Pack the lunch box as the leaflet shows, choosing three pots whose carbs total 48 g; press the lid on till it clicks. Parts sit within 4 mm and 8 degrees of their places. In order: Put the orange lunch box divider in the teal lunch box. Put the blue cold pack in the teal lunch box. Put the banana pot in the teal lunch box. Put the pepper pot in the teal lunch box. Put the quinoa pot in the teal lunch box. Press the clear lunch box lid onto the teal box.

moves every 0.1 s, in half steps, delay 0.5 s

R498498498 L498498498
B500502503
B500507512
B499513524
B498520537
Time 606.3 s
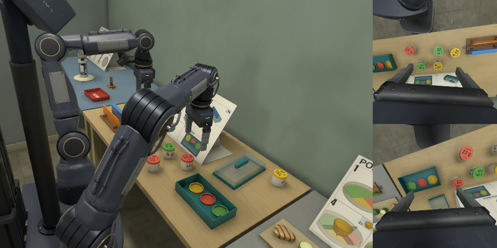C529 R520624446500600500459500591110e486567376 L466614502500600500459500591110e392564477

B497527548
B497532558
R498500500 L498500500 B496537568
B495540574
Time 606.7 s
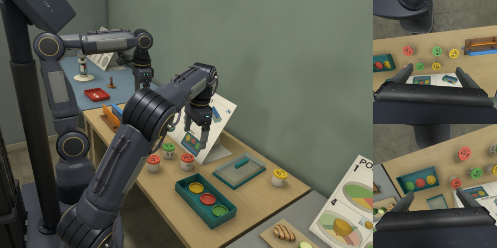C529 R518624450500600500457500590110e486567378 L463614505500600500457500590110e391564478

B494543580
B494544581
B495545582
B495545581
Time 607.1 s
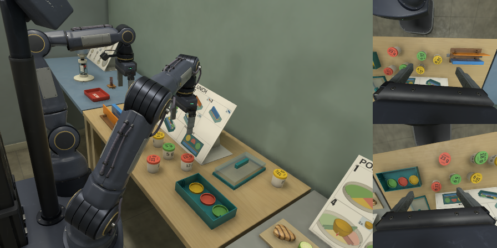C529 R502624478500600500442500582110e482567402 L438614522500600500442500582110e370564484

B495542577
B495539571
B496535564
B497530556
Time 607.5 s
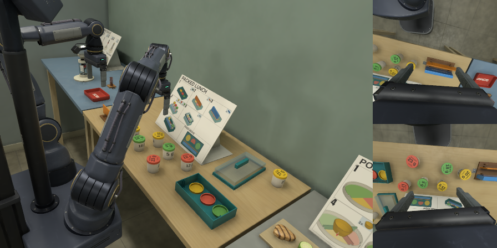C529 R476624506500600500427500569110e474567424 L405614537500600500427500569110e350564486

B498525547
B498518534
B499512521
hold
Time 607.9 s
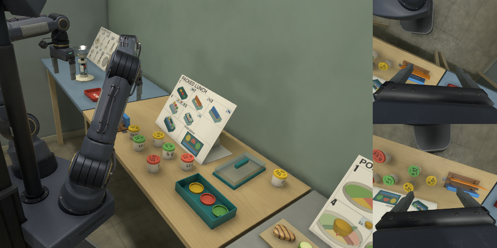C529 R443624530500600500414500552110e458567450 L367614545500600500414500552110e323564483

hold
hold
hold
hold
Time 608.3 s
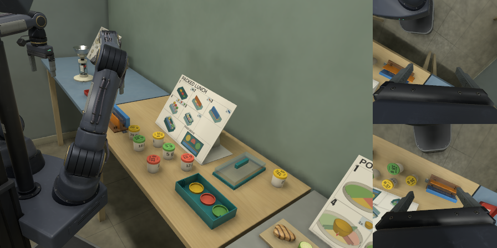C529 R423624541500600500409500541110e445567464 L345614546500600500409500541110e308564479

hold
hold
R500504502500494500460
R499508506500486500460
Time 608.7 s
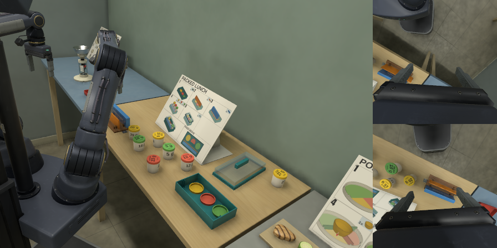C529 R422624541500600500408500540110e444567466 L344614546500600500408500540110e306564478

R498514512500478500460
R497520517500470500460
R498524523500466500460
R498528525502462500460
R498528525502460500460
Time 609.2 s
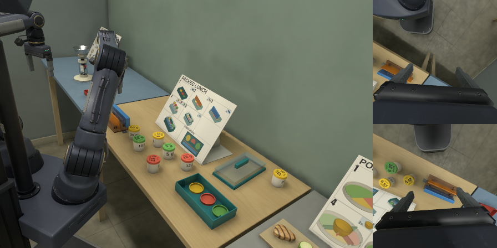C529 R422625541500600500407500538109e444567466 L344614546500600500408500540110e306564478

R496528523500460500460
R496526525500460500465
R496528525500460500500
R496528523500460500500
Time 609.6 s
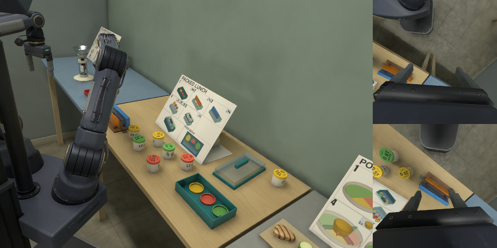C529 R421629546500600499401500517070e444569470 L344614546500600500408500540110e306564478

R498528525500460500500
R498526525502460502500
R496526523502460502500
R498526523502464500500
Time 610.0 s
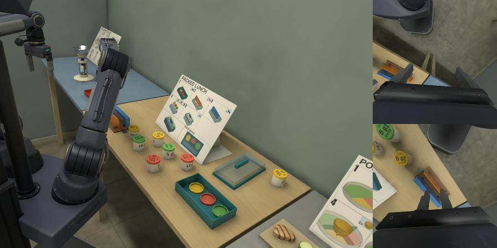C529 R420635551500600500401500488019e444573476 L344614546500600500408500540110e306564478

R497522519500470500500
R498516514500476500500
R499510508500482500500
hold
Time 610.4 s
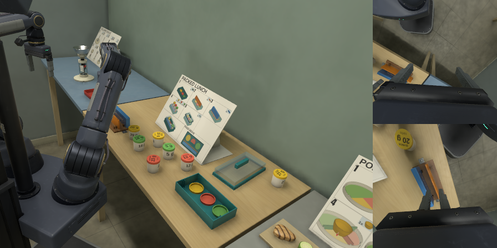C529 R419641557500600500408500461019e444577482 L344614546500600500408500540110e306564478

hold
R500498498
hold
R500502498
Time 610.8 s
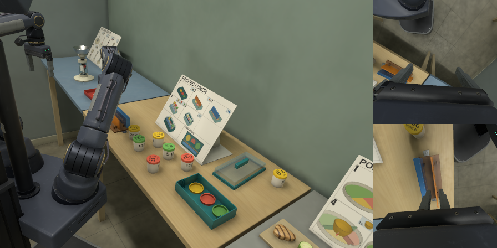C529 R419646561500600500419500442019e444581487 L344614546500600500408500540110e306564478

R500514498
R500532498
R502554498
R502566500502500500500
R500570498
R500564498
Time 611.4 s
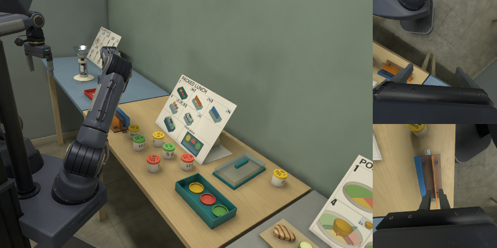C529 R418647561500600500419500441019e444581488 L344614546500600500408500540110e306564478

R500552498
R502534498500500500481
R502520498
R502508498
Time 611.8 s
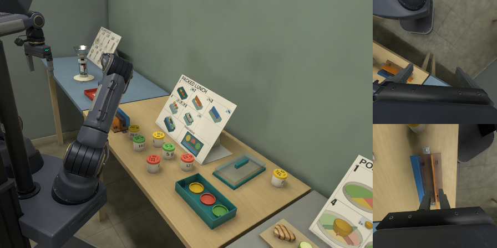C529 R419658561500600500419500441019e445583490 L344614546500600500408500540110e306564478

hold
hold
R500498498
hold
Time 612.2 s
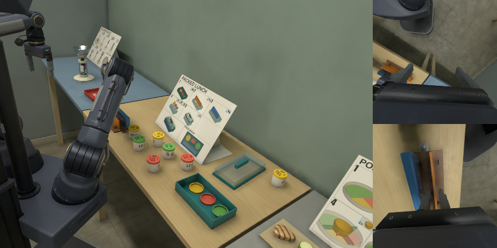C529 R418667561500600500419500441019e445585492 L344614546500600500408500540110e306564478

hold
hold
hold
hold
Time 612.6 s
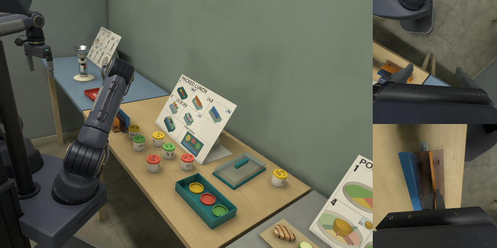C529 R418669561500600500419500441004e446585492 L344614546500600500408500540110e306564478

R501496496
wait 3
R500480498 L508502499500506500460
R500458498 L518506501500512500460
R499430496 L531510505500522500460
R505414491 L542512507500528500500
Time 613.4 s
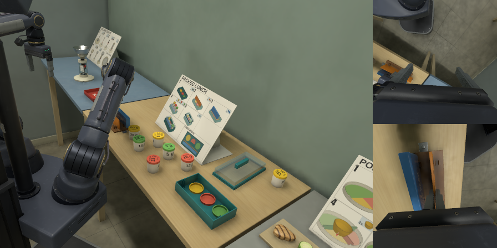C529 R418668561500600500419500441004e446585492 L344614546500600500408500540110e306564478

R522412472 L548514510500532500460
R542424449 L552518510500536500460
R561458425 L555518511502538500470
R569484414 L555518511502538500500
R576498407 L557518511500540500500
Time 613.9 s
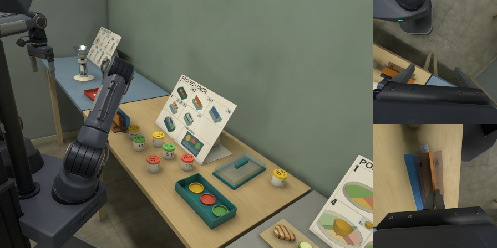C529 R418661561500600500419500441003e445583490 L347615547500600499412500548096e307564480

R576500407 L555518511500540500500
R574500407 L553518512502538500500
R576500407 L553518512502538498500
R576500407 L555518511500538498500
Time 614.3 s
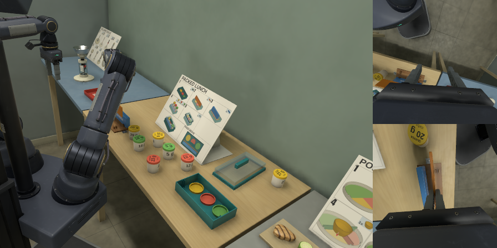C529 R427646550500600501419501441003e452573474 L359619550500600500429500570052e312564489

R574502409 L555518511500538500500
R574500407 L555520513500538500500
R574500407 L553518512502538500500
R574500407500500500500 L553518512502538500500
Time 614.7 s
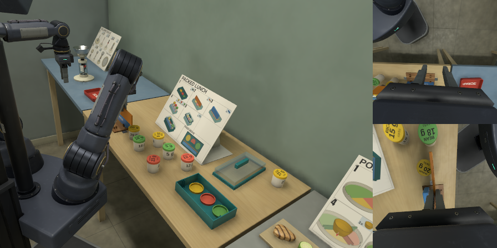C529 R443647531500600501419500441003e459568454 L370623553500600500451500587040e317564497

R572500409 L553518512500538500500
R572500409 L553520512500538498500
R574500407 L553520514500538498500
R572500409 L553518512502538500500
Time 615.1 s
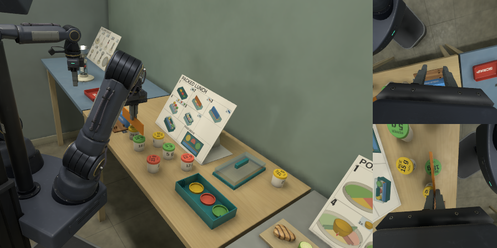C529 R456647515500600501419500441003e460565440 L380627555500600499473500596040e322566503

R574500407 L553518512502540500500
R574500409 L553518512500538500500
R572500409 L551518514500538498500
R574500409 L553520514500538498500
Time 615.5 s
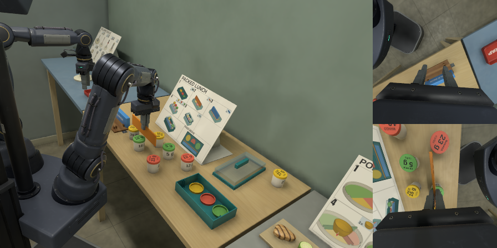C529 R472648496500600501419500441003e455564423 L391631558500600499500501600040e329568511

R572500409 L553518512502538500500
R574500407 L555518511502538500500
R574500407 L553518512500538500500
R574500407 L551520514500538500500
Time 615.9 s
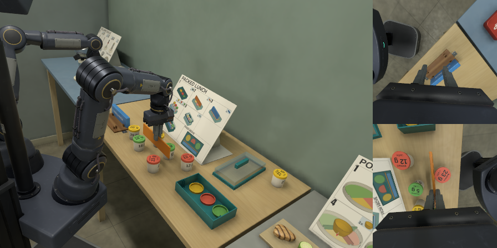C529 R487648478500600501419500441003e449564413 L402635561500600500527500596040e337572518

R574500409 L551520512500538500500
R574500407 L548516510502536498500
R570500410 L540514510502530498500
R565500416 L528510508500522500500
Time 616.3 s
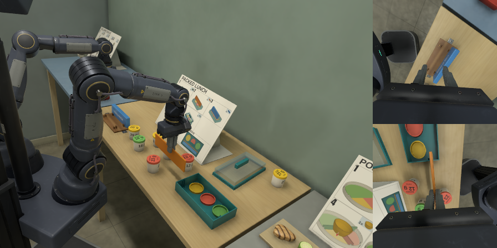C529 R502648459500600501419500441003e446564411 L413639564500600500552500585040e346577524

R559500426 L519506505500516500500
R542500445 L509502503
R528498461
R513498480
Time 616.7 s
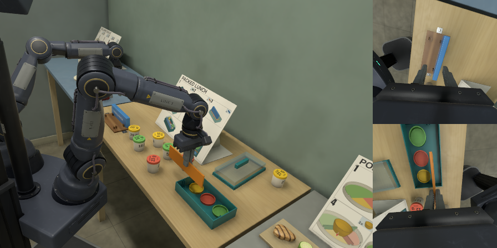C529 R517649441500600501419500441003e448563415 L424643566500600500573501568040e355583529

hold
hold
hold
hold
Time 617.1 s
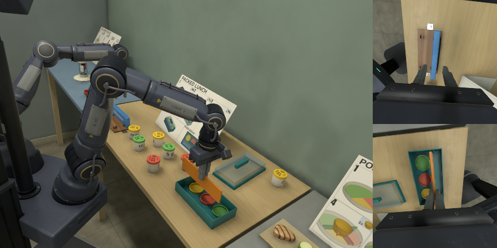C529 R530649425500600501419500441003e457564423 L429645568500600500581500559040e360586531

hold
R496498501 L496498499
R494498503 L493496497
hold
hold
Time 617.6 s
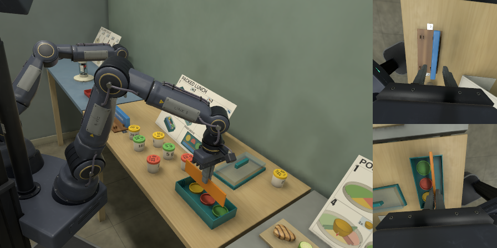C529 R532649423500600500419500441003e457565423 L429645568500600500581500559040e360586531

hold
R498512498502500502500 L498514500
R498528498505500503500 L498530500
R498538500505500503500 L498550500
R498538498505500503500 L498558500
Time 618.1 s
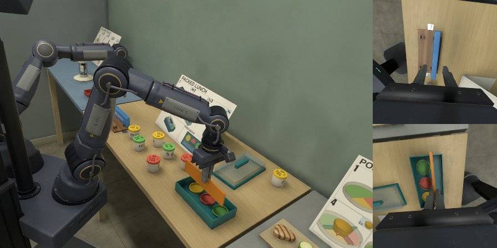C529 R531649424500600500419500441003e457565423 L428645568500600500581500559040e359586531

R496532499 L498562500
R496524499 L498558500
R499516496 L498546498
R501512494 L498534498500502498479
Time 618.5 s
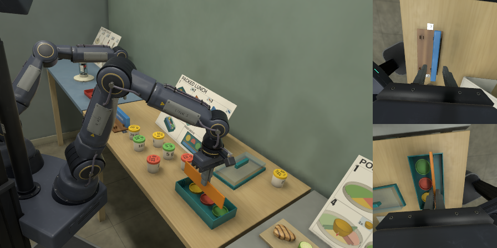C529 R531653424498600502419500441003e459565424 L428649568500600500581500559040e359586531

R499516496 L498518498
R498520500498500498500 L496508499
R496526501493500497500
R496526503493500495500
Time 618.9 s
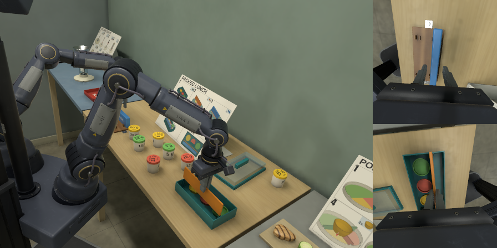C529 R531660424497600504419500441003e462566427 L429661568500600500581500559040e359589534

R496526501495500495500 L498500500
R496524501497500496511
R498516498
hold
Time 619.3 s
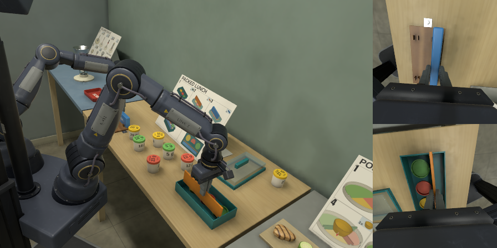C529 R531664423498600502419499441003e464567428 L428665568500600500581500558022e359590535

hold
hold
hold
hold
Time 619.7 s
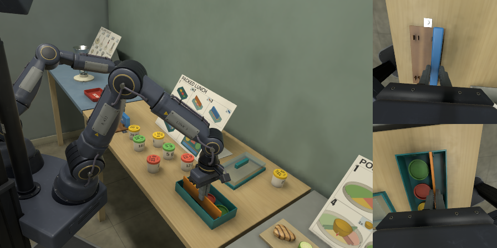C529 R531670424500600500419500441010e466568429 L428665568500600500581500559022e359590535

R498480500 L498484498
R496460501 L498466498
R492434503 L498440498
R483420509 L499422496500498500500
R460426531 L507412479500496500500
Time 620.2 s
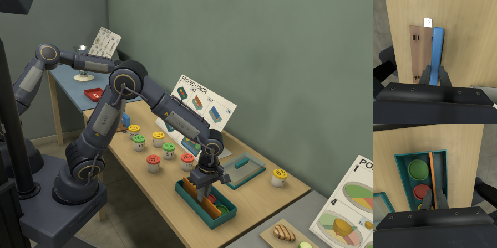C529 R531670424500600500419500441014e466568429 L428665568500600500581500559022e359590535

R435450551 L516418459500492500500
R418474566 L526444433500486500500
R411490573 L535472413500480500500
R407498576 L541492402500480500500
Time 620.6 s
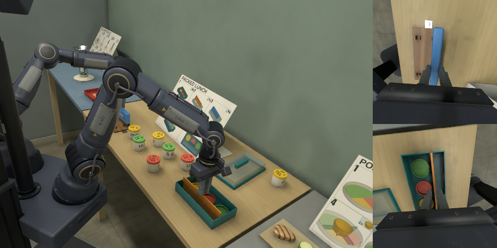C529 R530658425500600500419500441014e459565425 L429655568500600500581500559022e359588533

R409498574 L539496406500480500500
R407498576 L536498413500482500500
R409500574 L531496426500484500500
R418500566 L520498446500488500500e514498488
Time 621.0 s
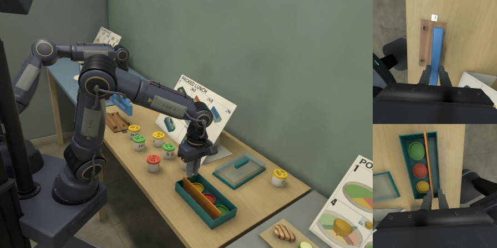C529 R518651435501600499419500441014e449563416 L433644558500600499576500565022e360584528

R426498559e495502495 L514498461500492498500
R443498546
R460498531502500502500 L501496492
R480500515
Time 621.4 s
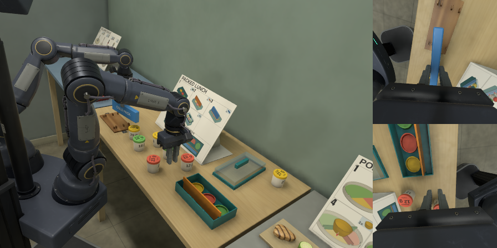C529 R497651452501600499419500441014e441564406 L442643538500600500566500575022e366579520

hold
hold
R498498498
hold
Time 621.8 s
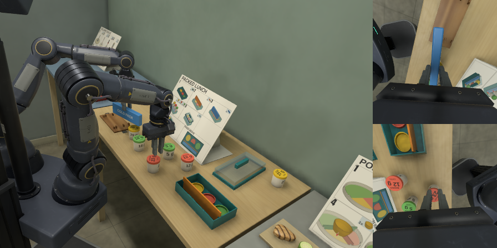C529 R486651461501600499419500441014e440565405 L444643533500600500563500578022e367579519

B501495493
B503485479
B504473463
L506498497500500502500 B506462449
L503498495 B506454439
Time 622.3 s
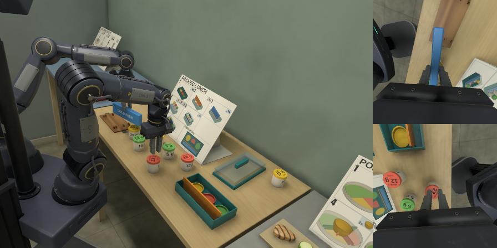C529 R485652463500600500419500441014e440565405 L444643533501600500563500578022e366579519

B507448430
B507445425
B507443422
B507443423
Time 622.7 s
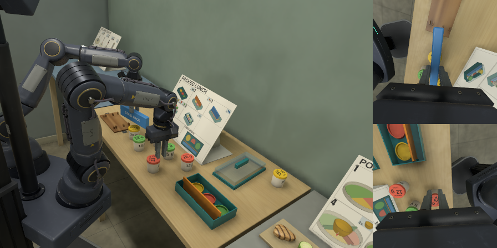C529 R495651451500600500414500448014e446565397 L461643524501600500570500572022e383579517

B507448430
B506455439
B505462448
B504473464
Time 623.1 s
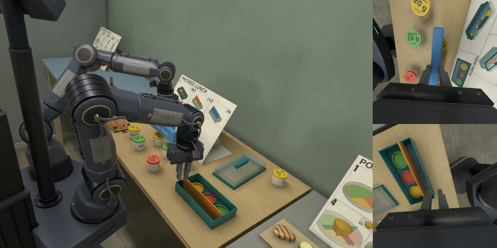C529 R516651418500600500405500467014e456565376 L498643498500600500583500556022e420579507

B503485479
hold
hold
hold
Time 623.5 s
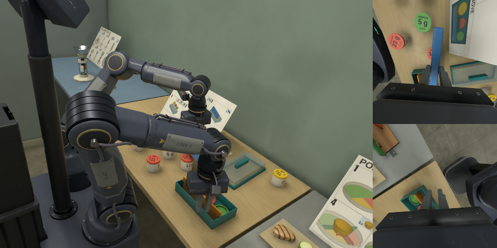C529 R528652390500600500401500483014e461565360 L523643471500600500591500541022e445579495

hold
hold
hold
hold
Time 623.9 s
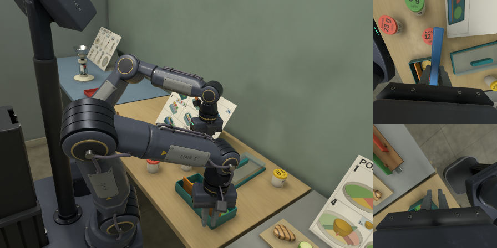C529 R530651381500600500401500488014e463565352 L530643462500600500593500536022e456579488

L495498483500496500500
L494500462500492500500
L491500435500488500500
L488502417500484500500
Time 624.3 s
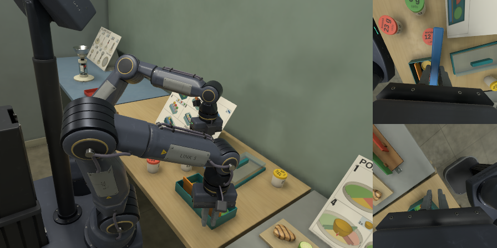C529 R530652381500600500401500488014e463565353 L530643462500600500593500536022e456580488

L488502399500482500500
L488504390500480500500
L489502396500480498500
L488502411500484498500
L489502435500488500500
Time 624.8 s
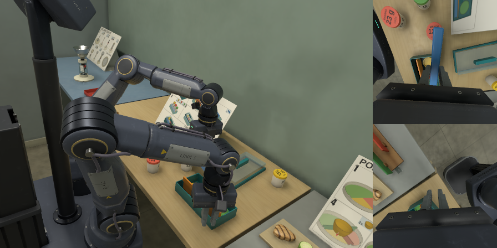C529 R530652381500600500401500488014e463565353 L529644453500600500591500542022e457579483

L493500455498492500500
L496498476
hold
L496496501500500500500
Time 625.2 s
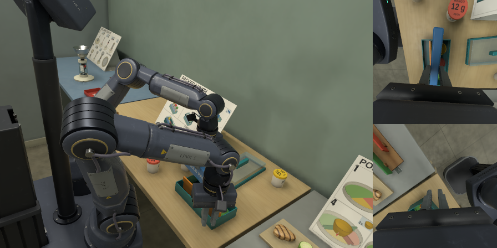C529 R530652381500600500401500488014e463565353 L527645434500600500585500553022e460579474

hold
L498500500
L498514500
L498528500502498500500
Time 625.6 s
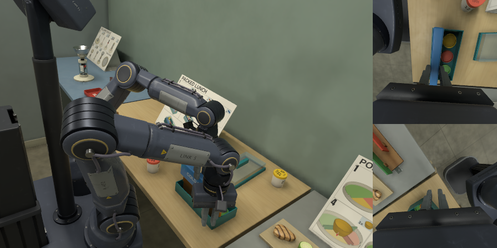C529 R530652381500600500401500488014e463565353 L526645424500600500581500559022e461580468

L498540500
L500546500
L498556500
L498558502
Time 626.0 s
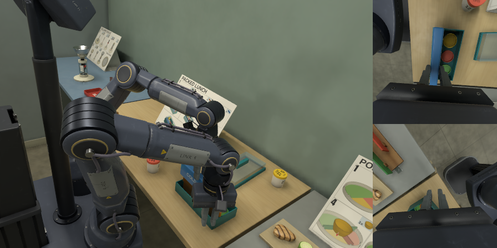C529 R530652381500600500401500488014e463565353 L526646424500600500581500559022e461580468

L496550501
L496536501
L496518501
L498506500500500500508
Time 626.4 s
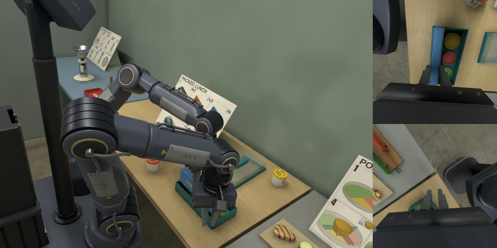C529 R530652381500600500401500488014e463565353 L526656424500600500580500559022e464582468

hold
hold
hold
hold
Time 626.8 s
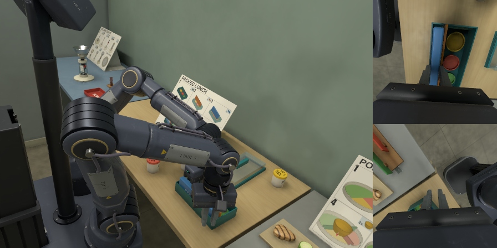C529 R530652381500600500401500488014e463565353 L526665424500600501581500559022e466584468

hold
hold
R491498510500500500540 L496482501
R485498521500502500540 L496462503500500498540
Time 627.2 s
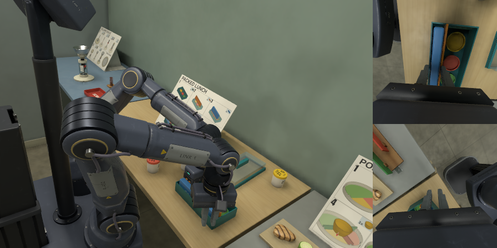C529 R530652381500600500401500488014e463565353 L526665424500600501580500559030e466584467

R479498534500504500540 L493438507500500498540
R473498545500504500540 L484430517500498500540
R467500558500504500540 L465446546500494500540
R462498567500506500540 L447476575500488500539
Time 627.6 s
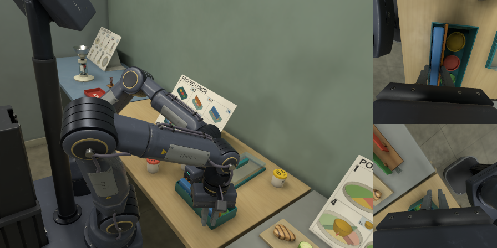C529 R530652381500600500401500488014e463565353 L526664424499600501580500559030e465583468

R459498574500506500534 L436494592500486500500
R458498576500506500500 L432498594500486500500
R457498574502506500500 L434498590500488500500
R457498574502506500500 L434498590500488502500
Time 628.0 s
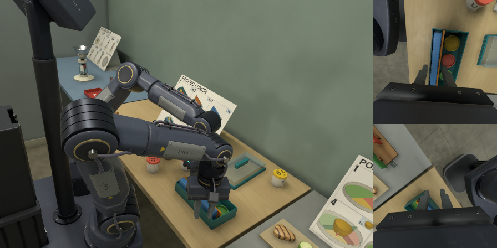C529 R526651388500600500400500491034e463565352 L524653426500600500580500560044e462580469

R459498574500506500500 L434498590500488502500
R459500574500506500500 L434498592500486500500
R459500574502508500500 L436498592500486500500
R458498576502508500500 L434498592500486500500
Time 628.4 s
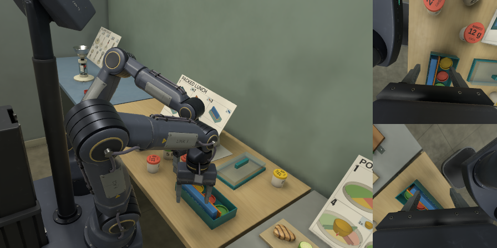C529 R517651405500600500400500496076e468565352 L510652447501600500573499568076e444571483

R458498576500506502500 L434498592500488502500
R457498574500506502500 L434498590500488502500
R457500574502506500500 L434498592500486500500
R458498576502506500500 L434498592502486500500
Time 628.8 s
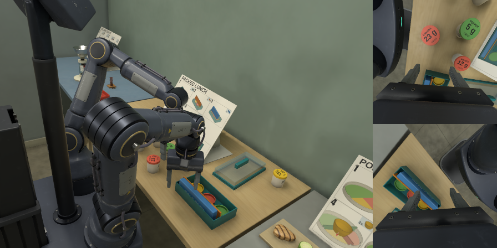C529 R510652420501600500400501500076e477564355 L497651465501600500567500575076e428566491

R458498576502506500500 L434498592502486500500
R459500574500506500500 L436498590500488502500
R459500574500506500500 L434498590500486502500
R459498572500506500500 L435498588500486502500
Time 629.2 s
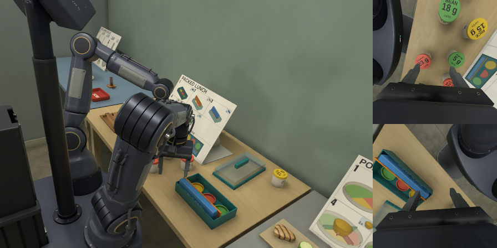C529 R501651436500600500400500505076e489564364 L484651484500600499559500580076e412565494

R461498571502506500500 L434498590502486500500
R462500565502506500500 L436500590502488500500
R469500558502506502500 L441498583502488500500
R473498547 L448498569500490500500
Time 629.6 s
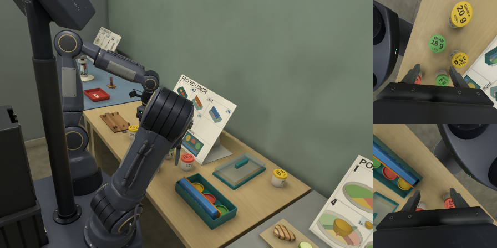C529 R494651449500600499400500509076e497565375 L473651500500600499553500585076e401564493

R481498533500504500500 L462498551500492500500
R487500520 L475500532
R493500509 L488498516502498502500
hold
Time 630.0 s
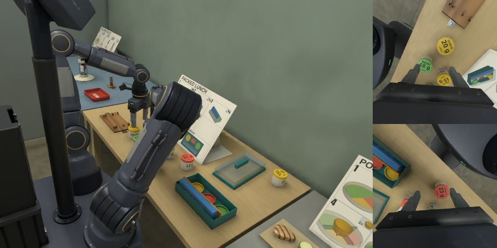C529 R486651464501600500401501513076e502567390 L460651519500600500545500590076e393564490

hold
hold
hold
hold
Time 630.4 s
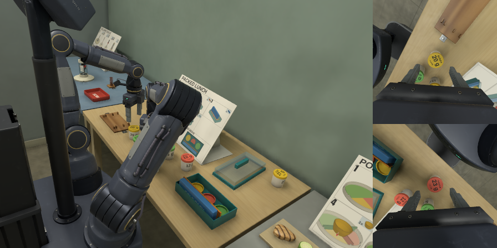C529 R483651471500600499401500515076e502569399 L453651529500600500540500592076e391564489

R501498496 L501498496
R501498494 L503498495
R501500494
L499500496
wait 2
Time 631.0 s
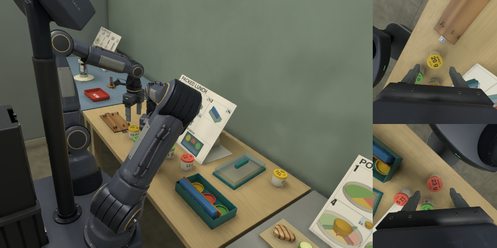C529 R483651471500600500401500515076e502569399 L453651529500600500540500592076e391564489

R500510498
R500524498
R498538498
R498544498502500502500 L500498498
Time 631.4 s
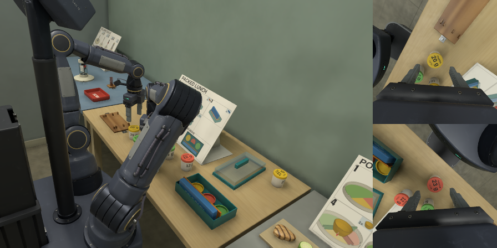C529 R483651470500600500401500515076e502568398 L453651529500600500540500592076e392564489

R498548498e515512518
R500546498
R500538498
R500528498500500500460
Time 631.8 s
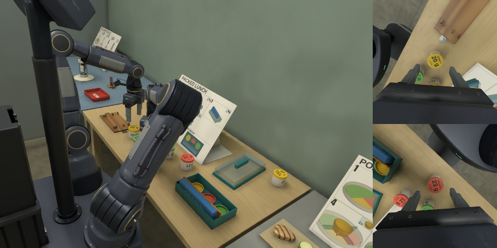C529 R483654470500600500401500515076e502569399 L453651529500600500540500592076e391564489

R498516498500500500460
R500508498500500498460
hold
hold
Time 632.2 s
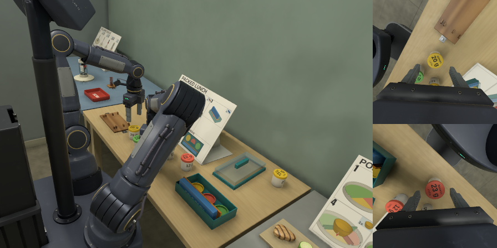C529 R483663470499600500401499515076e505571403 L453651529500600500540500592076e391564489

R498498498500500500460
R498498498500500502490
R498498498502500502490
R500498498502500500490
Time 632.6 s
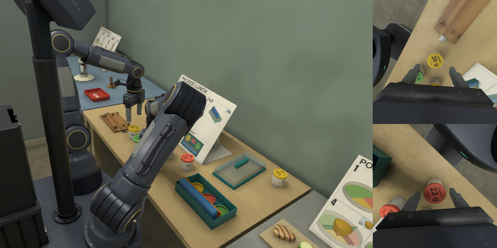C529 R483668470500600500401500515076e505572405 L453651529500600500540500592076e391564489

hold
hold
hold
hold
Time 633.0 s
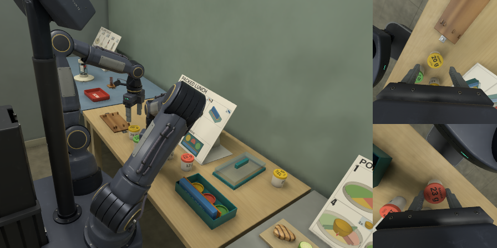C529 R483668470500600500401500515053e505572405 L453651529500600500540500592076e391564489

R499482496
R499460496
R500432498
R503414495
R520406485500502500500
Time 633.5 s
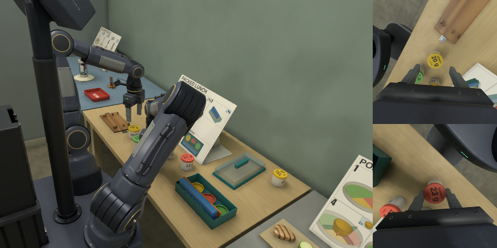C529 R483668470500600501401500515053e505572405 L453651529500600500540500592076e391564489

R541416467500508500500
R567446451500512500500
R583480438498516500500
R592500432498518500500
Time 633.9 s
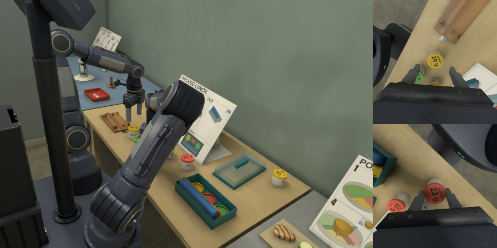C529 R483658470500600501401500515053e504570401 L453651529500600500540500592076e391564489

R594504430500518500500
R594502432500516498500
R594502432500516498500
R592504432500518500500
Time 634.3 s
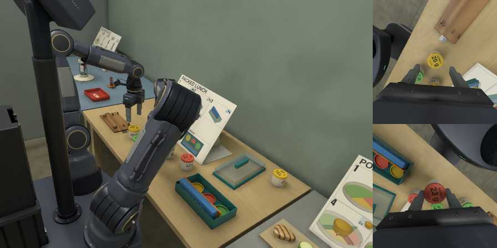C529 R493644463500600501402500521053e501567389 L453651529500600500540500592076e392564489

R591504435500518500500
R585502438500516498500
R572502446500514498500
R554500459500510500500
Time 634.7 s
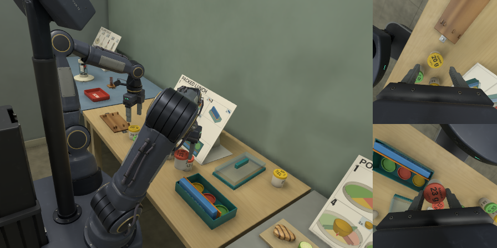C529 R515645448500600501406500534053e498566374 L453651529500600500540500592076e392564489

R538500472500508500500
R520500485
hold
hold
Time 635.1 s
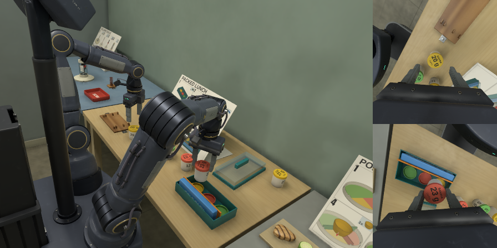C529 R532646435500600501411499545053e496566369 L453651529500600500540500592076e392564489

hold
hold
hold
R496498501
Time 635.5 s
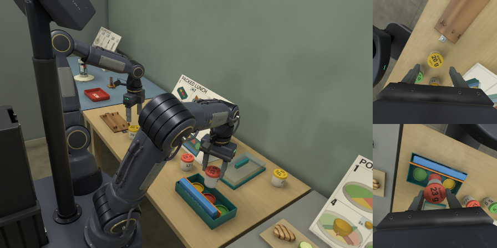C529 R538647431500600501412499548053e496566368 L453651529500600500540500592076e392564489

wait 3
R498512500
R500530500498500500500
R500552498
R500564498
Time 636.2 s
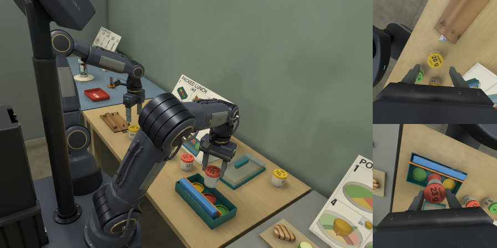C529 R537647432500600501412499548053e496566368 L453651529500600500540500592076e392564489

R498564498
R498558498
R498544498
R498532498500500498510
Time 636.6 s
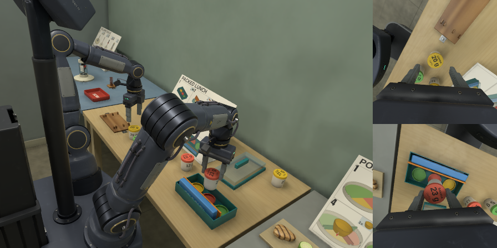C529 R537652432499600500412500548053e499567370 L453651529500600500540500592076e392564489

R500516498500500498508e512506500
hold
hold
hold
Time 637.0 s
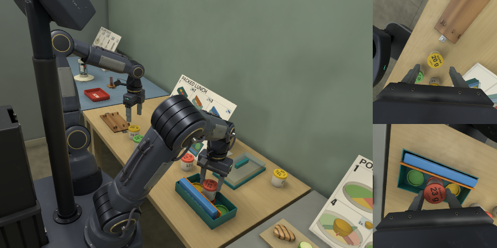C529 R537665432499600500412500548053e503568373 L453651529500600500540500592076e392564489

hold
hold
hold
R500480500
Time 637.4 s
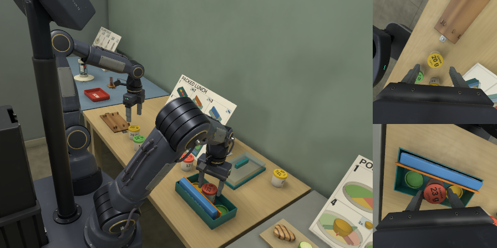C529 R537667432500600499412500548061e505569372 L453651528500600500540500592076e391564489

R498460500500500500514
R493434507
R485424519
R467438548500498500500
R450468577500496500500
R437490595500494500500
R435498598
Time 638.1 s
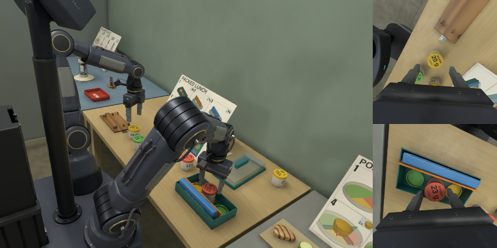C529 R538663432500600499412500548061e503568372 L453651529500600500540500592076e392564489

R433500598500496500500
R437498595
R435498600502496502500
R435500598502496502500
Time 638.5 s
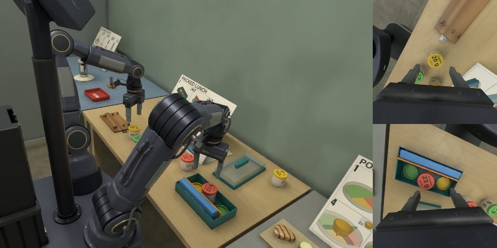C529 R532652441500600500412500547075e502567374 L453651528500600500540500592076e392564489

R435500596502496500500
R435500596500496500500
R441498589500496500500
R451500575502496500500e493526572
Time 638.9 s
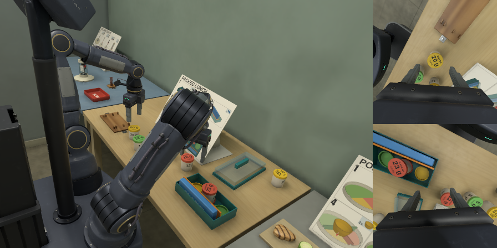C529 R519651461501600499410501544075e507570388 L453651529500600500540500592076e392564489

R461500557
R474500539
R487498518
hold
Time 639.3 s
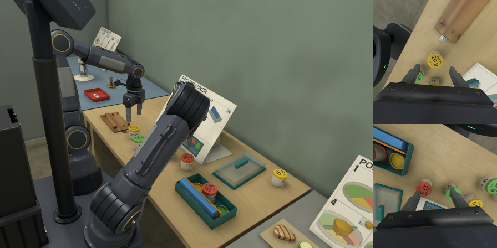C529 R504652484500600499409500542075e507575410 L453651529500600500540500592076e391564489

hold
hold
hold
hold
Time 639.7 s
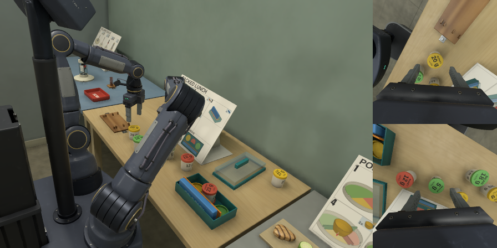C529 R497652494500600499409500540075e506578418 L453651529500600500540500592076e391564489

R501498496
hold
R501498496
hold
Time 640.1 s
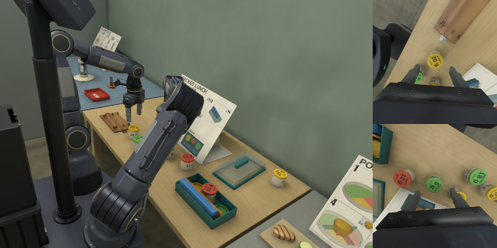C529 R497652495500600500409500540075e506578419 L453651529500600500540500592076e391564489

hold
R499516496
R500536498
R500556498 L500498498
R500560498
R499554496
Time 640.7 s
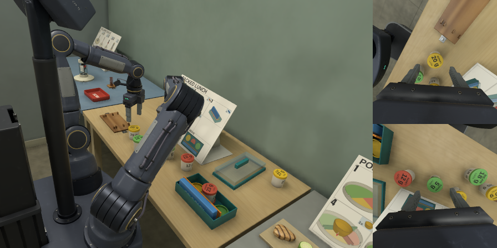C529 R497652495500600500409500540075e506578419 L453651529500600500540500592076e391564489

R499540496500498500460
R500524498500498500460
R500510498500500500460
R500502498
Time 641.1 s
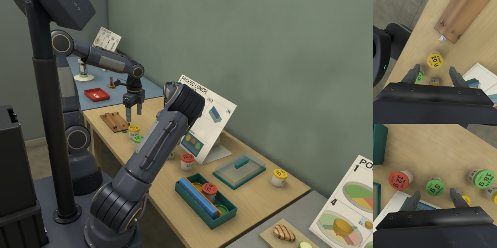C529 R497660495500600500408500540075e507579420 L453651529500600500540500592076e391564489

R500500498500500500460
R500498498500500500490
R500498498502500500490
R500498498502500500490
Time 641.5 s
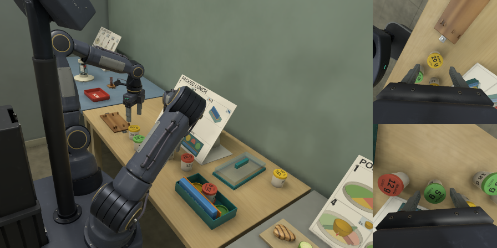C529 R497667495500600499408500539070e508581422 L453651529500600500540500592076e391564489

hold
hold
hold
hold
hold
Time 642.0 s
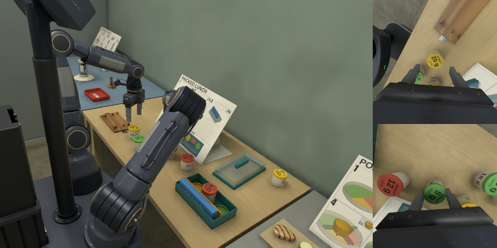C529 R497668495500600500408500540053e508581423 L453651529500600500540500592076e391564489

R500480498
R500460498
R497430496
R501412494
R514404475
R531416452500498500500
R549446425500496500500e516476424
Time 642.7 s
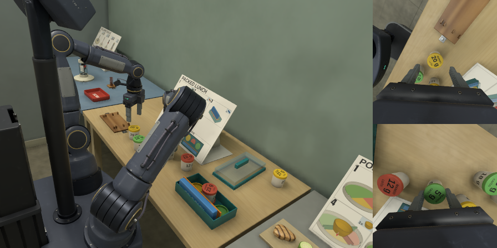C529 R497667495500600500408500540053e508581422 L453651529500600500540500592076e391564489

R558480409
R565498400498496500500
R563502399498496500500
R563502401500496500500
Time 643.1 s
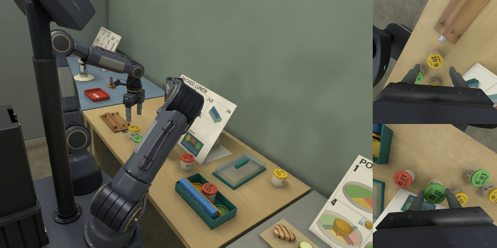C529 R499649492500600500408500540053e505575413 L453651529500600500540500592076e391564489

R563502399500496500500
R564500398500496500500
R565500400498496500500
R565500400498496500500
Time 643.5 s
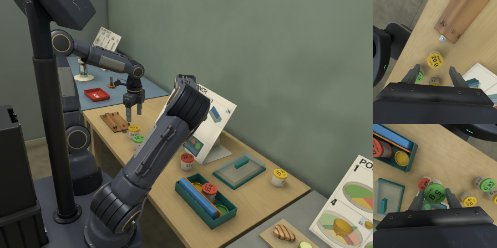C529 R511644474500600500407500537053e508571395 L453651529500600500540500592076e391564489

R563502401500494500500
R565502400
R563502401500496500500
R558500409498496498500
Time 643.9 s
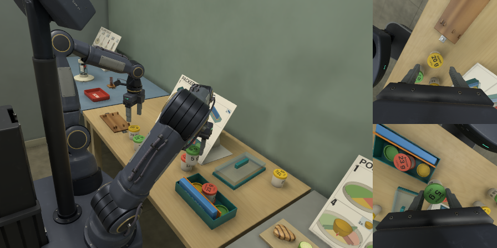C529 R522645457500600501406500534053e505568382 L453651529500600500540500592076e392564489

R552500419498496498500
R539500441
R526500459500498500500
R511498480
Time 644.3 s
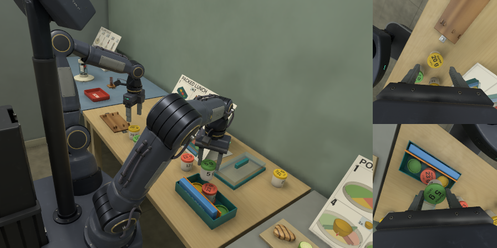C529 R536646437499600501405499531053e499567370 L453651529500600500540500592076e392564489

hold
R498498498
hold
hold
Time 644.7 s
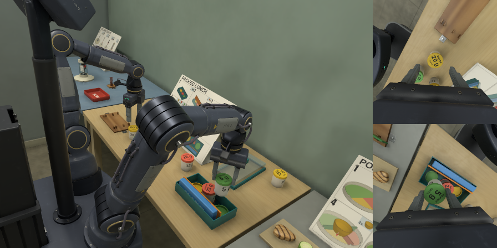C529 R546646420500600500404500529053e495566365 L453651529500600500540500592076e392564489

hold
R498498500
R496498501
hold
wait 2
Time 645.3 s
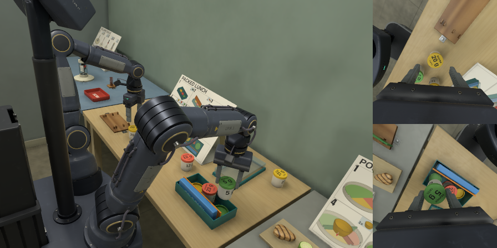C529 R548646418500600500404500528053e495566365 L453651529500600500540500592076e392564489

R498514498 L498510500
R498532498 L498524500
R498554498 L500538500
R498564498500502498500 L500546500
R498564498 L498550500
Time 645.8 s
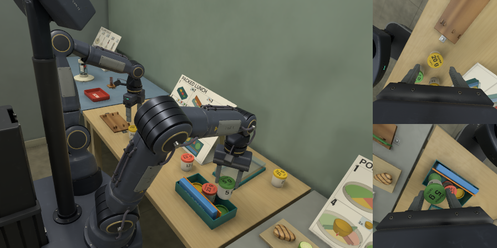C529 R548646418500600500404500528053e495566365 L453651529500600500540500592076e392564489

R498558498 L498548498
R500546500 L498538498
R500532498500500500510 L500528498500500500460
R498516498500500500508 L498516500500500500460
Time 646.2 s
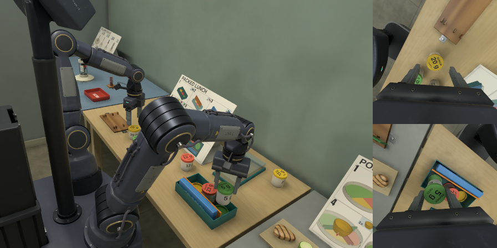C529 R548654418500600500404500528053e497567365 L453657529500600500540500592076e393564491

L498506500500500498460
hold
L500500498500500500500
R500500500
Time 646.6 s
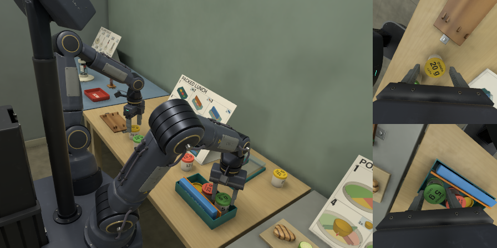C529 R548665418500600500404500529053e501568367 L453666529500600500540500592076e397565494

hold
L498498498500500500460
L498498498500500500490
L498498498500500500490
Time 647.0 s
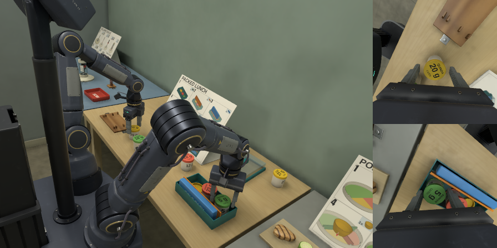C529 R547667418500600499404500529061e502568368 L453668529500600500540500592076e398565495

L500498500500500500490
hold
R498496498 L500496500
R498484498 L498482498
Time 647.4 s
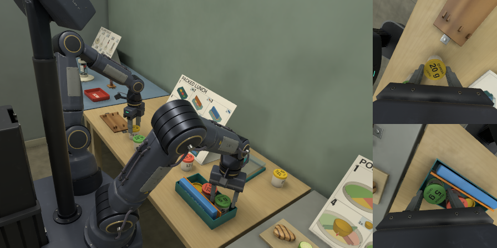C529 R548667418500600499404500529061e503569368 L453668529500600500540500592054e398565495

R498466498 L498462498
R502444498 L498434498
R505432495 L501414496
R522440486 L513408482500498500500
R539458477 L531416465500496500500
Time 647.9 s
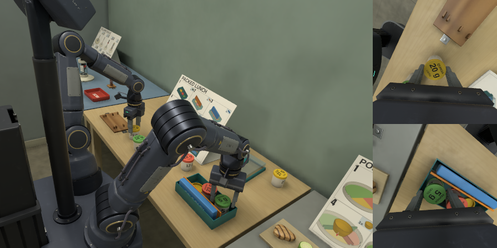C529 R548667418500600499404500529061e502568368 L453668529500600500540501592054e398565495

R543478475 L551444441500492500500
R531494481 L567476424500490500500
R516500489 L573496415500488500500
R505500495 L575500413500488500500
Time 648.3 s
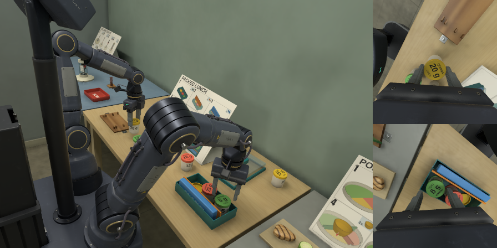C529 R548657418500600500404500529061e498567366 L453656529500600500540500592054e393564491

L573502413500488498500
R498498498 L575502413500488498500
L575500413498488498500
L575500415498488500500
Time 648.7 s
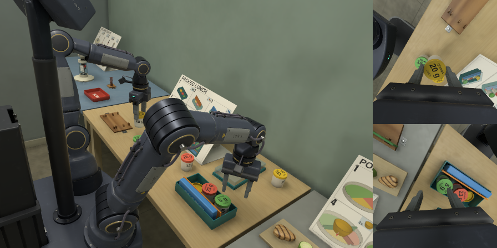C529 R556652413500600500404500529061e499568366 L465644516500600500535500594054e395564491

L573500415500488498500
L573502415500488498500
L573500413500490498500
L573500415500490500500
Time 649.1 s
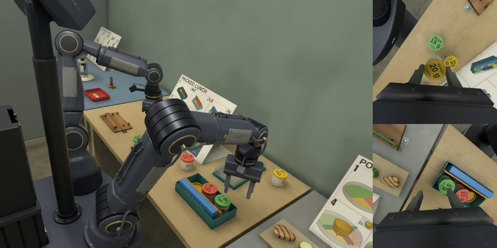C529 R556652413500600500404500529061e499568366 L480645498500600501526499597054e407564494

L573500415500488500500
L575502415500488498500
L575502415500488498500
L573500415500488498500
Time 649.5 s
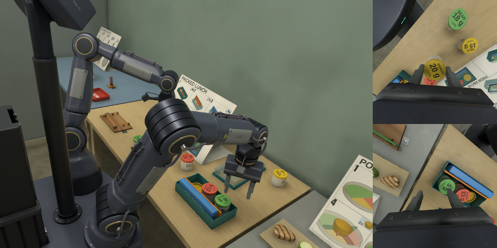C529 R557652413500600499404500529061e499568366 L494645483500600500519500598054e419565493

L566500422500490498500
L556500436500492498500
L541500453498494498500
L527500467498496500500
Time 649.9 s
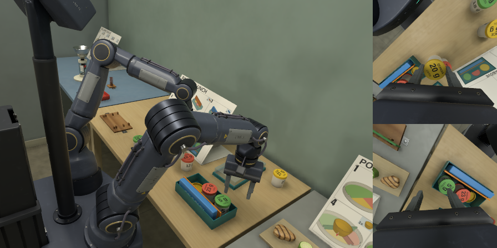C529 R557652413500600500404500529061e499568366 L511646464500600500510500600054e441570486

L512498484500498500500
hold
hold
hold
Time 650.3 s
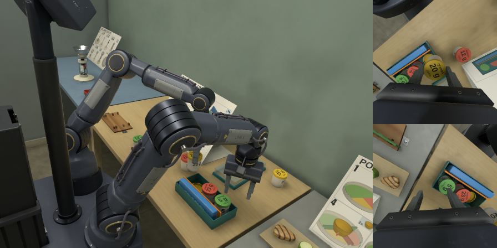C529 R557652413500600500404500529061e499567366 L525646448500600500503500600054e454575477

hold
hold
L494498503
hold
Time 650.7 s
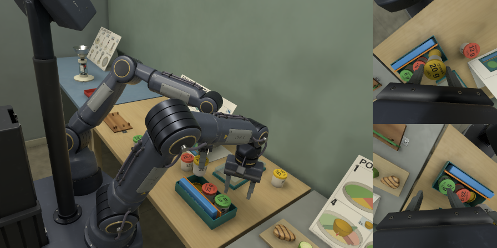C529 R557652413500600500404500529061e499567366 L528646445500600500501500600054e456576475

hold
hold
L498514500
L498532498500498498500
L498554498
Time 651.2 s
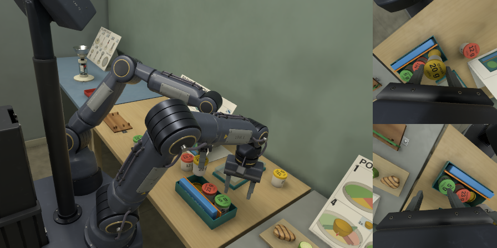C529 R557652413500600500404500529061e499568366 L527646446500600500501500600054e456576475

L498564498
L496566501e520518509
L496558501
L496542501
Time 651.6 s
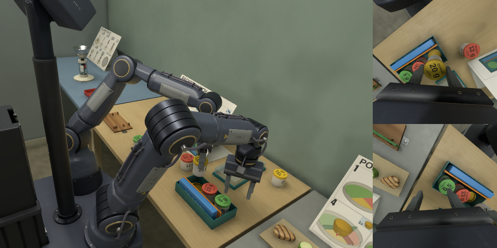C529 R557652413500600500404500529061e499567366 L527648446500600500501500600054e456576475

L498530500500500500510
L498518500500500500508
hold
hold
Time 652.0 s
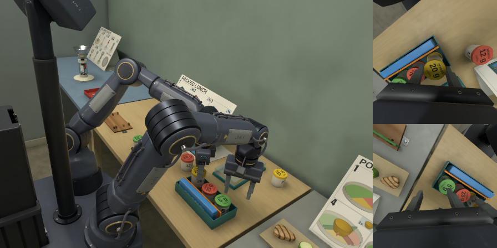C529 R557652413500600500404500529061e499568366 L527661445500600500501500600054e459578476

hold
hold
hold
hold
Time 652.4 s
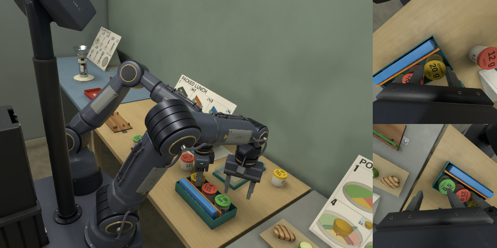C529 R557652413500600500404500529061e499568366 L527667445500600500501500600054e461580477

R501498516500502500478 L498480500
R507496533500508500500 L496458501
R513496557500514500500 L488432504
R518494574500518500500 L476424512
R523494591502520500500e558526545 L446440531
R526494599502522498500e562530555 L415470548
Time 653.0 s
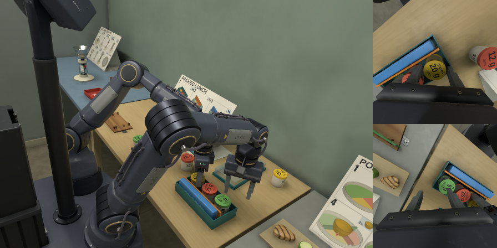C529 R557652413500600500404500529061e499568366 L527667445500600500501500600062e461580477

R529494603500524498500 L398490557
R528492607500526500500 L394496558
R527494603500526500500 L403500552
R529494601502524498500 L414500546
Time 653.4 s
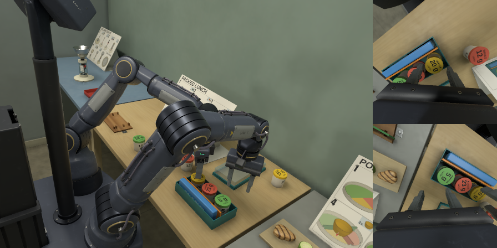C529 R560651426500600499408500539040e509571373 L525654447501600500501500600062e452574479

R529494601502524498500 L435498535
R528494599500524500500 L457498523
R525496593500522500500 L478500512
R521496578502518498500
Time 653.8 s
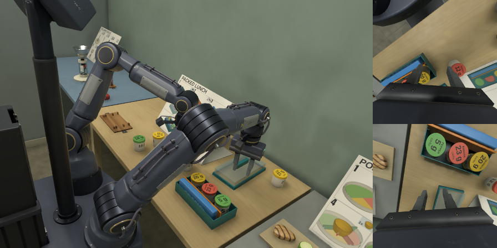C529 R566650447499600499416500555039e520578389 L505652459501600500501500600062e433567487

R516496558502514498500
R510496537500510498500 L498498498
R505498519
hold
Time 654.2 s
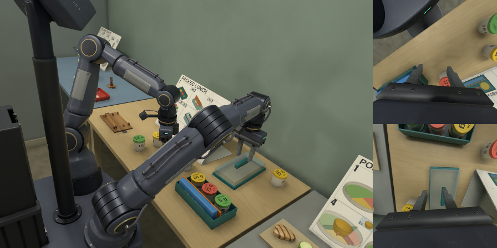C529 R572649465499600500426500567039e525586403 L493652465501600500501500600062e424565489

R500498498502500500500
hold
hold
hold
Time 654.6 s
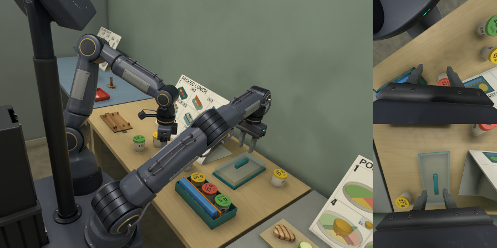C529 R576649479500600499434501575039e526596419 L493652465500600500501500600062e423565489

hold
L500500498
hold
hold
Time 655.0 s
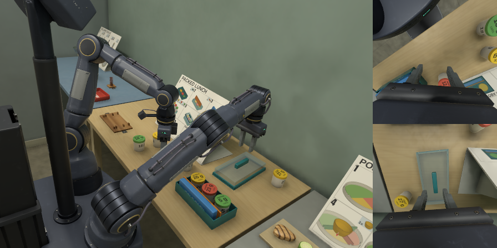C529 R576649479500600500434500575039e526596418 L493652465500600500501500600062e423565489

hold
R498514498
R498532498
R498550498
R498560500
R498566500
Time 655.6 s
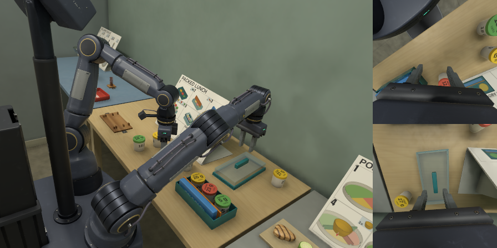C529 R576649479500600500434500575039e526596418 L493652465500600500501500600062e424565489

R498560498
R498548498500498500500
R498534498500498500460
R498520500
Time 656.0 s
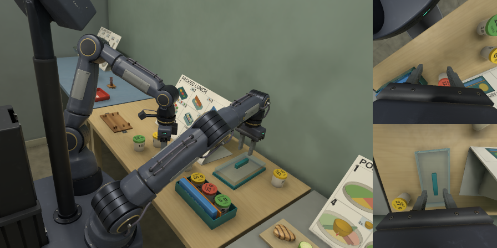C529 R576656479500600500433500575039e528596417 L493652465500600500501500600062e423565489

hold
R498502498
R498498498
hold
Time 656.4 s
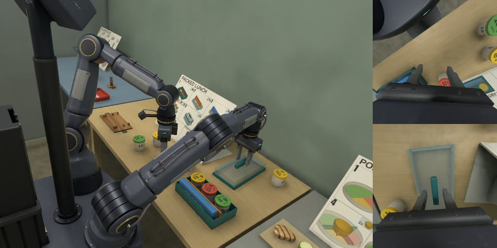C529 R576667479500600500433500574039e529598417 L493652465500600500501500600062e423565489

hold
hold
hold
hold
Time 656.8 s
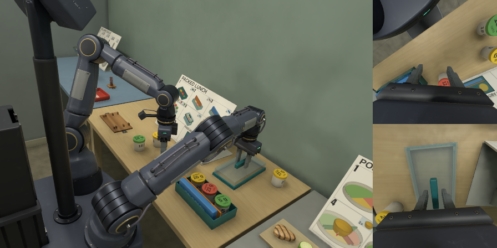C529 R576670479500600500433500574027e530599417 L493652465500600500501500600062e423565489

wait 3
R498480498
R498460498
R498432500
R496416499
R490404489500492500500
R480414479500482500500
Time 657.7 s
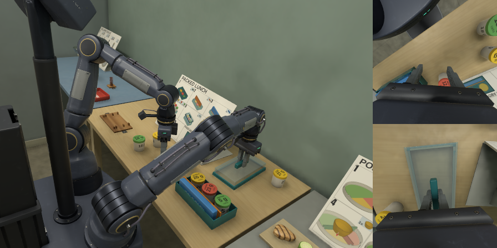C529 R576670479500600500433500574015e529599417 L493652465500600500501500600062e423565489

R470440466500472500500
R463474457500466500500
R460496452500462500500e492462437
R460500452500460500500e492468438
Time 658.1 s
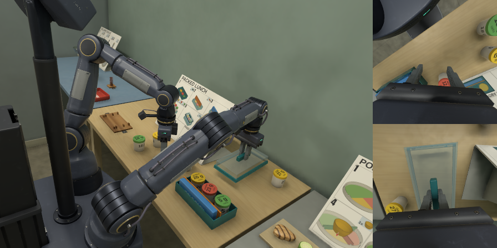C529 R576658479500600500433500574015e527596417 L493652465500600500501500600062e423565489

R460500454498462500500
R458500452498460500500
R460500454500462500500
R460500454500462502500
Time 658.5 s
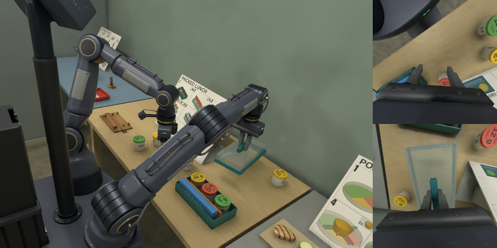C529 R571646473500600500421500561015e524588410 L493652465500600500501500600062e423565489

R460500452500462502500
R458500454500462500500
R460498454500462500500
R458498452498460500500
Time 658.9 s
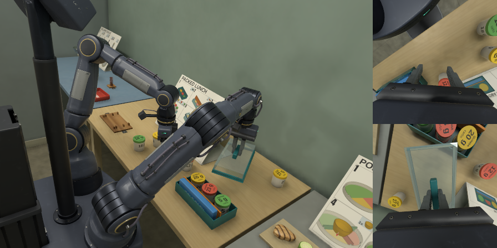C529 R563647463500600500407501537015e521581397 L493652465500600500501500600062e423565489

R460500454498462500500
R460500454500462500500
R460500454500462500500
R460500454500462500500
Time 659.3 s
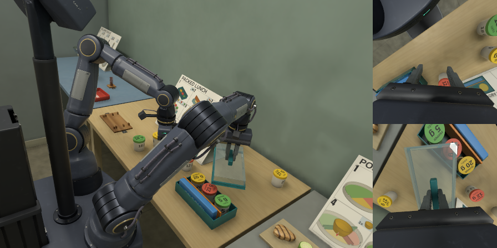C529 R555647454500600500401500511015e516576387 L493652465500600500501500600062e423565489

R460500454500462500500
R460498456500462500500
R463498457498466500500
R468500465498470502500
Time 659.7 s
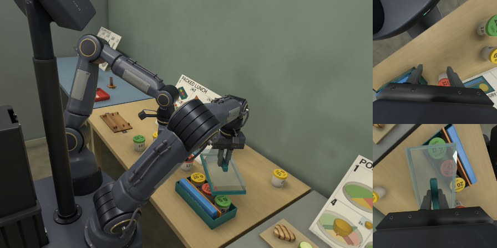C529 R547647445500600500402500482015e510572377 L493652465500600500501500600062e424565489

R477500473500478502500
R485498482500486500500
R490498491500492500500
R493498497
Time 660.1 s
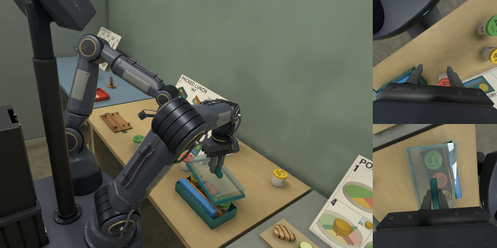C529 R539648435501600500410501456015e501568369 L493652465500600500501500600062e424565489

hold
hold
R498512500
R498528500
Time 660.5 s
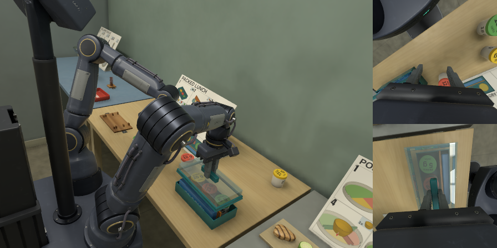C529 R534648429500600500419500442015e496566365 L493652465500600500501500600062e424565489

R498542500
R498544500
R498540498
R498530498
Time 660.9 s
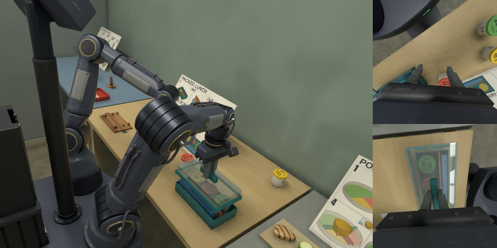C529 R534648429500600500420500440015e495566365 L493652465500600500501500600062e424565489

R498524500
R500518500
R500516500
R498516498
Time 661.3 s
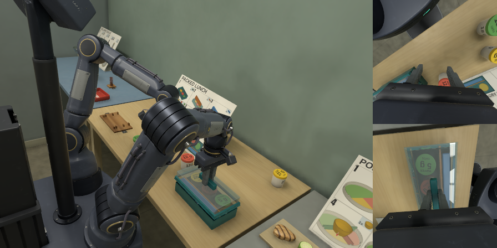C529 R534658429500600500420500441015e499567367 L493652465500600500501500600062e424565489

R498518498500500500500
R498514498
R498508498
R498500498
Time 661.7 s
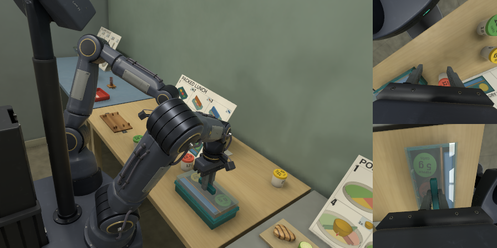C529 R534661429500600500420500441015e500568367 L493652465500600500501500600062e424565489

R498492498
R498486498
hold
R498486500
hold
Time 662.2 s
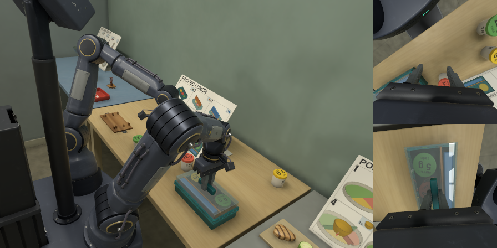C529 R534661429500600500420500441015e500568367 L493652465500600500501500600062e424565489

hold
hold
R498498500
R498502500
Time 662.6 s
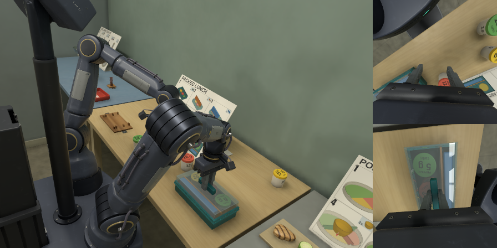C529 R534661429500600500420500441015e500568367 L493652465500600500501500600062e424565489

R498502500
R498500500500500500517
hold
hold
hold
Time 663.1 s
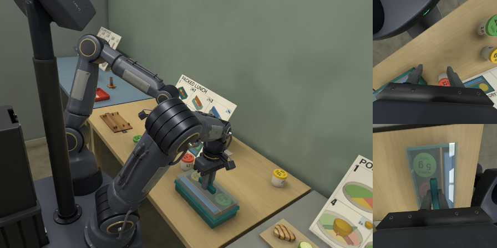C529 R534661429500600500420500441015e500568367 L493652465500600500501500600062e423565489

R498496498
R498484498
R498468498
R496446499
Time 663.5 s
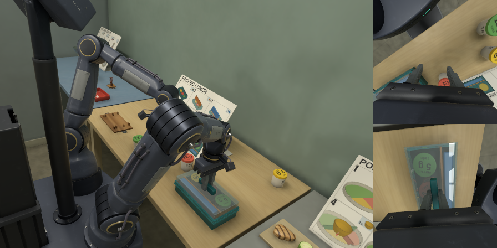C529 R534661429500600500420500441022e500568367 L493652465500600500501500600062e424565489

R493430497500500500540
R482416491500500500540
R473410484500500500540
R466420479500500500540
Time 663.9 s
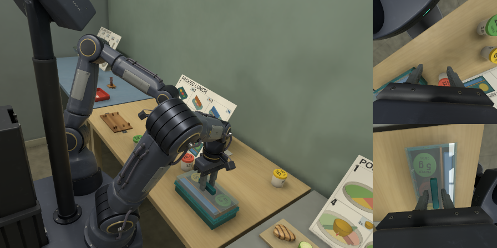C529 R534660429500600500420500441032e500568367 L493652465500600500501500600062e424565489

R466434477500500500538
R471452482
R480466487
R489482494
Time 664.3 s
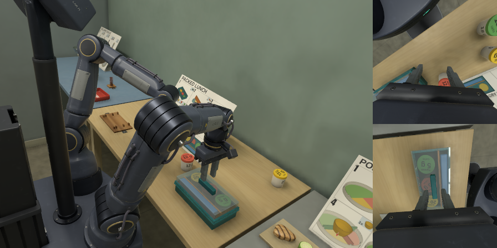C529 R533647428500600500419500441032e493566364 L493652465500600500501500600062e424565489

hold
hold
R498500500
hold
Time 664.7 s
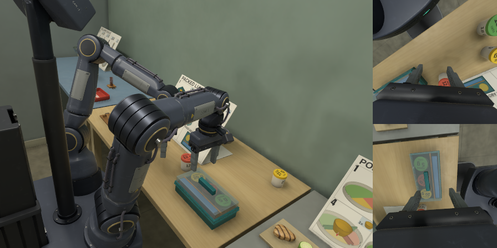C529 R527633424500600500420501441076e483564360 L493652465500600500501500600062e424565489

hold
hold
hold
hold
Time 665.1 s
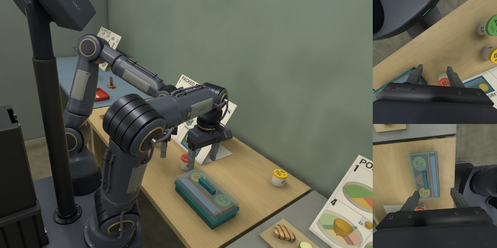C529 R526631423500600500420500441080e482564359 L493652465500600500501500600062e424565489

R498500500
hold
hold
hold
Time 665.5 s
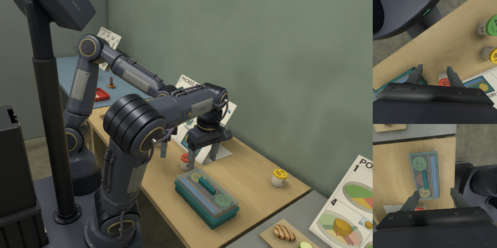C529 R526631423500600500420500441080e482564359 L493652465500600500501500600062e424565489

hold
hold
hold
hold
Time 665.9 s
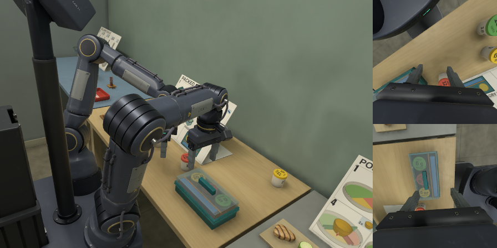C529 R526631423500600500420500441080e482564359 L493652465500600500501500600062e424565489

done
